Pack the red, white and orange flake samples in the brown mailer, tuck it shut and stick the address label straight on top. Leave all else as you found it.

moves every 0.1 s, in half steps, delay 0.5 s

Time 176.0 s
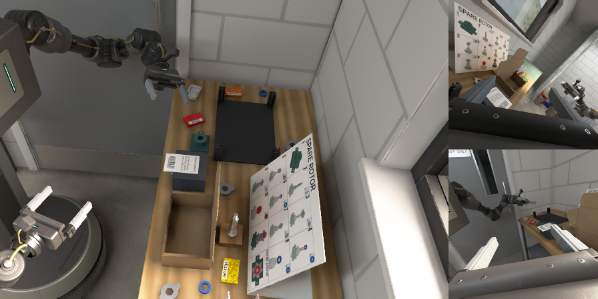C551 R425724385539507592592493461110e341747314 L482724479535507406415460465110e413753570

hold
R500496500 L500494500
R500482500e500482500 L500482500e500482500
R500464500e500464500 L500464500e500464500
R498448500e500450500 L500448500e500450500
R498440500e502446498 L498440500e504446502
R500442500e502448498 L498442500e504448502
R500450500e502452500 L500452500e500452500
R500454500e500454500 L500454500e500454500
R500458500e498456502 L500458500e498456500
R500470500e496460502 L500470500e494462498
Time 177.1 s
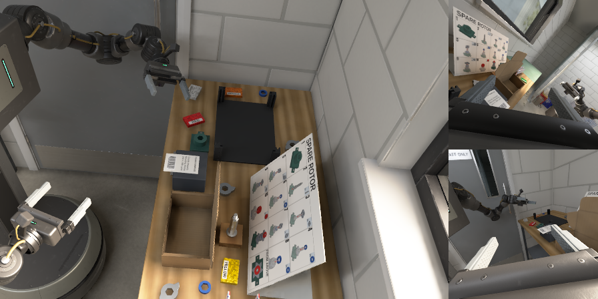C551 R425718385539507592592493461110e341741314 L482718479535507406415460465110e414748570

L500486500
hold
hold
R500498500
hold
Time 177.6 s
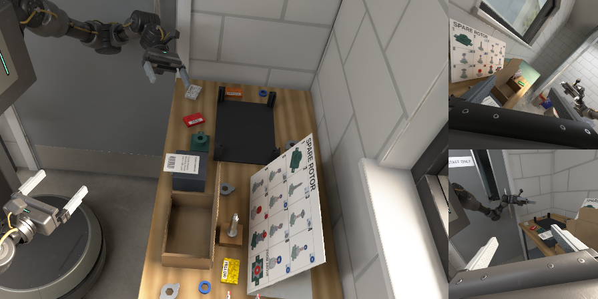C551 R425706385539507592592493461110e342729314 L482706479535507406415460465110e414736570

R498498500500500500470 L500498500500500500487
R502500490500510504500 L500504494504496500500
R507502476498520510500 L500510486506492500500
R507502464496530514500 L499516478510488502500
R507502456496534516500 L497520472514486502500
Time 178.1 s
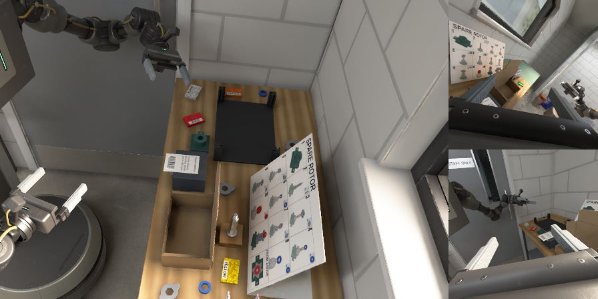C551 R425705385539507592592493461110e341727314 L482704479535507406415460465110e413733570

R507504454496536518500 L499522470516484502500
R509504454498538518500 L499524470516484502500
R509502454496538518500 L501524470516484502500
R507504454496538518500 L499526470516484502500
R507504454496538518500 L499524470516484502500
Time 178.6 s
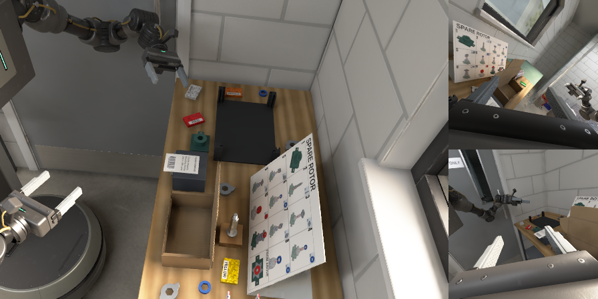C551 R426705382548511587587497452080e337726313 L482706477539511408417460460097e414734569

R505506454498538518500 L499526470516484502500
R505504454496536518500 L501524470516484502500
R505504454496536518500 L499524468514484502500
R505504454496536518500 L499524470514482502500
R505506454495536520500 L499524470516484502500
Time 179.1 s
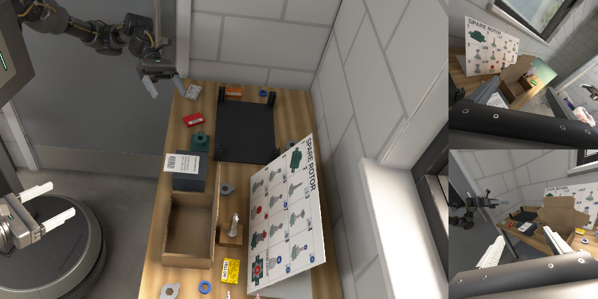C551 R428705371570522568569506428080e328722310 L482712469550523416424465445097e418735565

R503504452495538520500 L499524472516484502500
R503504452496538518500 L499522472516484502500
R501506452496536518500 L497524470516484504500e561458466
R501506454496536518500 L499522470516484504500e575436468
R501504452496536518500e549436481 L499524472516484504500e583418462
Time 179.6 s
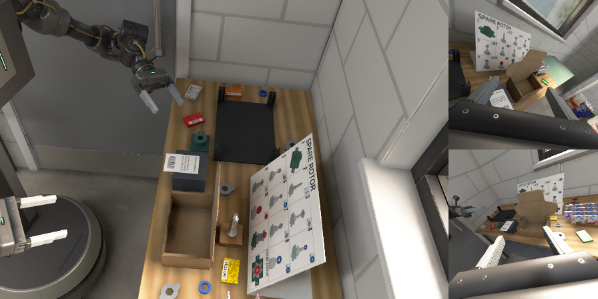C551 R429707360583535544542512410080e325714306 L482718462560534427433471431097e424735557

R501504454496536518500e554430483 L497526472516484502500e593396448
R499502458496532516500e548432487 L495520470514488502500e597366447
R499502466498526514500e542440491 L499516478512490502500e589342450
R499502474498520512500e530436493 L497516480510492504500e578330442
R499502476498520510500e524426491 L496516488510490504500e566318422
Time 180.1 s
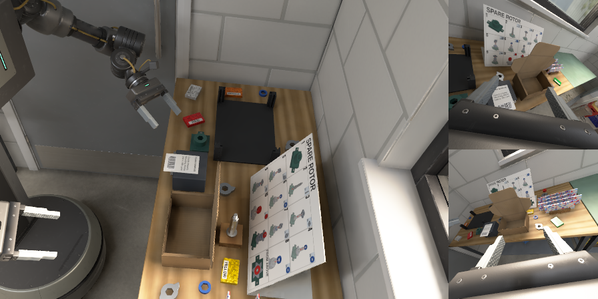C551 R430708348585549516511513402080e331703301 L481723455568544441444480420097e437728548

R497502474498522510500e520414495 L496518486510490504500e549310393
R497504472498522512500e524406499 L500516490512488502500e526320369
R497504468498524514500e528398503 L502516488512488502500e506342356
R497504464498528516500e534388511 L502518486514486502500e486372350
R495502460496532516500e540382519 L502520484514484502500e476410359
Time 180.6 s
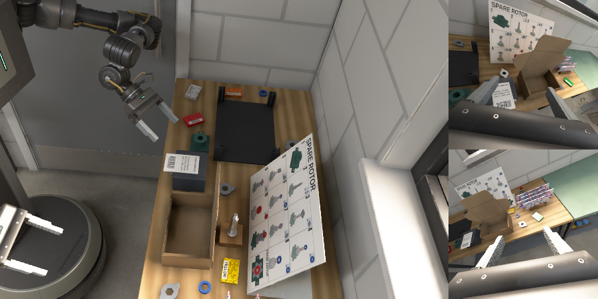C551 R430709339580559495486510402080e342687298 L481728449573550453452487413097e458698536

R495502462496532516500e541392525 L498518484514486502500e475446385
R495500464496528514500e539410527 L498512488510490502500e474470419
R497500476498518510500e525444521 L498508492506494502500e483484454
R498500490498508506500 Le493494480
hold
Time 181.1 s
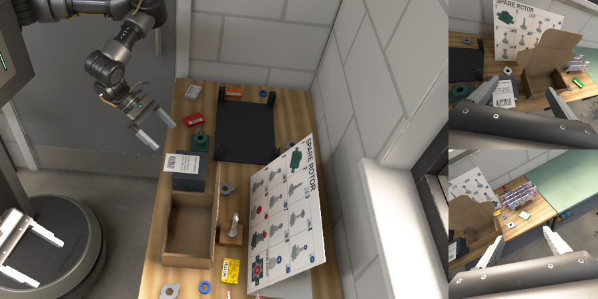C551 R430710332572566479466506406080e347665298 L481731445576554464460494408097e463659506

hold
hold
R500500500 B502500501
B510500506
R500500500 B524500513
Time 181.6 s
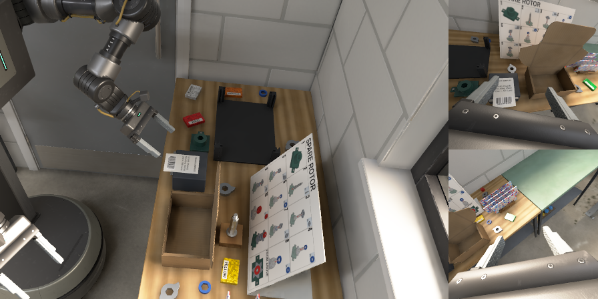C551 R429710325560572465449500414080e354647302 L481734442578557473467500405097e459651489

L504504500 B538501521
R514506499 B550501528
L512508501 B559502532
B564502534
L502500502500498500500 B564502534
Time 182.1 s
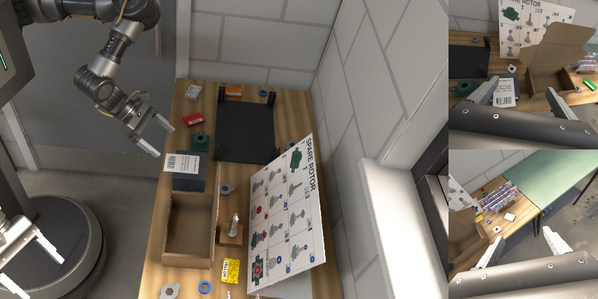C551 R430710325560572465449500414080e357647302 L481733443578557474468500405097e460651489

B561502533
B555502530
B546501525
B534501516
R492496500 L494496501 B519500510
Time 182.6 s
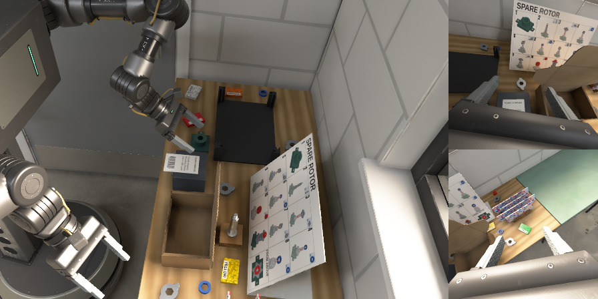C551 R469710328563572471458500409080e397647298 L508734450580557481477500403097e481651495

hold
hold
hold
hold
hold
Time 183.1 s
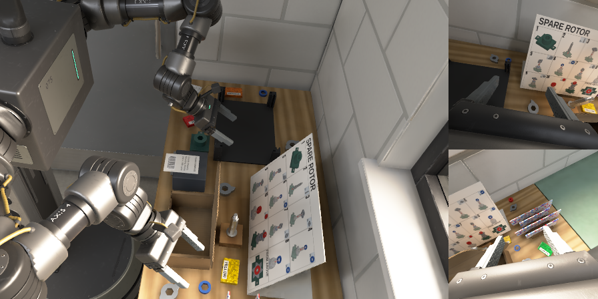C551 R507711335565572477467500406080e437647298 L534735460581558490488500401097e502651501

L508512527497490503500e498486501
L505518557494480507500e493470502
L506526594489468512500e494472532
L511532618487460513500e500490570
L515536633486456515500e500504603
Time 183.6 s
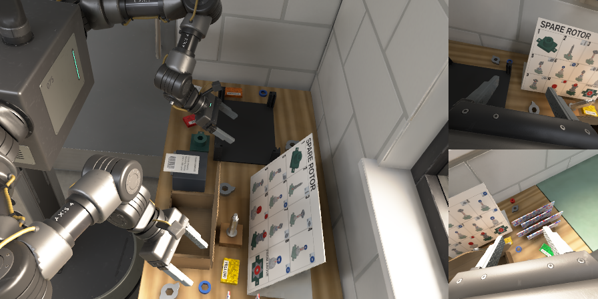C551 R507710336566572478468500405080e439647298 L534734461582557490488500401097e503651501

L516538638488456518500e495520631
L516534640488456518500e486526643
L512532637488458516500e477526638
L513532635486458515500e464530640
L513532635486456515500e458538632
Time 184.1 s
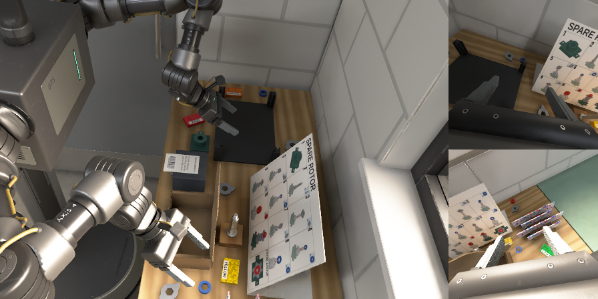C551 R507710336566572478468500405080e440647298 L535738476579562502507494400097e502647507

L513534635486452517500e452542622
L513536635486450517500e454534598
L513540633483446519500e455540584
L510544628481442520500e464542563
L504550618480436524500
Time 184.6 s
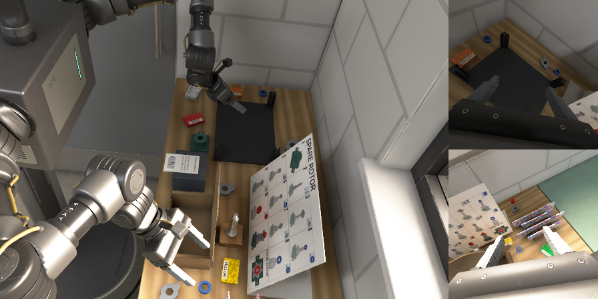C551 R508710336566572478468500405080e440647298 L539747509566573520542487410097e498653538

L501554605480432524500
L499558580480430524500
L499558557480432524500
L497548536483446521500
L497534522488462514500
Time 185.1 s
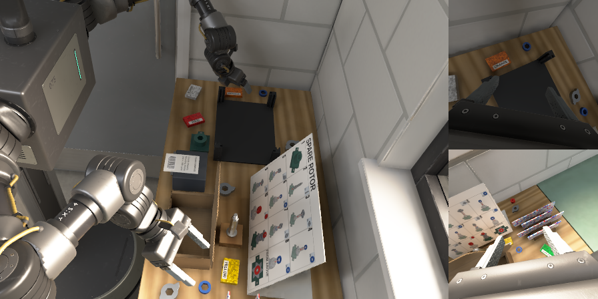C551 R508710336566572478468500405080e440647298 L542756541542585533578485439097e488663562

L498518510494478507500
L499508504
L500502502498496500500
hold
L500500500500500500500
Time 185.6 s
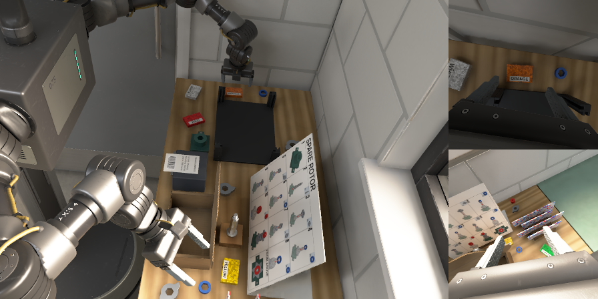C551 R508710336566572478468500405080e440647298 L542770559506595530599497490097e490673559

hold
hold
L499514506
L497532514
L493546519500498500500
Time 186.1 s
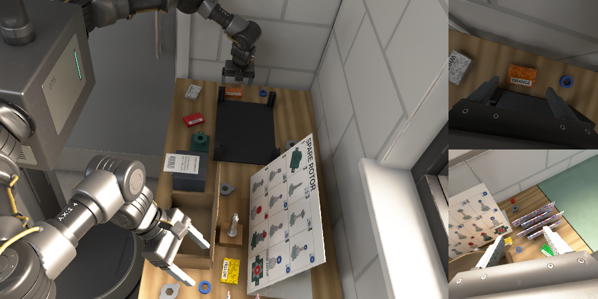C551 R508710336566572478468500405080e440647298 L542772561500596527600500500097e492676557

L494548517
L496542516
L499536512
L500530510
L500524508
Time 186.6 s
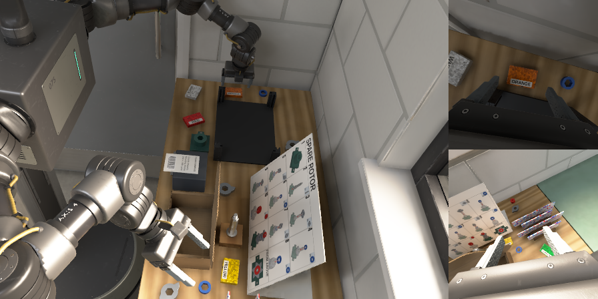C551 R508710336566572478468500405080e440647298 L541775562500596528600500500097e492677556

L499516506
hold
hold
hold
hold
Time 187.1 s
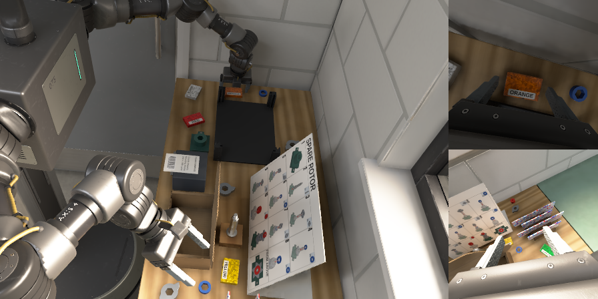C551 R508710336566572478468500405080e440647298 L541784565499596528600500501097e492684555

hold
L500500502500500500494
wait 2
L500500500500500500494
hold
L500500500500500500494
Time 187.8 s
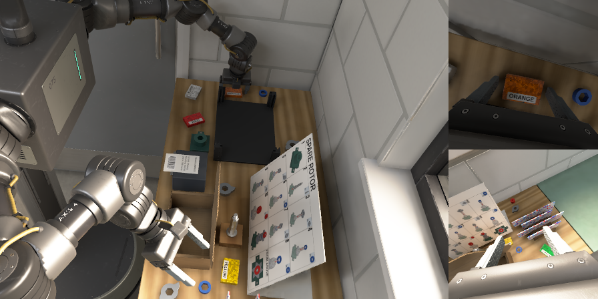C551 R508710336566572478468500405080e440647298 L541786566499596528600500501097e491685555

hold
L498500500500500500494
hold
L500500500500500500494
hold
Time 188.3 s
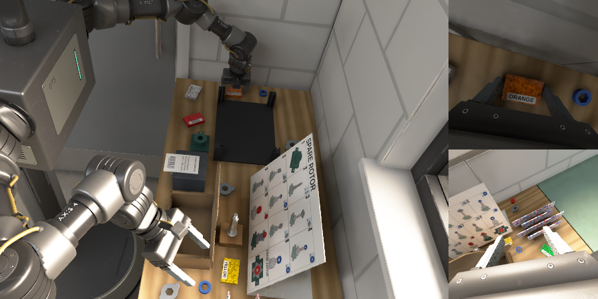C551 R508710336566572478468500405080e440647298 L541786566499596528600500501085e491686555

hold
L500488498
L500466498
L506450491500516500500
L516450477500540500500e497450514
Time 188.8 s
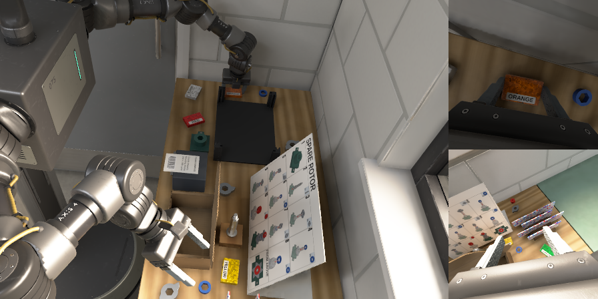C551 R508710336566572478468500405080e440647298 L540787566499596528600500501075e491686555

L523462464500562500500e497464514
L529472458500572500500e495478513
L528478453500576500500e492484515
L525480448500576500500e496478509
L517478445500576500500e496472509
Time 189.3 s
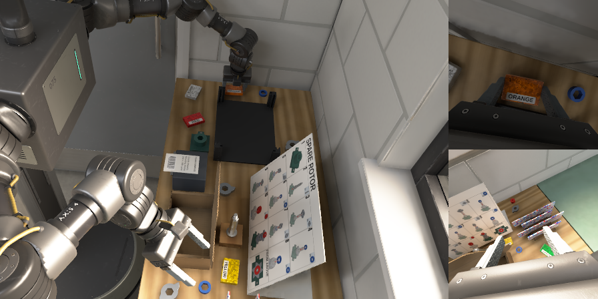C551 R508710336566572478468500405080e440647298 L541782565500596528600500498074e491682557

L509476436498576500500
L499476428498576500500
L491478420498576500500e489488518
L484476412500576500500e491488512
L476476404500576500500
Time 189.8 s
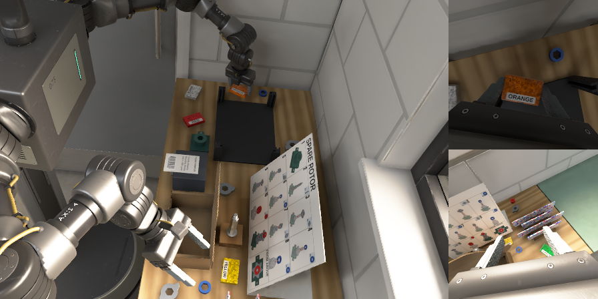C551 R508710336566572478468500405080e440647298 L547775555515596523583501445074e490675560

L466474393500576500500
L456472384500574500500
L448474381498572501500
L445476380498566501500
L442480381500562502500
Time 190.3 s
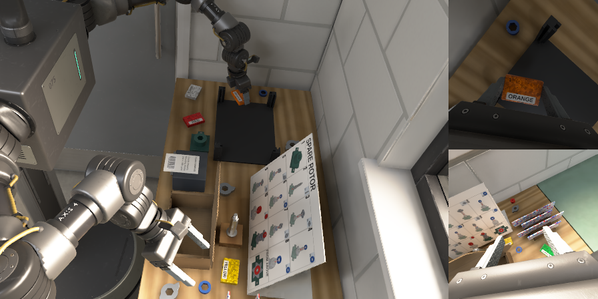C551 R508710336566572478468500405080e440647298 L547769538526596510535501406074e488670563

L440480381500558500500e528478451
L440484381500554500500
L440484381500548502500
L438488380500546502500
L438488380500546502500
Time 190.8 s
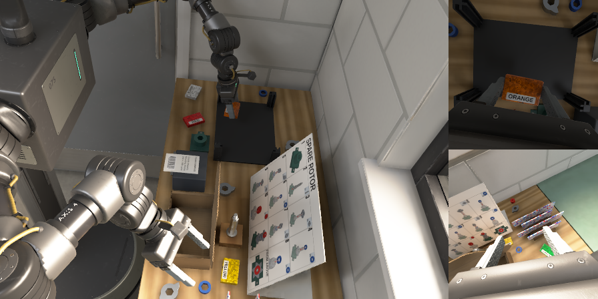C551 R508710336566572478468500405080e440647298 L537763511527596493475500403074e489666561

L440492381498544500500
L445492380498540500500e530494402
L445494378500540500500e528492394
L449496377500538502500e523496386
L454498376500538502500
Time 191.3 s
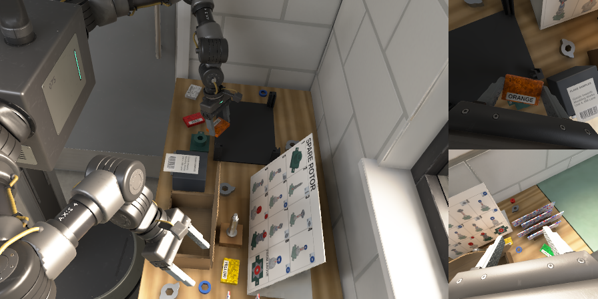C551 R508710336566572478468500405080e440647298 L523759482521596483436501423074e497663547

L458502375498536500500
L462504374498538500500
L467508373498536500500
L476510371500536500500
L486514371500536500500e483512381
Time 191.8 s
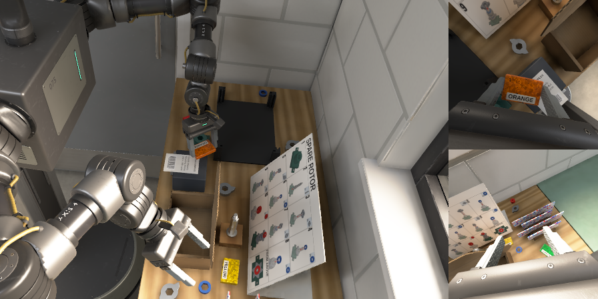C551 R508710336566572478468500405080e440647298 L509758454514596477414500449074e504661523

L494518371500536500500e476514379
L503520375498534500500
L506518397498528500500
L507514430498520500500
L504508458498512500500
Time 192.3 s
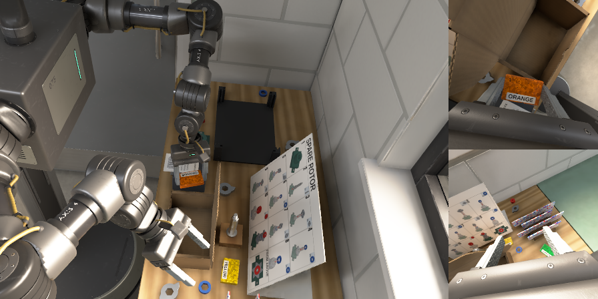C551 R508710336566572478468500405080e440647298 L501759423506596474403500477074e504665496

L503504480499506498500
L502500490
hold
L502500500500500500500
hold
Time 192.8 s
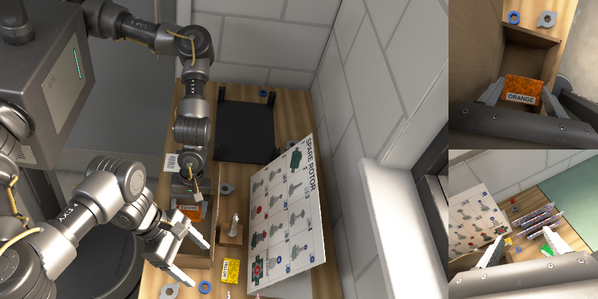C551 R508710336566572478468500405080e440647298 L501763397498596473400499503074e498669471

hold
L502516500
L502534500
L502552500
L502556500
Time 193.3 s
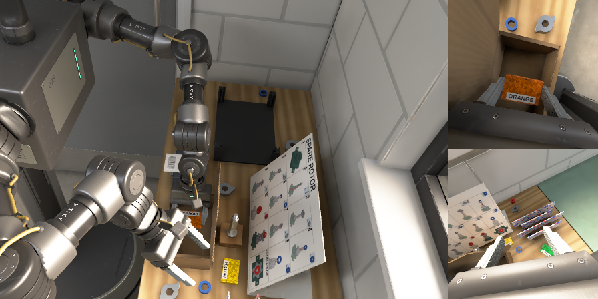C551 R508710336566572478468500405080e440647298 L501764394499596473400500505074e497669468

L500562500
L500560500
L500552502
L500542502
L500530500
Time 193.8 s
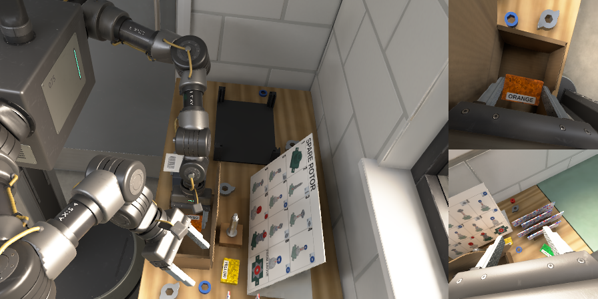C551 R508710336566572478468500405080e440647298 L502771394498596473400500505074e496674467

L500524500
L500512500
hold
hold
hold
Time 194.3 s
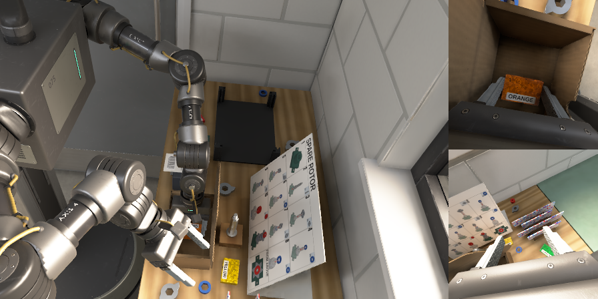C551 R508710336566572478468500405080e440647298 L502783394498596473400500505074e494683465

hold
L500500500500500500516
hold
hold
hold
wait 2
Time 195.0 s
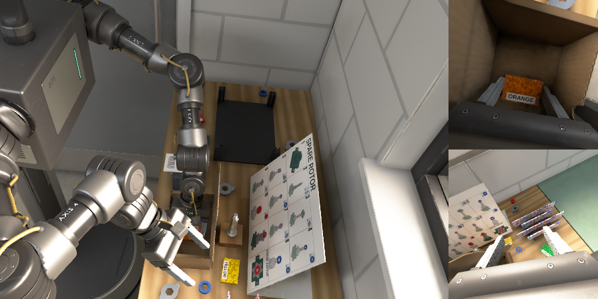C551 R508710336566572478468500405080e440647298 L502786394498596473400500505074e494686465

L500488500
L500466500
L500438502
L500414502
L496402516500490500500
L487402538498476501500
L477416569496460501500
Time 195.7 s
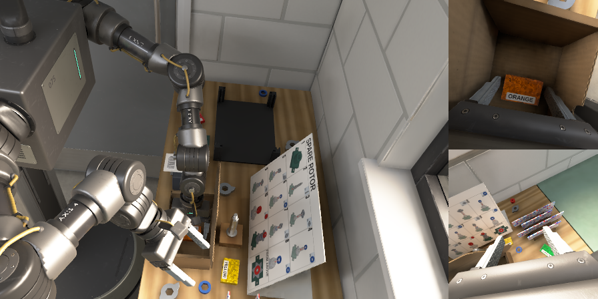C551 R508710336566572478468500405080e440647298 L502785394499596473400500505090e494684465

L473434594494446501500
L478452610492436498500
L489464615492430498500
L501476615493426496500
L512486614493424496500
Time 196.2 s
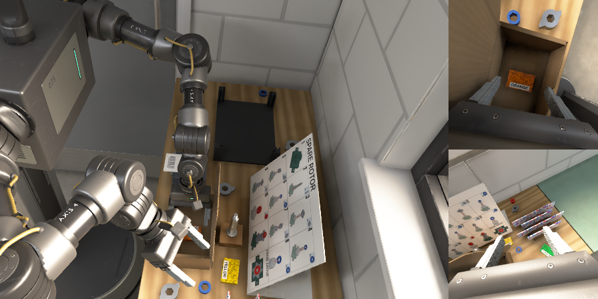C551 R508710336566572478468500405080e440647298 L501766396501596472400500499090e498672471

L520494614495424495500
L530502616495424495500
L534510615496426493500
L537518620498426493500e499488529
L537522622498426491500e497474512
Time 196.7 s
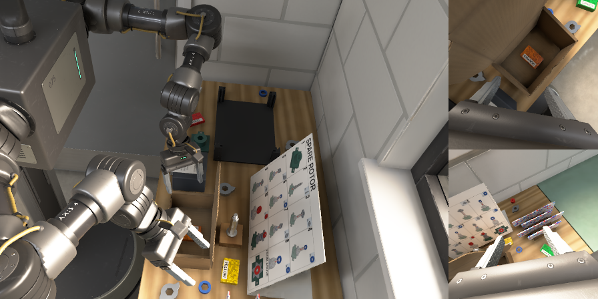C551 R508710336566572478468500405080e440647298 L497754421518594470414500450090e504665494

L535528628500426492500e498480516
L529530628500430492500e500498518
L522534633502436492500e500512525
L509536632502442492500e500502518
L497534631502450492500e499504520
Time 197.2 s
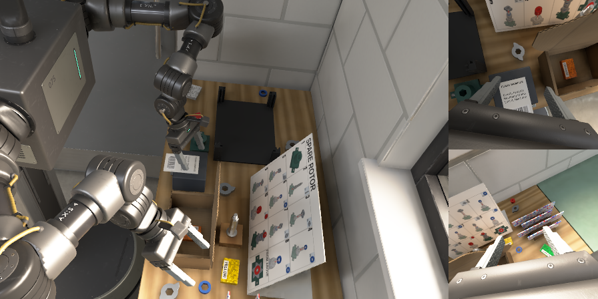C551 R508710336566572478468500405080e440647298 L504755448537591483458500409090e505663506

L484530628501456494500
L470530626503462497500
L459526620503468497500
L450524615503474497500
L453518594500482498500
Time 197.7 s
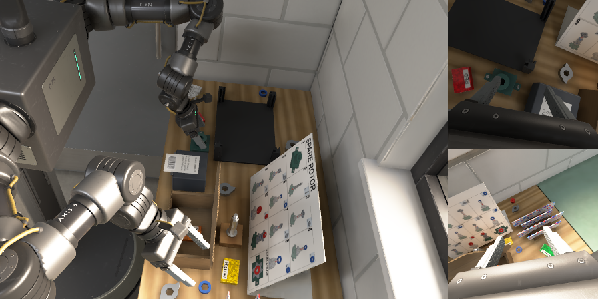C551 R508710336566572478468500405080e440648298 L510762479547588506512500401090e505662512

L466512566500488498500
L481506537
L489504520502496500500
L494502509
hold
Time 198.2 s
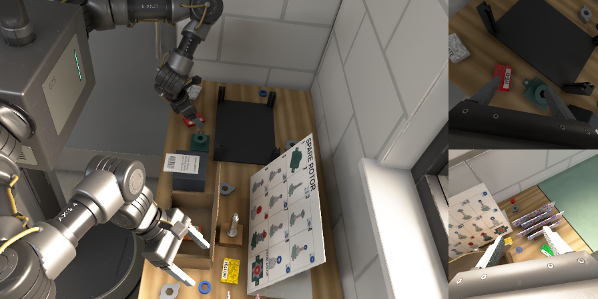C551 R508710336566572478468500405080e439647298 L502769508546586521541500409090e504668522

L500500502
hold
hold
L506516501500500500494e499508504
Re500500498 L511534505e496522518
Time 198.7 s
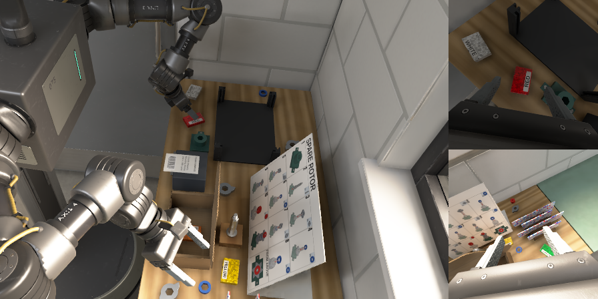C551 R508710336566572478468500405080e440647298 L497771518545586524547500412090e503671527

L515548508e493534531
L517548508500500498494e489542536
L513548507e490544535
L513538505498500500494e482534539
L509532504498500500500e482534541
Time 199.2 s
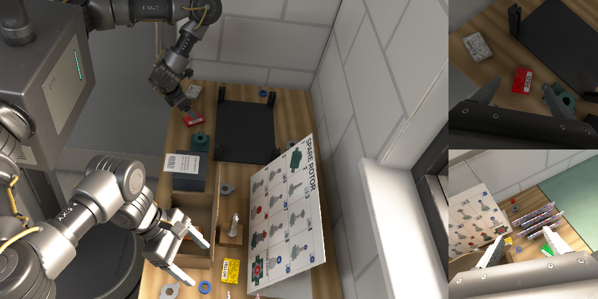C551 R508710336566572478468500405080e439648298 L497771518545586524547500412090e503671528

L507526504e485530537
L505516503e490518524
Le493508511
hold
hold
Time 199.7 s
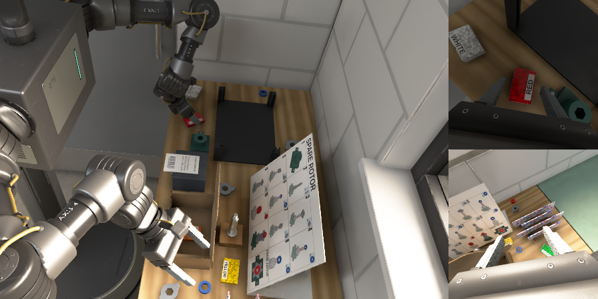C551 R508710336566572478468500405080e440647298 L501782520546585525547500412072e501680535

hold
hold
L500500502500500500494
hold
hold
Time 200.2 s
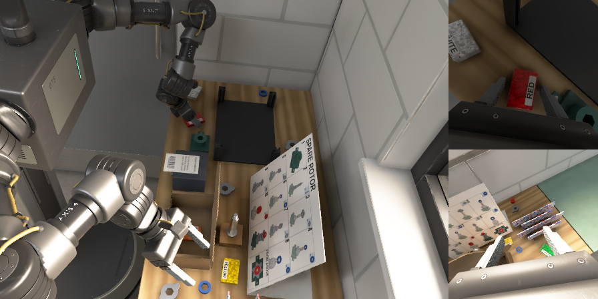C551 R508710336566572478468500405080e440647298 L502786521546585524547500412072e499684540

L499498498500500500494
hold
L500500500500500500494
hold
L500500502500500500494
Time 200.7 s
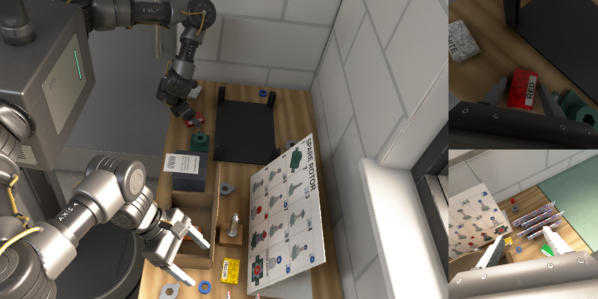C551 R508710336566572478468500405080e440647298 L502786521546585524547500412066e499684540

hold
L500500500500500500494
hold
hold
L498488500
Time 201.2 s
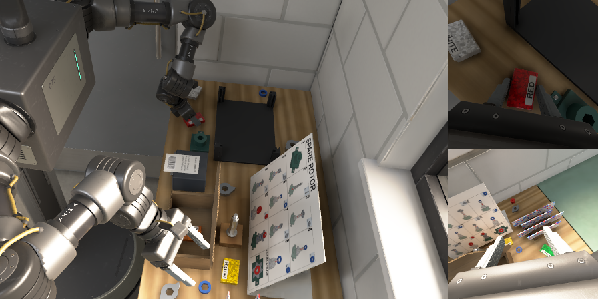C551 R508710336566572478468500405080e440647298 L502786521546585524547500412050e499684540

L499466498500502500500
L507446489500516500500
L518438476500538500500e479460563
L526440461500560500500e451474610
L529446447500570500500e430502635
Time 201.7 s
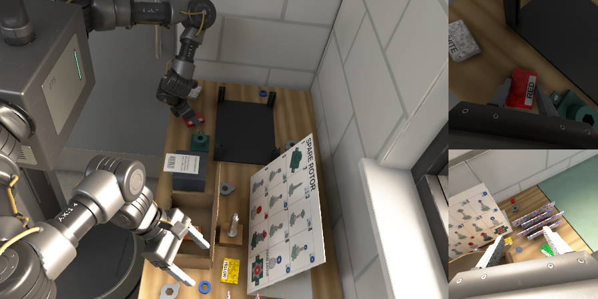C551 R508710336566572478468500405080e440647298 L502786521546586524547500412049e499684540

L527448430498576500500e429508617
L521450412499576498500e451506577
L512454390499578498500e479496528
L506456372499572498500
L498464364498564500500
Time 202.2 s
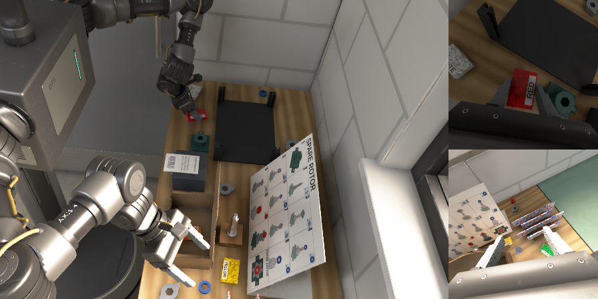C551 R508710336566572478468500405080e440647298 L505774515550586512522501402049e496677549

L492472362500558502500
L490478364500550502500
L486484363500544500500e553494400
L485488365498540500500e543496397
L485492365500538500500e538500392
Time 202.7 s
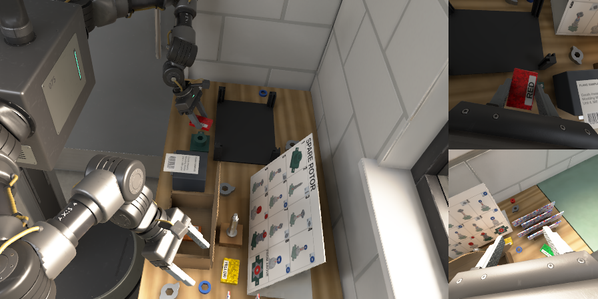C551 R508710336566572478468500405080e440647298 L509763492548585481463501407049e488677563

L487496367500534500500e534504393
L485496365500532500500e529504388
L487502367498530500500e518510391
L487506367498530500500e515512397
L491508368498528500500
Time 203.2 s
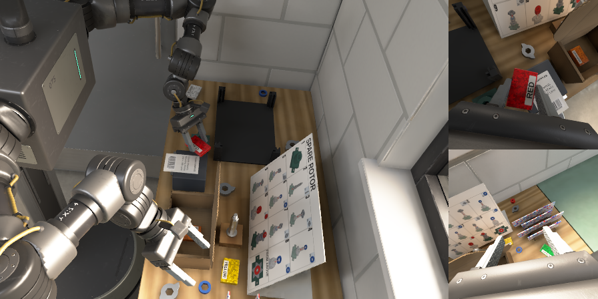C551 R508710336566572478468500405080e440647298 L506759459537586464430501428049e499675542

L492510369500528500500
L494512371500526500500
L495514373500526500500
L499514395498522500500
L501510426498516500500
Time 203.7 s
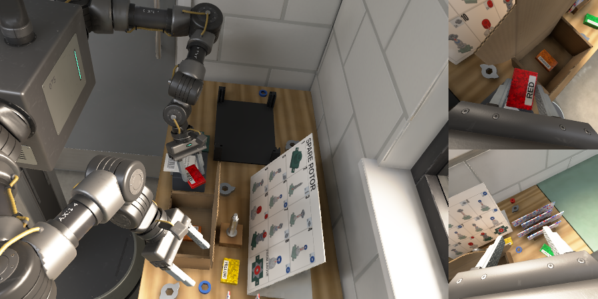C551 R508710336566572478468500405080e440648298 L503759427527586456414500449049e505677516

L500506459498508500500
L499502479500504500500
L500500492
L501500496
hold
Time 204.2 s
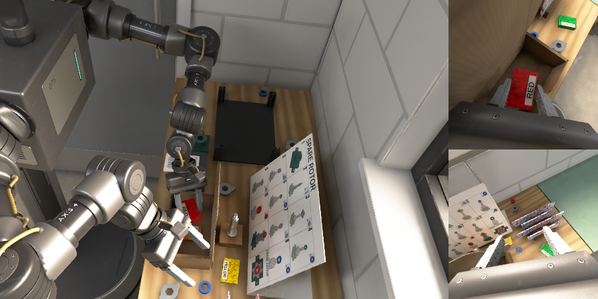C551 R508710336566572478468500405080e440647298 L502763399517586452405500468049e503681491

hold
hold
hold
hold
L501518502
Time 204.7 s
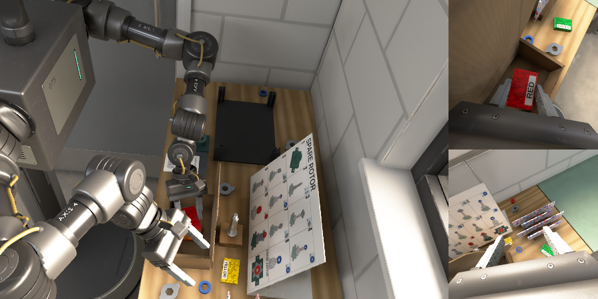C551 R508710336566572478468500405080e440647298 L502763394515586451404500470049e502682486

L501540502
L501560502498500500500
L500564502
L500560502
L500550500
L500538500
L500528500
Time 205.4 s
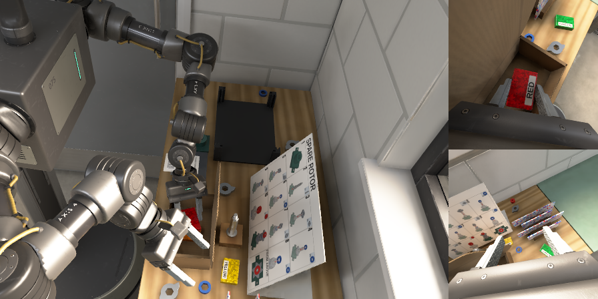C551 R508710336566572478468500405080e440647298 L503766394515586451404500470049e502685486

L500516502
hold
hold
hold
hold
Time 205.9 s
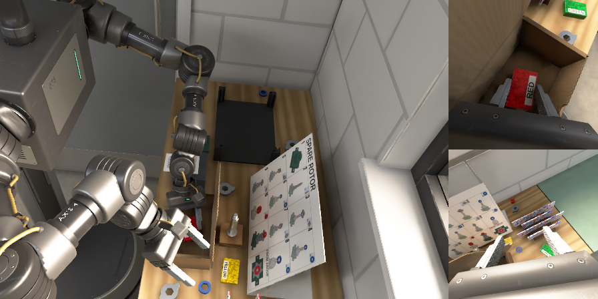C551 R508710336566572478468500405080e440647298 L503780394515585450404500470049e500695486

hold
L500500500500500500523
hold
hold
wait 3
L500488500e503486497
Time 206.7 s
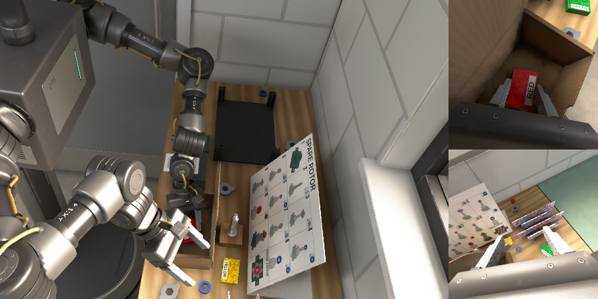C551 R508710336566572478468500405080e440647298 L503782395516585450404500470049e499696486

L500466500
L499436504500498500500
L500414510500494500500
L499414537500480500500
L496438577500458500500
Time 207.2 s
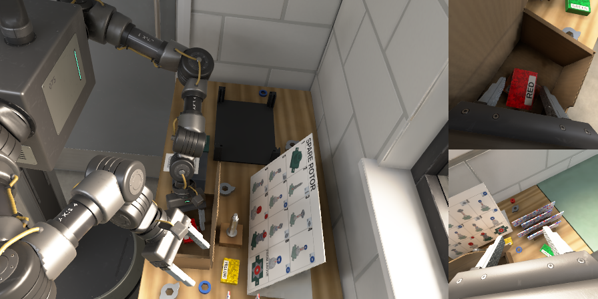C551 R508710336566572478468500405080e440647298 L503782395516585450404500470072e499696486

L495466614500438500500
L495484632500426500500e511480542
L498492637500424500500e505478522
L500496638500424500500e502458499
L502500638500426498500e502426467
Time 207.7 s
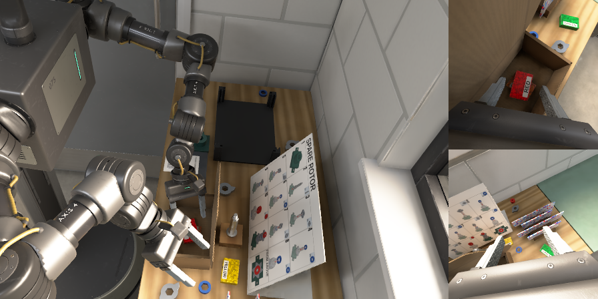C551 R508710336566572478468500405080e440647298 L502766399520585452407500463072e502686488

L504502639500428498500e493400443
L505504641500428498500e486404431
L506504645502428499500e485432443
L508504646502430499500e487450460
L506508645502432500500e490466475
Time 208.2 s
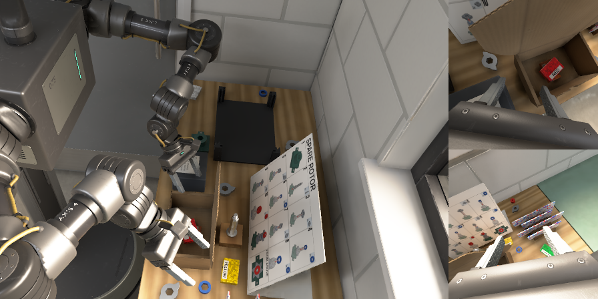C551 R508710336566572478468500405080e440648298 L501762430543585470444499417072e504680497

L506510645502434500500e498480501
L505510643502438500500
L505510643502438499500
L500514644502440499500
L499514642502442499500
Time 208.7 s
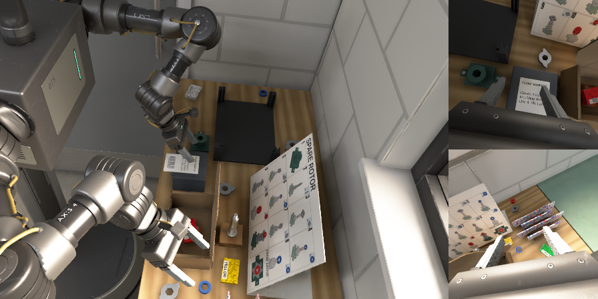C551 R508710336566572478468500405080e440647298 L502762462554584497497499400072e502661486

L497514639502444500500
L496512637502444500500e503510624
L494514636502446500500e494516634
L492514636502450499500e484518642
L488514635500450498500e474518644
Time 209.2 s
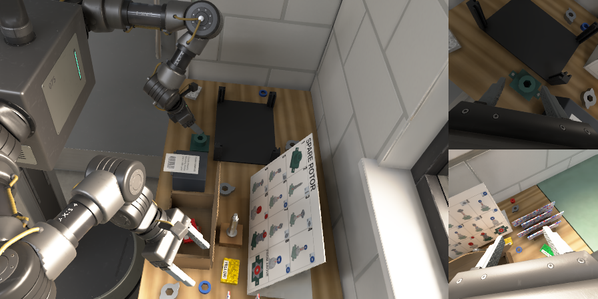C551 R508710336566572478468500405080e440647298 L503765496549584524546499411072e504660494

L487514633500452500500e462512641
L484514628500454500500e450512638
L484512609502462500500e449514619
L488504575502474500500
L494502544500484500500
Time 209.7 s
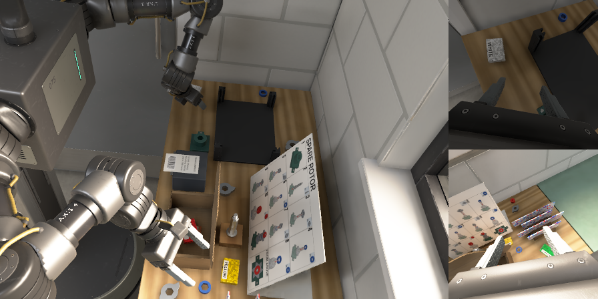C551 R508710336566572478468500405080e440647298 L502768529534583544579500439072e504663524

L497502522500492500500
L500500510500496498500
L499500504
hold
hold
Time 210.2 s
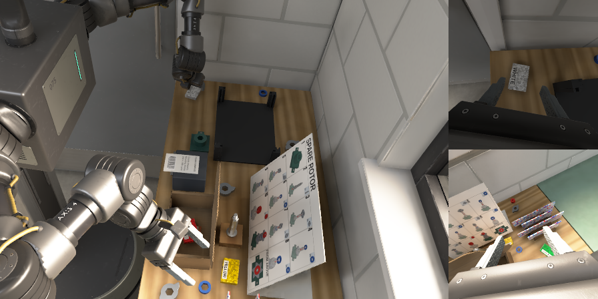C551 R508710336566572478468500405080e439648298 L499771554519583552594500466072e493666554

hold
L501516506
L501532513
L502546517501500502500e494542515
L502548519e487550521
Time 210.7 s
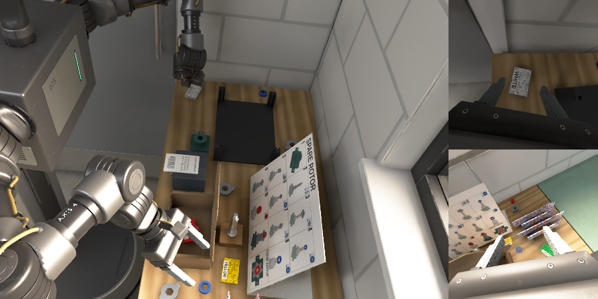C551 R508710336566572478468500405080e439648298 L498771556518583553595499469072e492667556

L503546515
L501540515e485540519
L504528509e486532517
L502524509e486528517
hold
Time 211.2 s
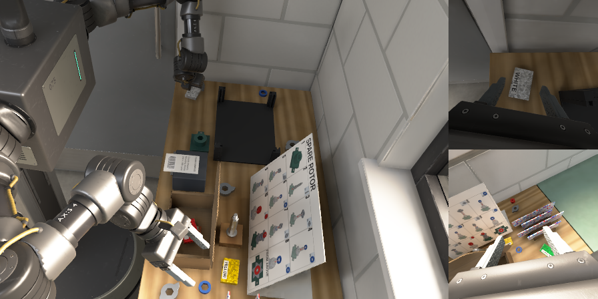C551 R508710336566572478468500405080e439648298 L499777558517583553595500469072e491671558

L501506502
hold
hold
hold
L498500500
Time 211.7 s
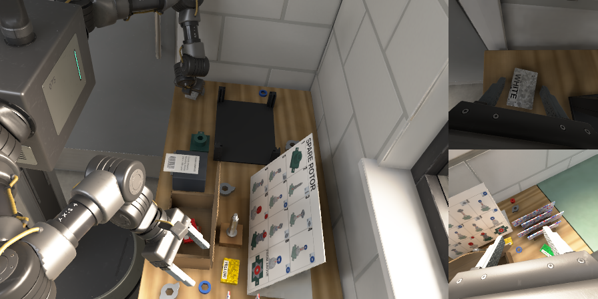C551 R508710336566572478468500405080e440648298 L499786561517583553595501469072e488680562

L498500500
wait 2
L500500498500500500494
hold
L500500500500500500494
hold
L500500502500500500494
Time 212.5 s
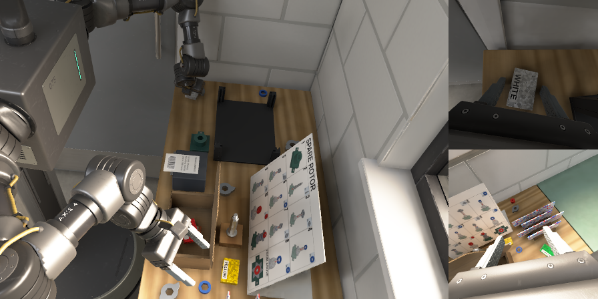C551 R508710336566572478468500405080e440648298 L499786561517583553595500469072e488681562

hold
L500500500500500500494
hold
L498500500500500500494
hold
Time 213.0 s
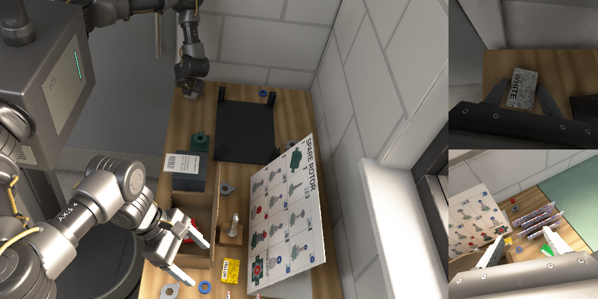C551 R508710336566572478468500405080e440648298 L499786561517583553595501469063e488681562

L500496500
L500478498
L502456490500504500494
L508446457500516500500
L515450419500528500500e539470441
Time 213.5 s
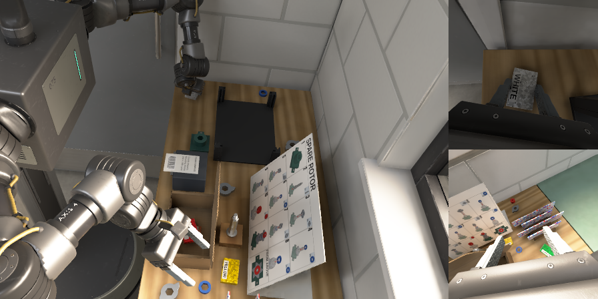C551 R508710336566572478468500405080e440648298 L499786561517583553595501469049e488681562

L523460388500538500500e561466400
L526464375500544500500e567466376
Re500498500 L523468370500548500500e560464360
L519470371500550500500e546468367
L517470370500552500500e537468365
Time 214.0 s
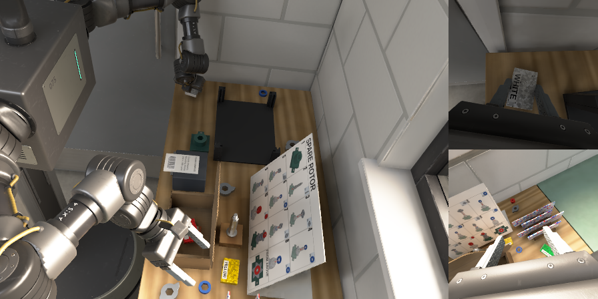C551 R508710336566572478468500405080e440648298 L499780559519583552594501465049e488677562

L512476371500554500500e523470368
L511474367500556500500e514472380
L510474365500560500500e506478405
L507474362500562500500e502482424
L504478365498566500500e498482440
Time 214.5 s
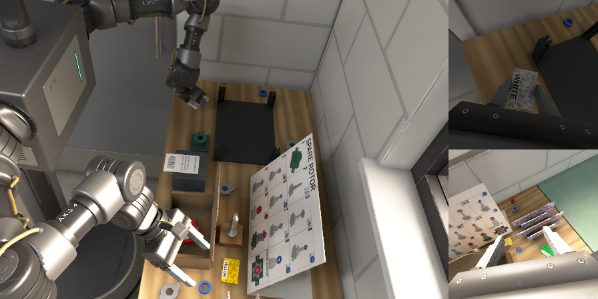C551 R508710336566572478468500405080e440647298 L505770530537583542575500434049e502668534

L500480364498568500500e497486454
L498478364498570500500
L494482361500574500500
L492486362500574502500e504520534
L492490362498576501500e506530553
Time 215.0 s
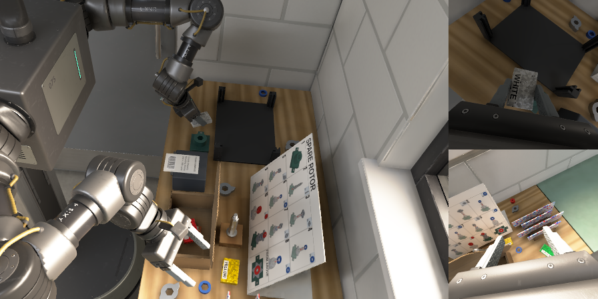C551 R508710336566572478468500405080e440647298 L508765498552583521537501407049e505663507

L491490366498576501500e507538557
L491494368496576499500e502544552
L489494368496576499500e503544538
L489500368496576501500e502540519
L488502370498576501500
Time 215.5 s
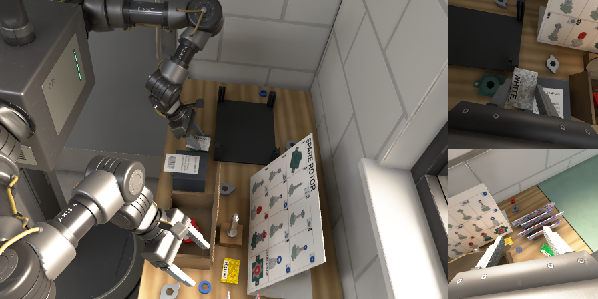C551 R508710336566572478468500405080e440647298 L507760465554583490480501402049e505662502

L490508370498576501500
L492510371498576501500
L493514373498574501500
L496516382498570500500e491514416
L497512409498554500500
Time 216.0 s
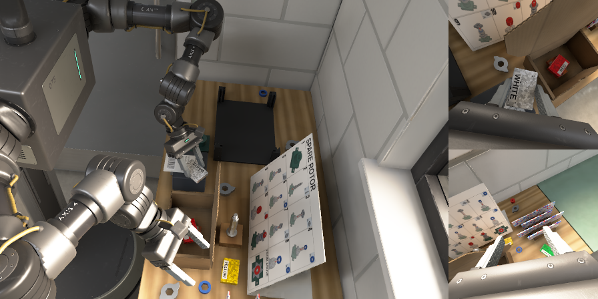C551 R508710336566572478468500405080e440647298 L504759433538583460426501432049e505670510

L498510438498536500500
L499506469500518502500
L501504488500508500500
hold
hold
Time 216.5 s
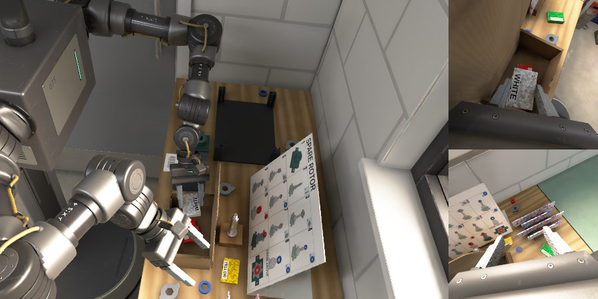C551 R508710336566572478468500405080e440647298 L502762403507583445401500487049e505676496

hold
hold
hold
hold
hold
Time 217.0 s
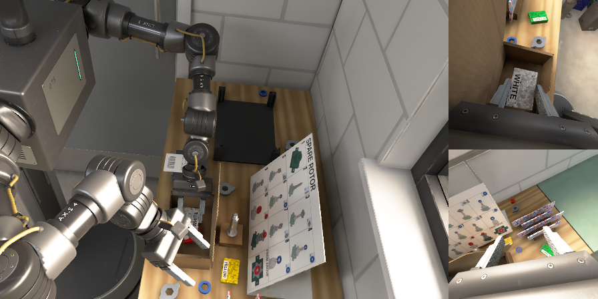C551 R508710336566572478468500405080e440647298 L502763394497583444400500505049e503677488

L500500502
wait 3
L500514502
L498532501
L498548501
L500552500
L500546500
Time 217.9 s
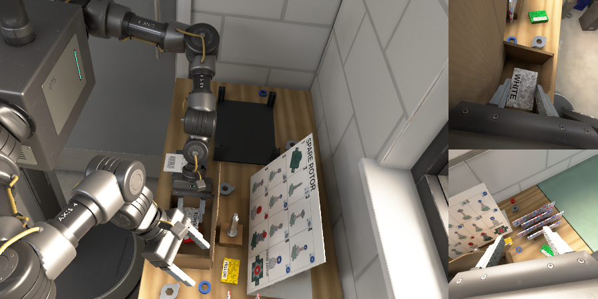C551 R508710336566572478468500405080e440647298 L502763394497583444400500504049e503677489

L500538500
L498528500
L498522501
L498512501
L500504500
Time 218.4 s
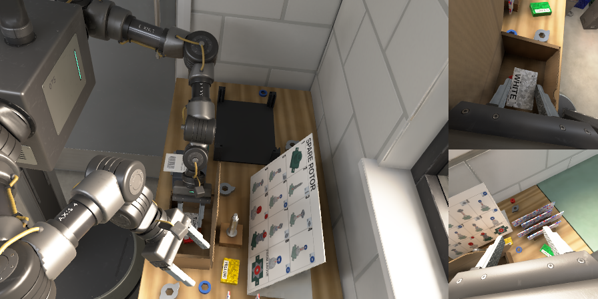C551 R508710336566572478468500405080e440647298 L502772394497583444400500505049e503683488

hold
L500500500
hold
R500500500500500500476 L500500500500500500516
hold
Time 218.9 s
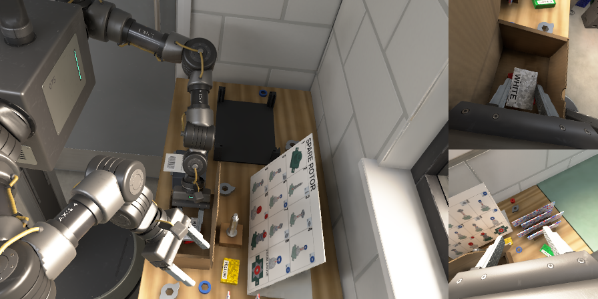C551 R508710336566572478468500405080e440647298 L502778394497583444400500504049e502688487

hold
hold
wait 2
R505506503507502498500 L500488502
R519520509522504493500e479524483 L500470502
R535538517540506489500e462550468 L500444502
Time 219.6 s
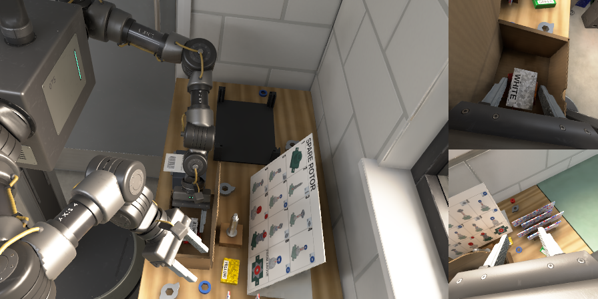C551 R508710336566572478468500405056e440647298 L502778394497583444400500504065e501688487

R549552520557508487500e450572461 L497422503498500501500
R554558523566510489500 L488408516
R554556523572510493500 L475404537496500501500
R549552526573510497500 L470404557494502501500e512430571
R545550527573508505500 L481408571492502500500
R542548529573508513500 L498408578489500502500
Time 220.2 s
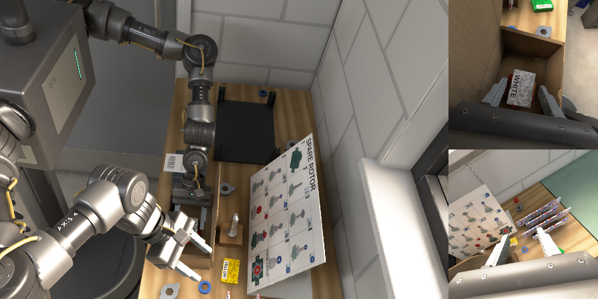C551 R511714338568572485466513407056e437651296 L502773395498583444400500504065e502684488

R539546528571506519500 L518416578489500502500
R535544527570506527500 L539422577489500502500
R529542525566504532500 L558430576489502502500
R525538525561504539500 L574450561489500502500
R521538526557502545500e555522528 L589474542487500501500e489500555
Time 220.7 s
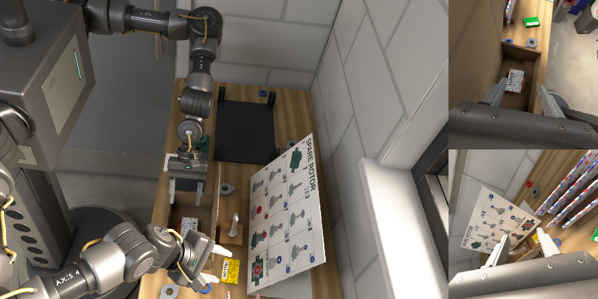C551 R523727343570569519459561432056e428668290 L497751404497581441400500505065e505669501

R517536525551502551500 L585496516489500502500
R513536522548502557500 L569512496492500500500
R512532519541500559500 L540516487494500501500
R506530520536500564500
R501526521529498567500
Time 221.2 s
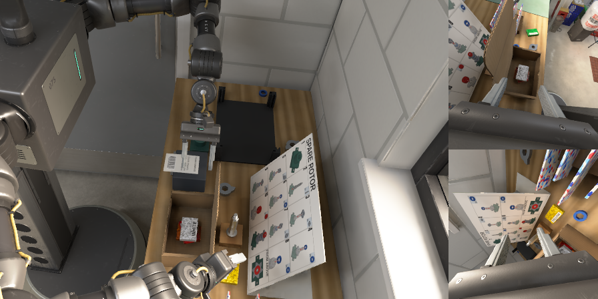C551 R531738349556564553440575473056e434676292 L507733421497575434400500505065e503660526

R497522520523498567500
R498516516517498560500 L500500502
R498512510510498546500
R499508506506498528500
R498502501503498515500
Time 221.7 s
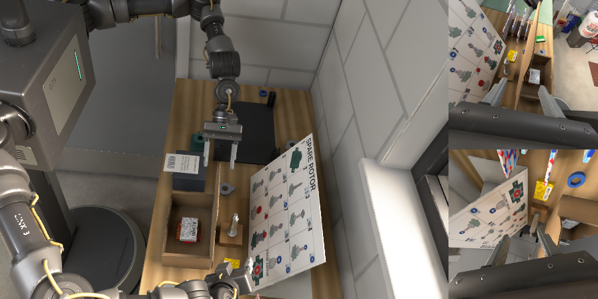C551 R534746354528559576411545498056e451681303 L521734422496571429400499505065e503664528

R498500501
hold
hold
hold
R496500499 L499512487500500500494
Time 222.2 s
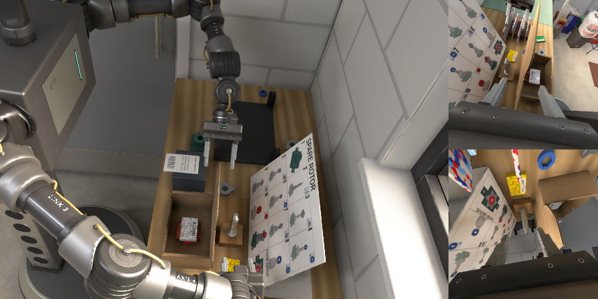C551 R534750358502555584400503501056e470683322 L521734422496570429400499505065e503664528

R492500500 L496522474
R488500499 L494532466502500499500
R488500499 L496532466
R488500499 L497532468500500498494
R490500500 L498528473
R492500500 L500518484500500500494
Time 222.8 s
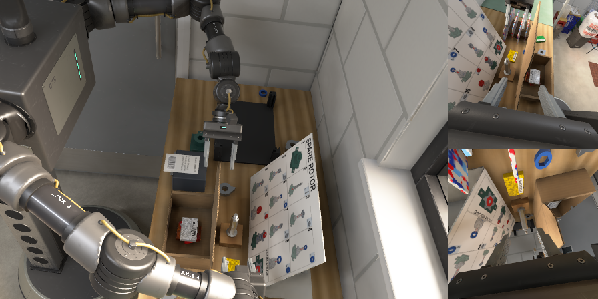C551 R534750358500554584400500500056e471683323 L521735422496570429400500505065e503664527

hold
L500500500500500500494
hold
L500500502500500500494
hold
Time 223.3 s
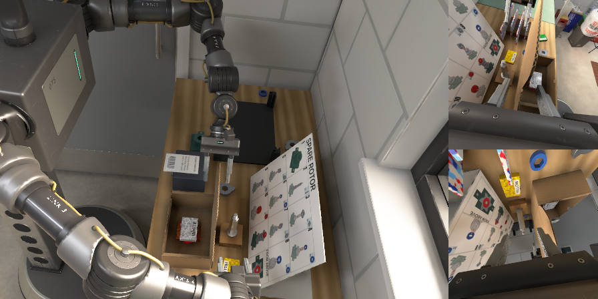C551 R531750358500554584400500500056e469682320 L520742414497571430400500505053e505670519

L500500500500500500493
hold
L500498500500500500493
hold
L498498500500500500493
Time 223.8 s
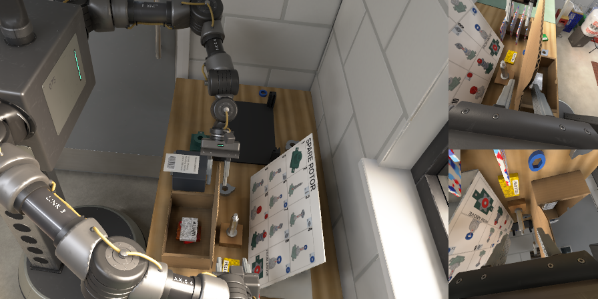C551 R530750358500554584400500500056e468682319 L520743413497571430400500505035e505670518

hold
L500500500500500500495
hold
L500500500500500500497
hold
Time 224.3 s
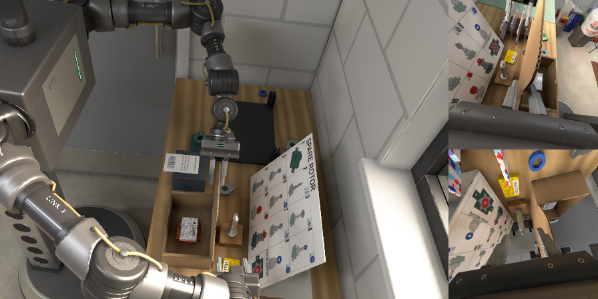C551 R530750358500554584400500500056e468682319 L520743413497571430400500505021e505670518

L498500500500500500497
hold
R494500501
R477500503 L500500500500500500504
R459500507
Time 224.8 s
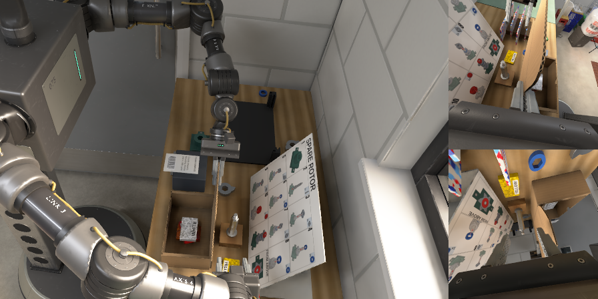C551 R531750358500554584400500500056e468682319 L520743413497571430400500505003e505670518

R448500512
R448498520
R453498532
R463498543 L502500500
R473498551
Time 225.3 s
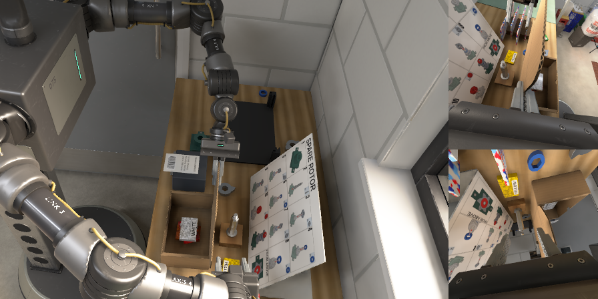C551 R529750358500554584400500500056e467682318 L520743413497571430400500505003e505670518

R485498556
R494498558 L500500498500498500500
R502500558
R508500553
R508502543
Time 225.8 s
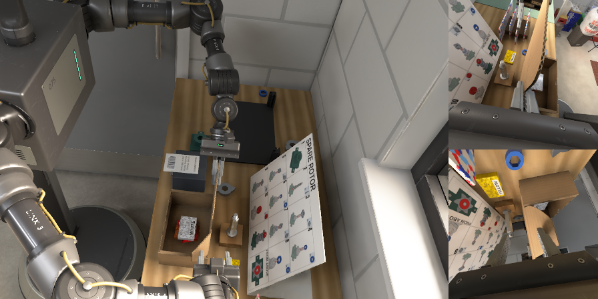C551 R518750363500555584400500500056e456684307 L520743413496571430400500506003e505670518

R506500526500502500500
Re502496500
hold
hold
hold
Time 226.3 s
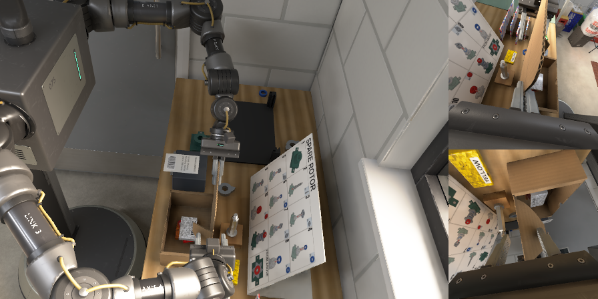C551 R517750376500555584400500500056e455688307 L520743413497571430400500505003e505670518

R500500500500500500493
hold
R500500500500500500493
R500500500500500500493
R500498500500500500493
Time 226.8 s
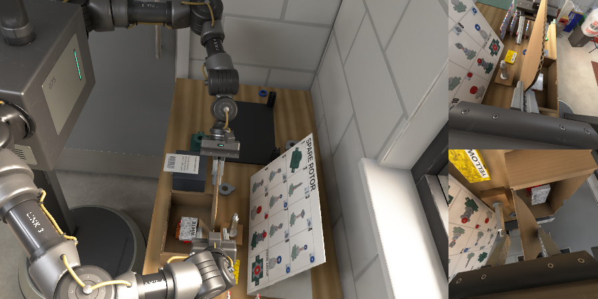C551 R517750379500555584400500501056e456688308 L520743413497571430400500505003e505670518

R500498500500500500493
R500500500500502500493
R500500500500502500493
R500500500500500500493
R500500500500500500493
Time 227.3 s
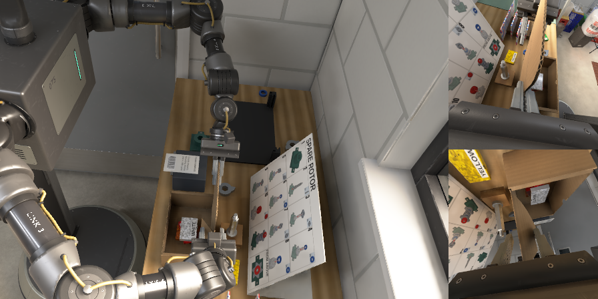C551 R517750379500555584400500500042e456688308 L520743413497571430400500504003e505670518

R502500500500500500493
R500500500500500500493
R500500500500500500493
R500500500500500500494
R500500500500500500496
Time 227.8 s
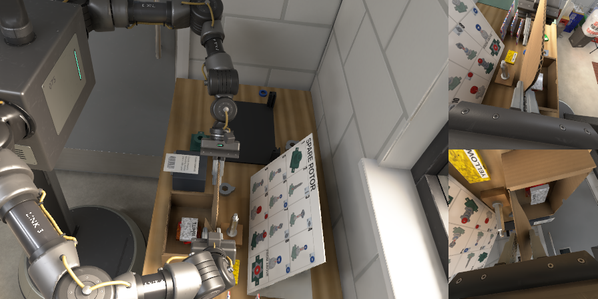C551 R517750379500555584400500501025e456688308 L520743413497571430400500504003e505670518

R500500500500500500497
hold
hold
R500500500500500500497
hold
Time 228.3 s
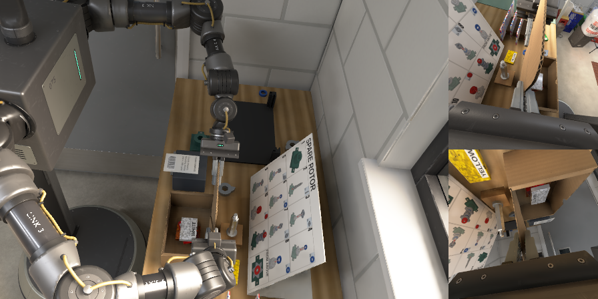C551 R517750379500555584400500500009e456688308 L520743413497571430400500505003e505670518

hold
L500500500500500500529
hold
hold
hold
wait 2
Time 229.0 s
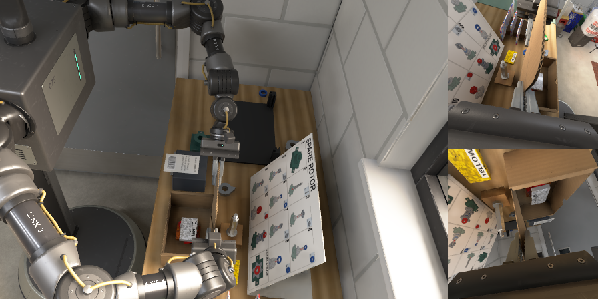C551 R517750379500555584400500500007e456688308 L520743413497571430400500505003e505670518

L500502508
L498508526
L497516549
L495520563
L494522568
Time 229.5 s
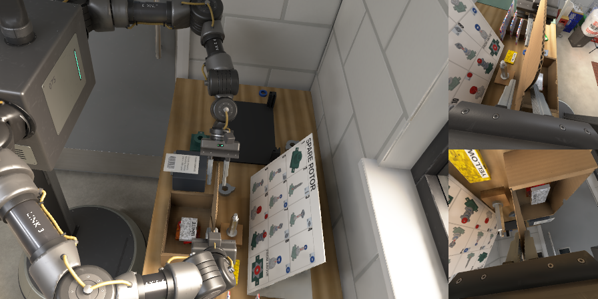C551 R517750379500555584400500500007e456688308 L520743413497571430400500505032e505670518

L488520565
L477516552
L460508528
L450504504e497500512
L444502485e501498494
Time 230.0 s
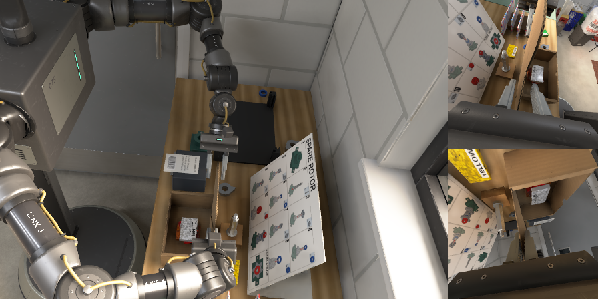C551 R517750379500555584400500500007e456688308 L519746422497571430400500505032e504671525

L448500469
L455500454500502502500
L465500448
L480500448
R500500502501504496500 L488500456
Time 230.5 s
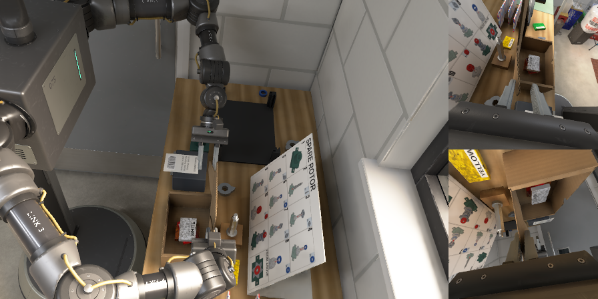C551 R517750379500555584400500500007e456688308 L512749430497571430400501504032e501673535

R493500502499504487500 L491502471
R487500503499502479500 L484506488
R483502502498502473500 L480508497
R479504503500502467500 L477512501
R477506503499502463500 L477516501
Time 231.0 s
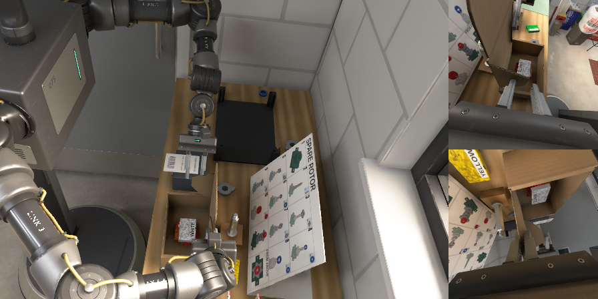C551 R517750379500555584400500500007e457687308 L503749420496571430400500505032e503674528

R475508502498500458500 L477520503
R475510502498500458500 L477522503
R474514504498500456500 L477524503
R474516504498500458500 L479524501
R477516503498500458500 L481524502e499514494
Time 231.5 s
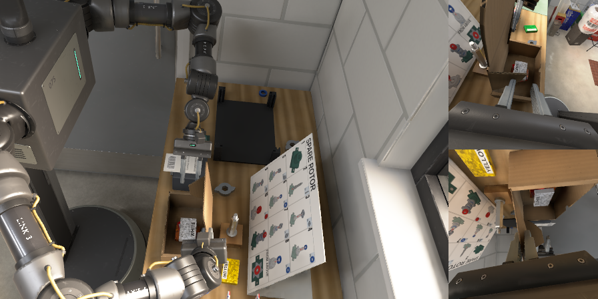C551 R514751379511554583402520500007e449689303 L500751418496571430400500505032e504676524

R479518501499500463500 L483522502
R481518502498500467500 L485522503
R485516503499500471500 L489520502
R489514502499500479500 L494516501
hold
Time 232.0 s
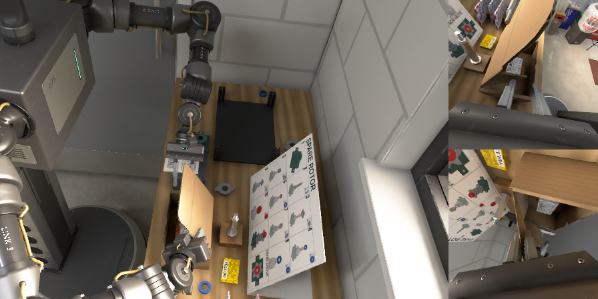C551 R508753379530549582415552500007e435694296 L494756418496571430400500505032e503681524

R498506501499498496500
hold
hold
L503488521500500500493
L507472539500498500500
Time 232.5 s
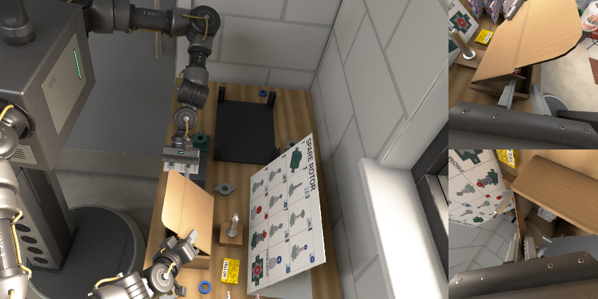C551 R504756380541541582430571499007e427698293 L491761419496571430400500505032e503684524

L522440536502494499493
L537412509504488499493
L542396469506482499495
L534400434508480502500e512406431
L513420404508480502500e512420392
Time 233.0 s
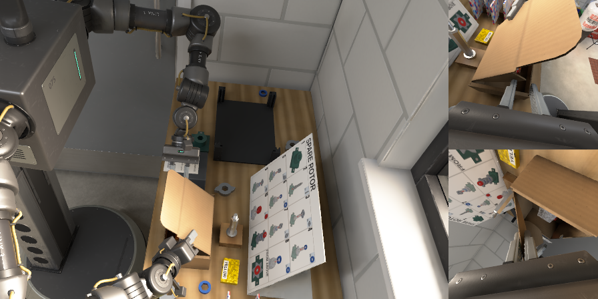C551 R504756379541540582431572499007e427698293 L492760421496571430400500505025e503684525

L493440385506480501500e505432361
R500502500 L472462376506482499500
L463470380504484499500
L454488401504486499500
L451506431502488500500
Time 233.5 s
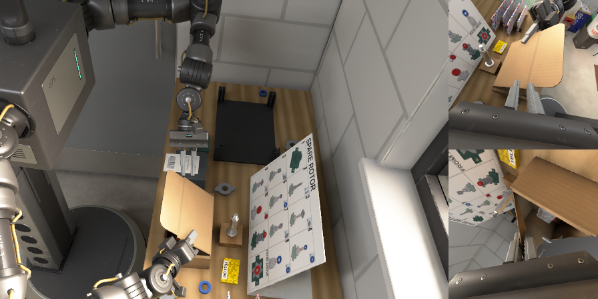C551 R504756379541541582431572499007e427698293 L499739417504574433400500493016e504667524

L453528466502488500500
L455544491502488500500
L464554504504486501500
L472564506504486501500
R504498501502502500500 L486568505506482501500
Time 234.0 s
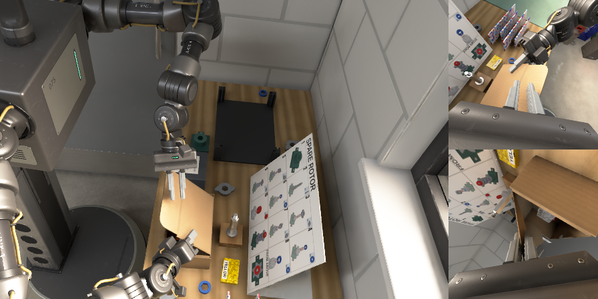C551 R504756380541541582431572499007e427698293 L492732390513577437402500480016e503656491

R504496501 L501570504506482501500e492540465
L514562503505482503500
L524558504503486503500
R502494500502500499504 L519546505503490503500
R498498501504500493500 L511538507
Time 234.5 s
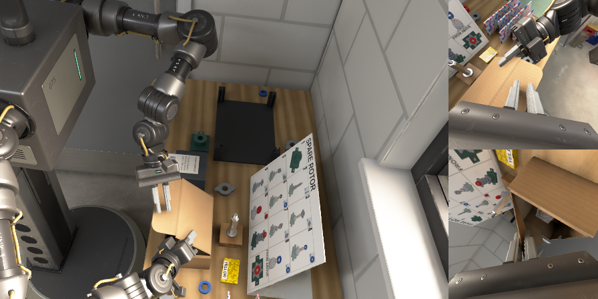C551 R504757380540541582431572498007e427698293 L484743388520578441405500469016e500661479

R491504502504500484500 L501530504
R485508501501500478500 L495532503
R485510501500498475500 L493534502
R485514503500498473500e487514501 L495534503
R487516503500498473500 L495530503
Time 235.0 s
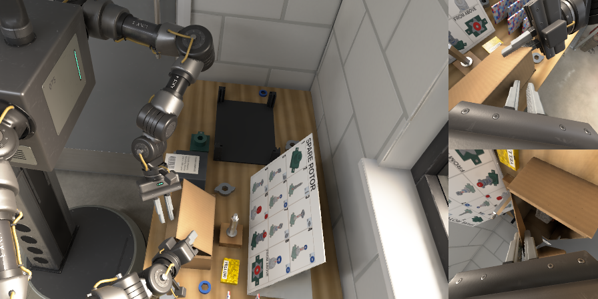C551 R504757380542541581432573498007e427699293 L486754388526579445409500458016e499670474

R487516503501498471500 L495526503
R487516501500498473500 L493520502
R487518501500498475500 L493516502
R489514502 L495508503
L497502503
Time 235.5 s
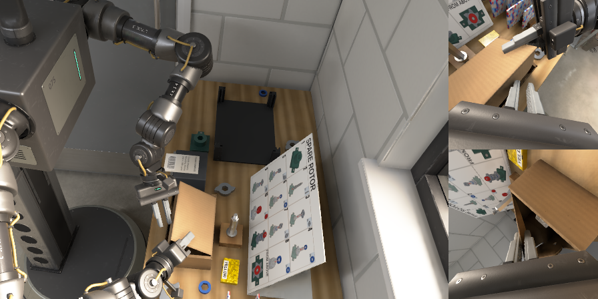C551 R502760380550532581448585498007e423702293 L485761388526580445409500458016e499675473

R496506501499498498500 L488488507
R496506501 L474474514498502500500
L475450517496506499500
L491434519493510496500
L522436518491512496500e520454552
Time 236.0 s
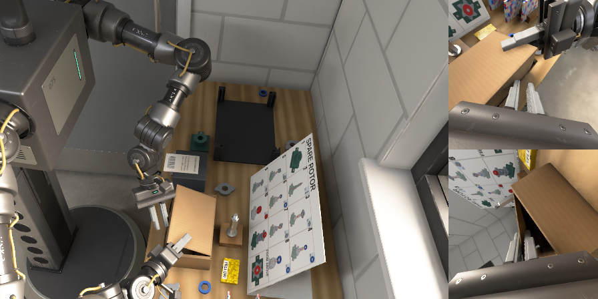C551 R501762380554523581464593498007e421707295 L482764388525580446409500458016e498678472

L545454519493510496500
L562474517494508499500
L567490514494506499500
L563504513496504499500
L553512513496504499500
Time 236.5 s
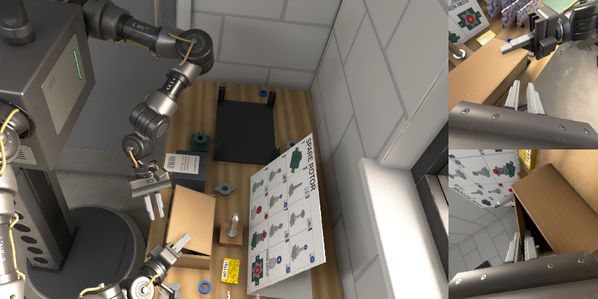C551 R501763380554522581465594498007e421707295 L479755392524578442408500461016e499673474

L533518508
L514526503
L500520500
hold
hold
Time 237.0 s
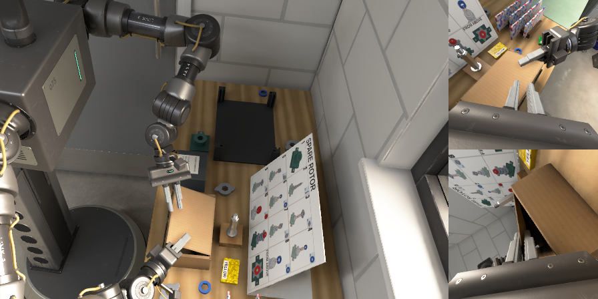C551 R501763380554522581465594498007e421707294 L493751395522575438406500466016e503670489

hold
R498504500500500502515
hold
hold
hold
R494496492
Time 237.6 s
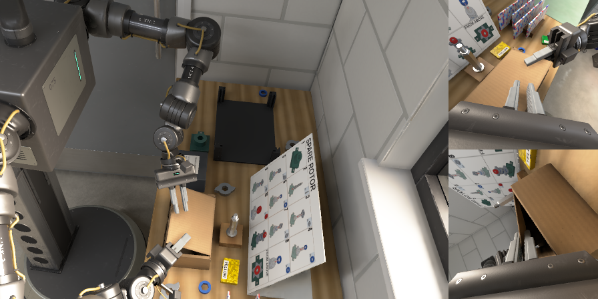C551 R501763380554522581465594498007e421707294 L496754396522574437405500467016e504675492

R485490476 L500502500
R474484461 L498504501
R467478451
R465470450
R467460451
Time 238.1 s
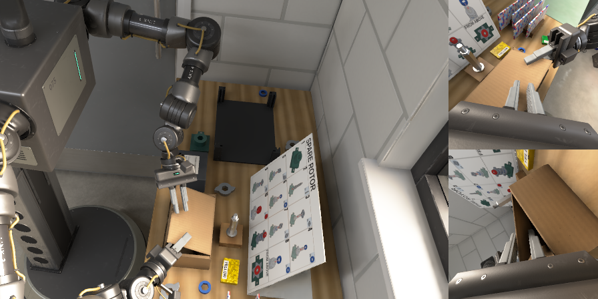C551 R500763380554523581464593497022e421707294 L496754396522574437405500467016e504675492

R473456459
R477456466
R485468478 L498508501
R493484488 L494518501
L489528502
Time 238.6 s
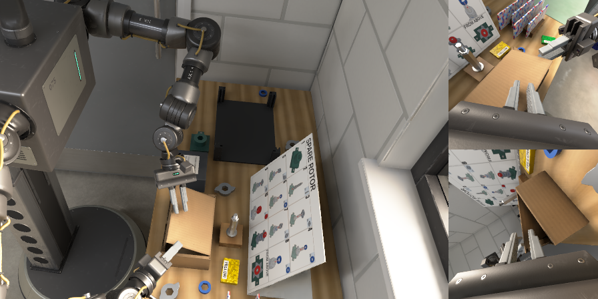C551 R494758370554523581464593497022e413701290 L495755396522574437405500467016e504675493

R500500500 L489532502
L489534502e496518491
L489534502e498518493
L491530502e495524495
L491530502
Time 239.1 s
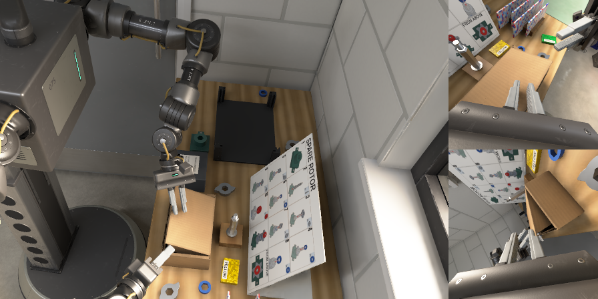C551 R490751364554523581464593497022e406693287 L495757396522574437405500467016e504676492

L498526501
L498524501
L498518500
hold
hold
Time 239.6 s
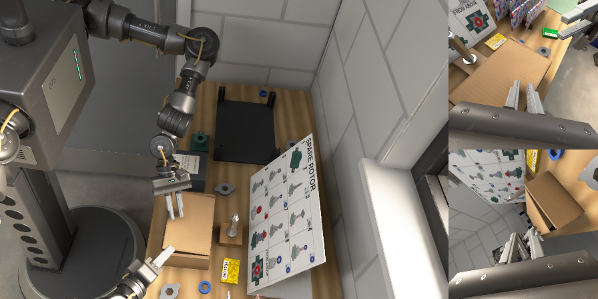C551 R489751364554523581464593497022e406693287 L492764396522574437405500467016e503682491

hold
R496500524499500504540 L499482504
R491500553498502508540 L502460509502502500500
R491498590499506512540 L520438521500508500500
R495502614499508514537e543534517 L543432535498514500500
R504506629498508516500e564546526 L567432547498522500500
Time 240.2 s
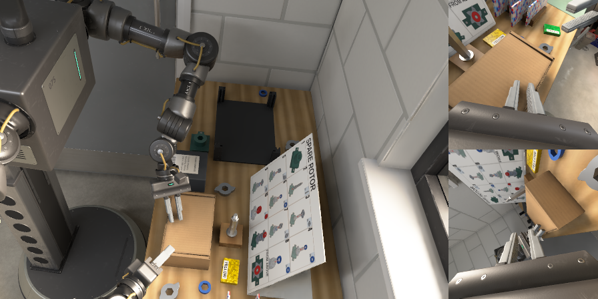C551 R490751364554523581464593497022e406693287 L492768396522574437406500467016e503686491

R511510632496508516500 L579430550498530500500
R516514631496508516500 L578422543498536501500
R514514629498508516500 L566410534498540501500
R506516627498508516500 L545398519498544500500e494424535
R496516627498508518500 L527396507496546499500e491422512
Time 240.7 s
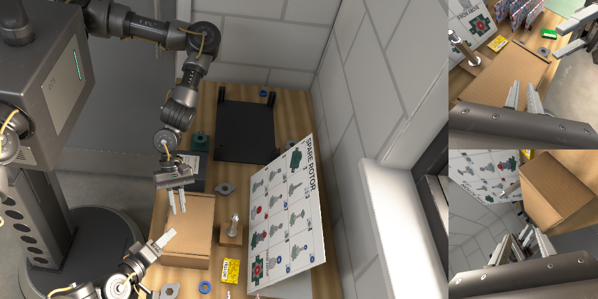C551 R488751378555527579458591498056e410697288 L495759400519574436404500471016e505678497

R480516625496508518500 L518416502498538500500e492440500
R464514623495508519500 L517444506498528501500
R445512610497510520500e544572589 L511476507
R432510593498510518500e523572584
R437506565499508514500
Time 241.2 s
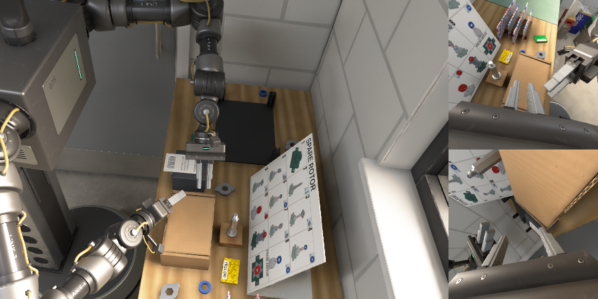C551 R491754409555536575446584500064e429712300 L511739409500573432400500500016e505662513

R454502538498504508500 L498500500
R475500517499502504500
R486502509
R495502505500500502500 L500500500
hold
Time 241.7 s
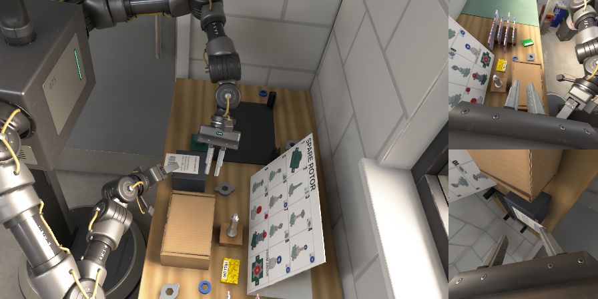C551 R482757436554546570434575502064e443729321 L515727410486572432402500520016e504654514

hold
hold
hold
hold
R510508511500502500500
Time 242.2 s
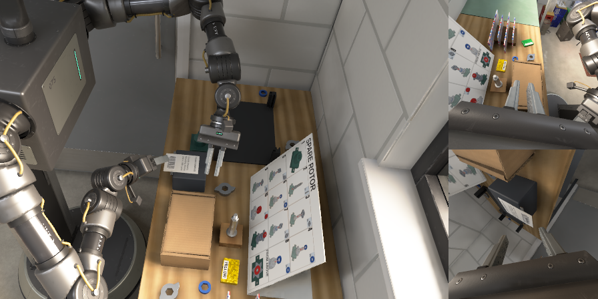C551 R475758442554549569431572503064e441736327 L515727410486572432402500520016e504654514

R520516521
R526522529
R526522529
R524522528
R521520526
R519516523
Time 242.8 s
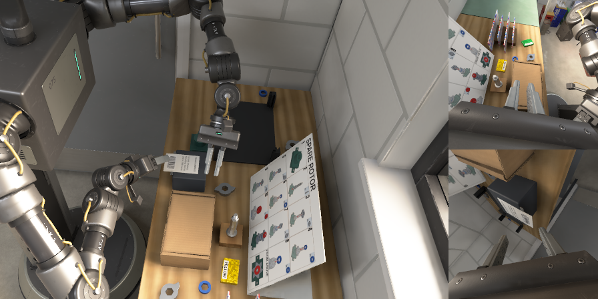C551 R476759443554549568430572503064e442736328 L515727410486572432402500520016e504654514

R516514520
R511508513
hold
R500500500
hold
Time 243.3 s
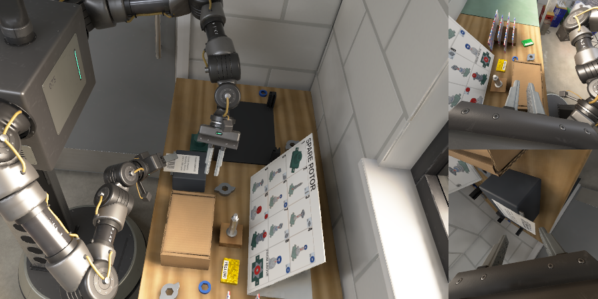C551 R482764450554549568430572503064e446738334 L515727410486572432402500520016e504654514

hold
R500500500500500500494
hold
hold
R500500500500500500494
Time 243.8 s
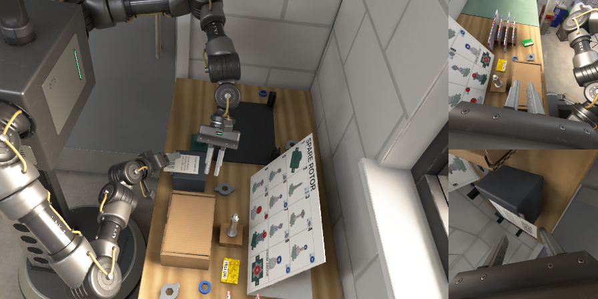C551 R484765452554549568430572503064e447739337 L515727410486572432402500520016e504654514

hold
R500500500500500500494
hold
R500500500500500500494
hold
R500500500500500500494
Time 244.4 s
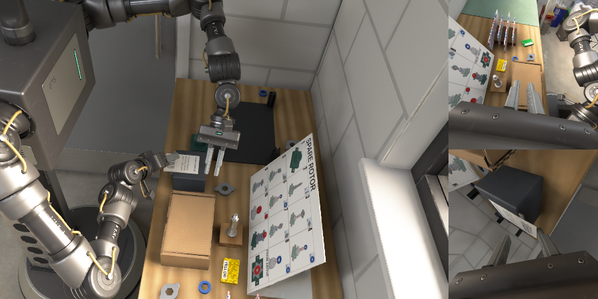C551 R484766452554549568430572503053e447739337 L515727410486572432402500520016e504654514

hold
R502500500500502500494
hold
R504500499500502498494 L502500500500502500500
hold
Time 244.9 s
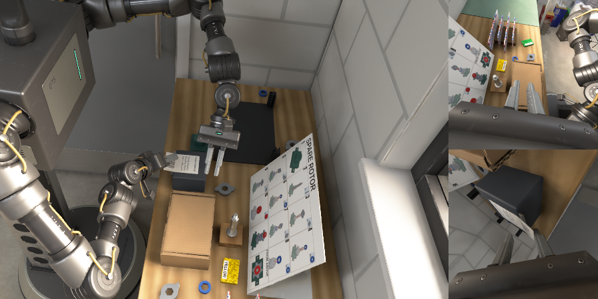C551 R484766452554549568430572503041e447739337 L515727410486572432402500520016e504654514

R504502499498500500494
hold
R506504499498502500494
R506504499500502500500
R506504499500502500496
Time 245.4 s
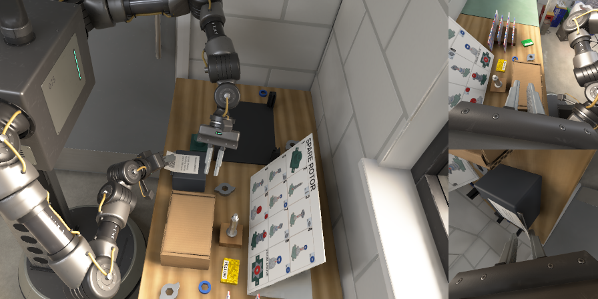C551 R483765452554549568431572504024e447739337 L515727410486572432402500520016e504654514

hold
R500500500500500500497
L498500500
hold
R498500500
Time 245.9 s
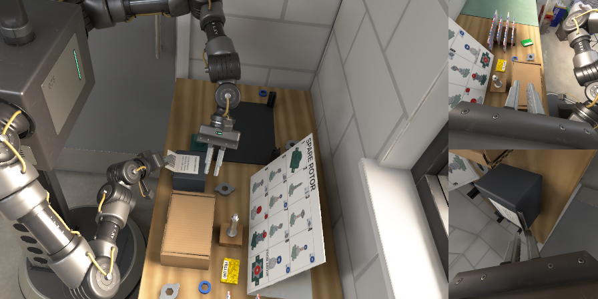C551 R483765452554549568431572503012e446739337 L515727410486572432402500521016e504654514

hold
hold
hold
hold
hold
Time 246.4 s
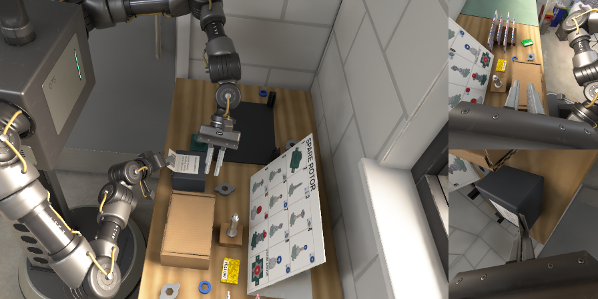C551 R484765452554549568431572503000e447739337 L515727410486572432402500521016e504654513

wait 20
R500492500
R504478499
R511464498
R515456499
R515452499e546458499
R513448499
R508442500
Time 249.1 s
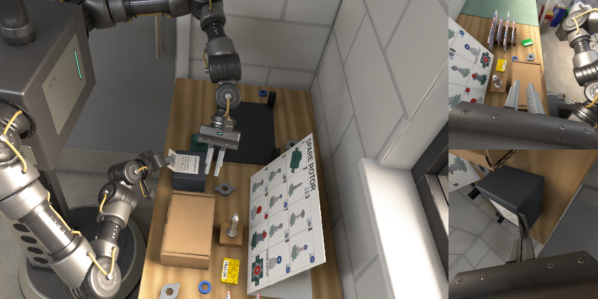C551 R484765452554549568431572503000e447739337 L515727410486572432402500521016e504654513

R502434500
R510440486
R537454457
R557474425
R561484401500502500500e479426409
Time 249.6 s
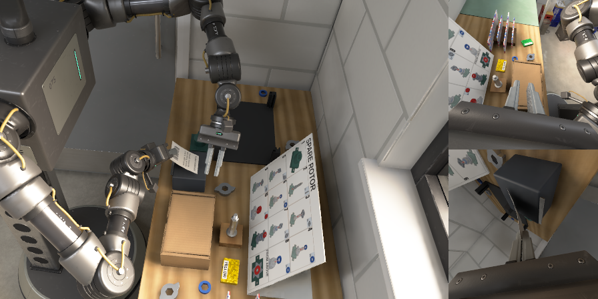C551 R487754452555549568431572504000e455731337 L515727410486572432402500521016e504654513

R543492389
R527494381500502500500
R513498378
R507502378500502500500
R506512380
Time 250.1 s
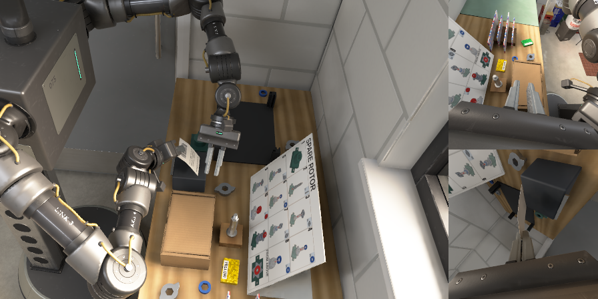C551 R494743443555549568431572504000e464714330 L515727410486572432402500521016e504654513

R509520385500502500500e413468434
R510522406
R510516434
R508510465
R507506481
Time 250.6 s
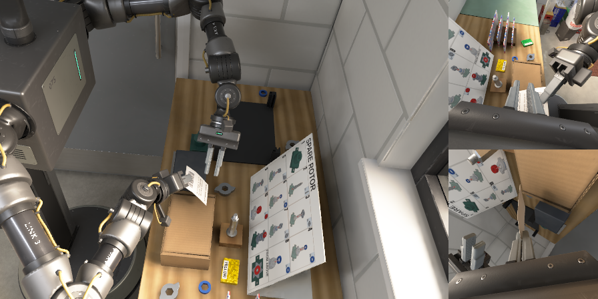C551 R500742414556549567431572505000e448703307 L515727410486572432402500521016e504654514

R502504490
hold
hold
R500500500
hold
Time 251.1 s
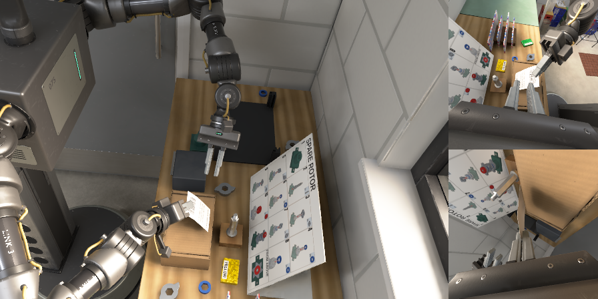C551 R502746396556549567431572505000e433697296 L515727410486572432402500521016e504654513

R501502502 L500502500
R501512502 L499516494
R500522502 L499532487
R487530503 L498544483
R477532503500502500500 L498546483
R468536503 L496548483
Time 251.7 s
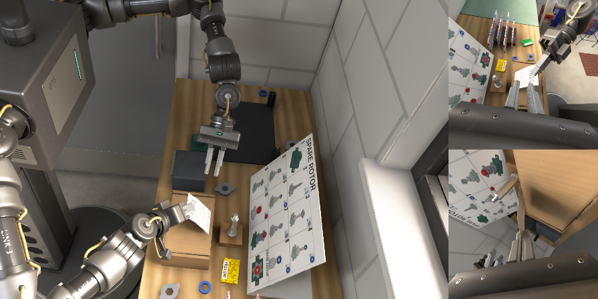C551 R502747396556549567431572505000e433697295 L515727410486572432402500521016e504654513

R468538503 L496546483500498500500
R472540504 L498546483
R479544503 L496548483
R485542503 L496548481
R492538500 L498548481
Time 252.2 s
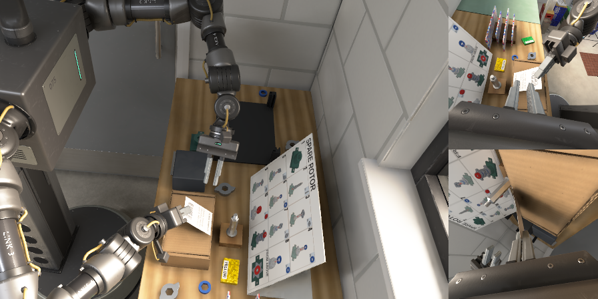C551 R499752396557549566431572506000e431701296 L515735407485572432402500521016e505659510

R496524499 L498546481
R498510500 L496546483
L496546483
L496548483
L496546481
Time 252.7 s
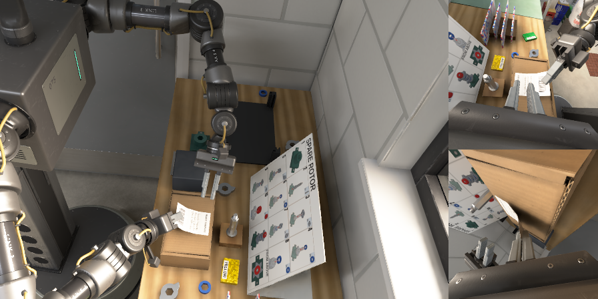C551 R494762397557549566431572506000e428707297 L514746402486572432402500520016e505668505

L493542478
L489538477
L491534479
L493532486
L498528493
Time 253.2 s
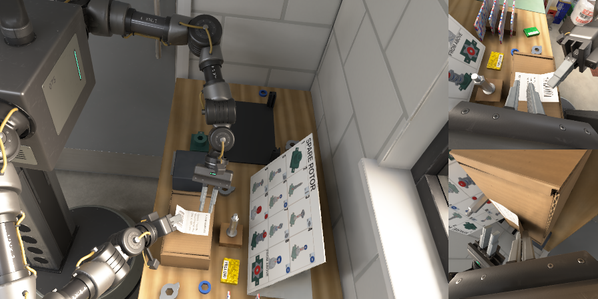C551 R494764397557549566431572506000e427708297 L513758398486572432402500520016e505676499

L498518500
L500508502
hold
hold
hold
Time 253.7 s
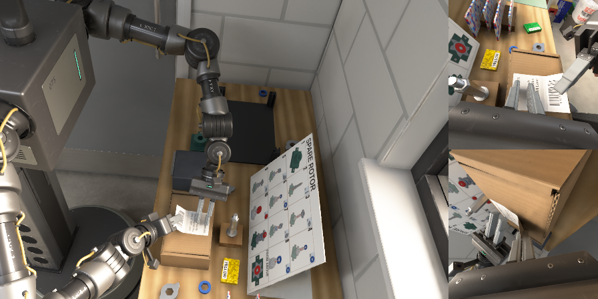C551 R494764396557549566431572506000e427708297 L511767393486572432402500520016e503684493

R500500500500498500514
hold
hold
R500500500
hold
hold
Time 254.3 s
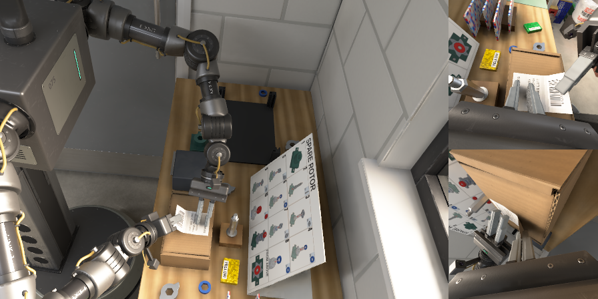C551 R494764396557549566431572506000e427708297 L511767393486571431402500520016e503685493

R494500501e500496498
R477500503e491496496
R462498503e481498493
R452496503e473500492
R452488503 L500502502
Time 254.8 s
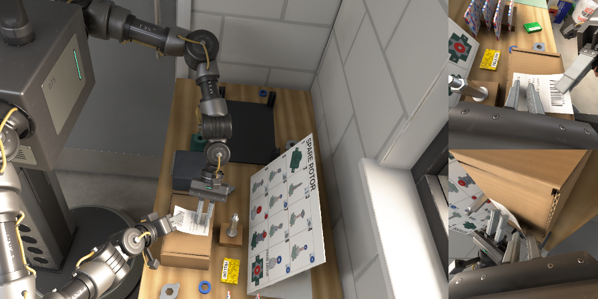C551 R493764397556549566431572505014e427708297 L511767393486571431402500520016e503685493

R450476504 L500494502
R452458505 L483488504
R451440507 L452486505e504480509
R457436506 L437498505
R466444504 L453514505
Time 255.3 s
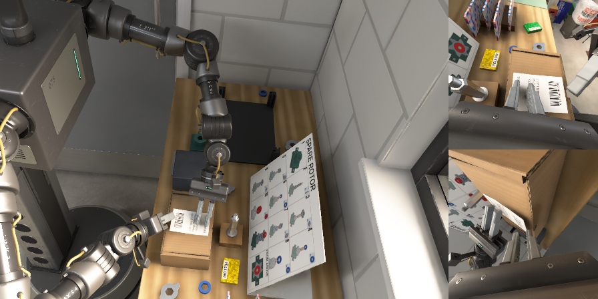C551 R486764397556549566431572505014e424708296 L511767393486571431402500520016e503685493

R479464501 L481522504
R492482500
L500508500
hold
hold
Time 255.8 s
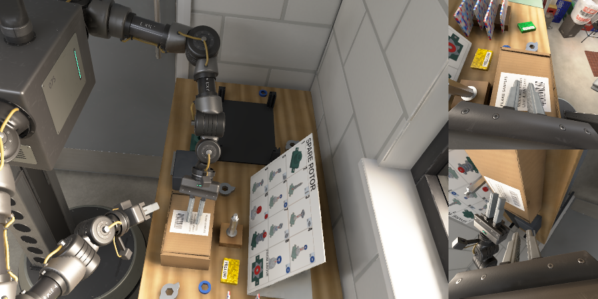C551 R475752398556549566431572505014e418704292 L503766394486572432402500520016e504682494

hold
L500502500
L500494500
L483488502
L452486503
L439498506
L454516503
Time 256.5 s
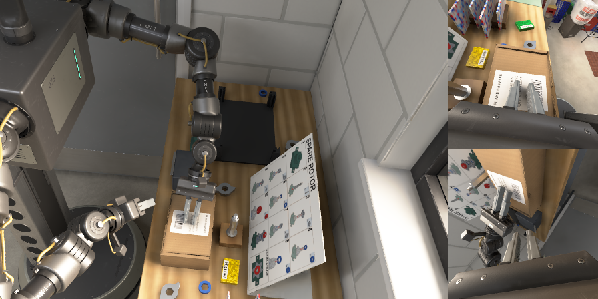C551 R473749398556549566431572505014e416701291 L502768394486572432402500520016e504684495

L479522501
L494516499500500500500
L500508502
hold
hold
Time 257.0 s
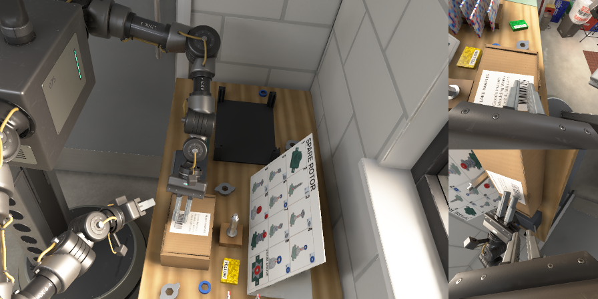C551 R473749398556549566431572505014e416701291 L494766395486572432402500520016e504683496

hold
L500502502
L500492502
L502474500
L506454499
L506456499
L502474500
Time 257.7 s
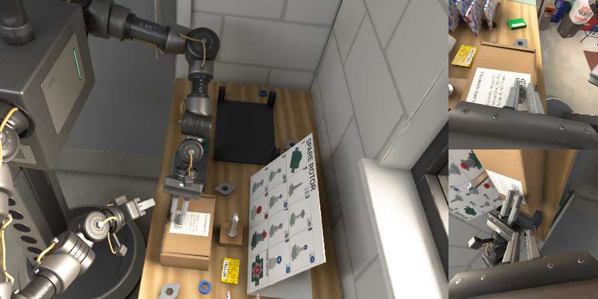C551 R473749398556549566431572505014e416701291 L492768395487572431402501520016e504685496

hold
hold
L502500500
hold
hold
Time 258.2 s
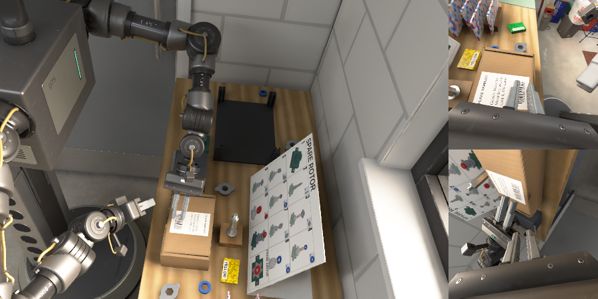C551 R473749398556549566431572505014e416701291 L493762395486572432402500520016e504680497

hold
R498500501
hold
hold
hold
R500500500500500500540 L502476509500500500540
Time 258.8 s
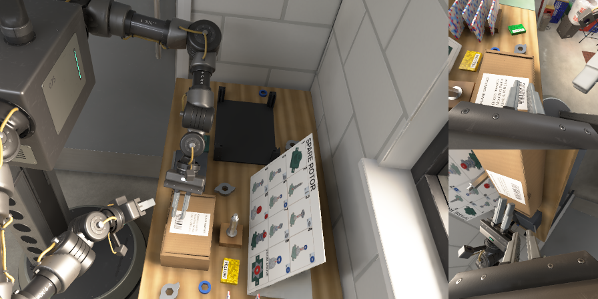C551 R473749398556549566431572505014e416701291 L493760395486572432402500520016e504679497

R500500500500500500540 L505454522500500500540
R500500500500500500540 L511434550500500500540
R500500502500500500540 L513436573500500500540e505440575
R500500502500500500540 L519436591500500500533e500438593
R500498502500500500530 L519444593e495446591
L516456580e491458580
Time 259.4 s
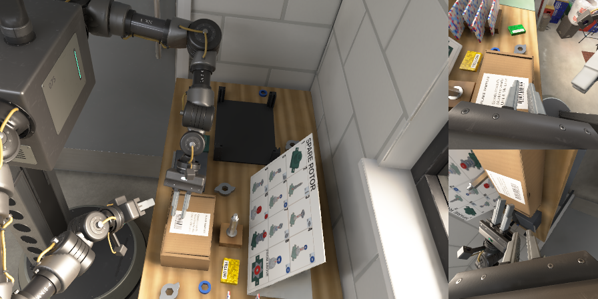C551 R473749398556549566431572505015e416701291 L494758395486572432402500520026e504679497

L509468558
L505484530
L502492511
hold
hold
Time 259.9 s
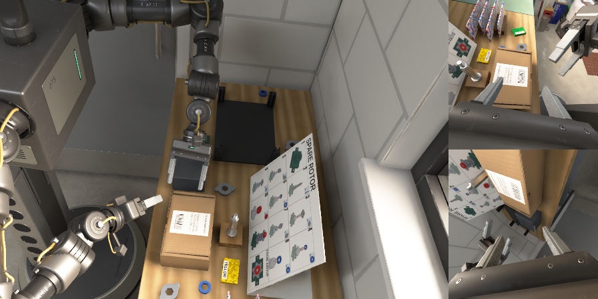C551 R473749398556549567431572505080e416702291 L497744413487572432402500519080e505665515

hold
hold
hold
hold
hold
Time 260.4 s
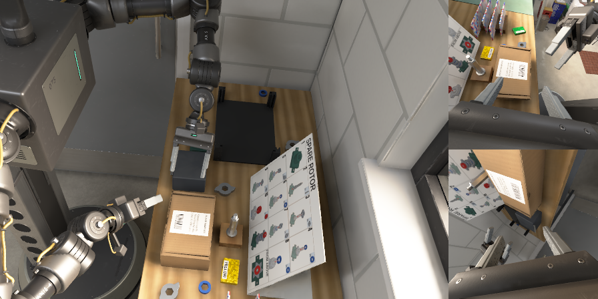C551 R473749398556549567431572505080e416702291 L498740419486572432402500520080e504661522

hold
L500500500
hold
hold
hold
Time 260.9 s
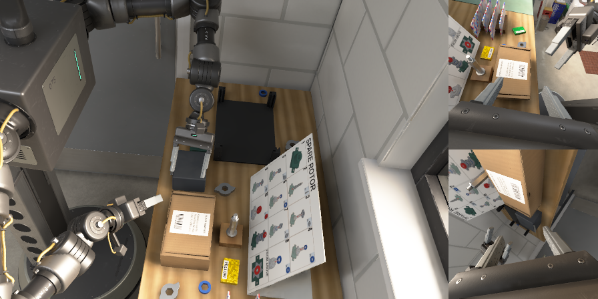C551 R473749398556549566431572505080e416702291 L498740419486572432402500520080e504661522

hold
hold
hold
hold
hold
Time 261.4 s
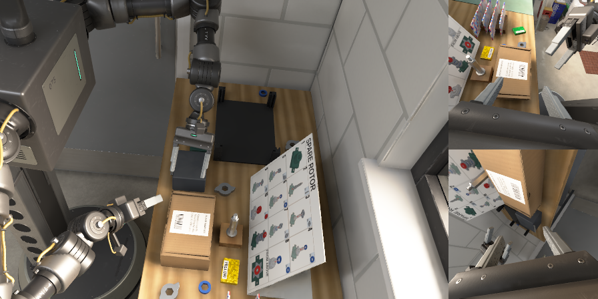C551 R473749398556549566431572505080e416702291 L498740419486572432402500520080e504661522

done
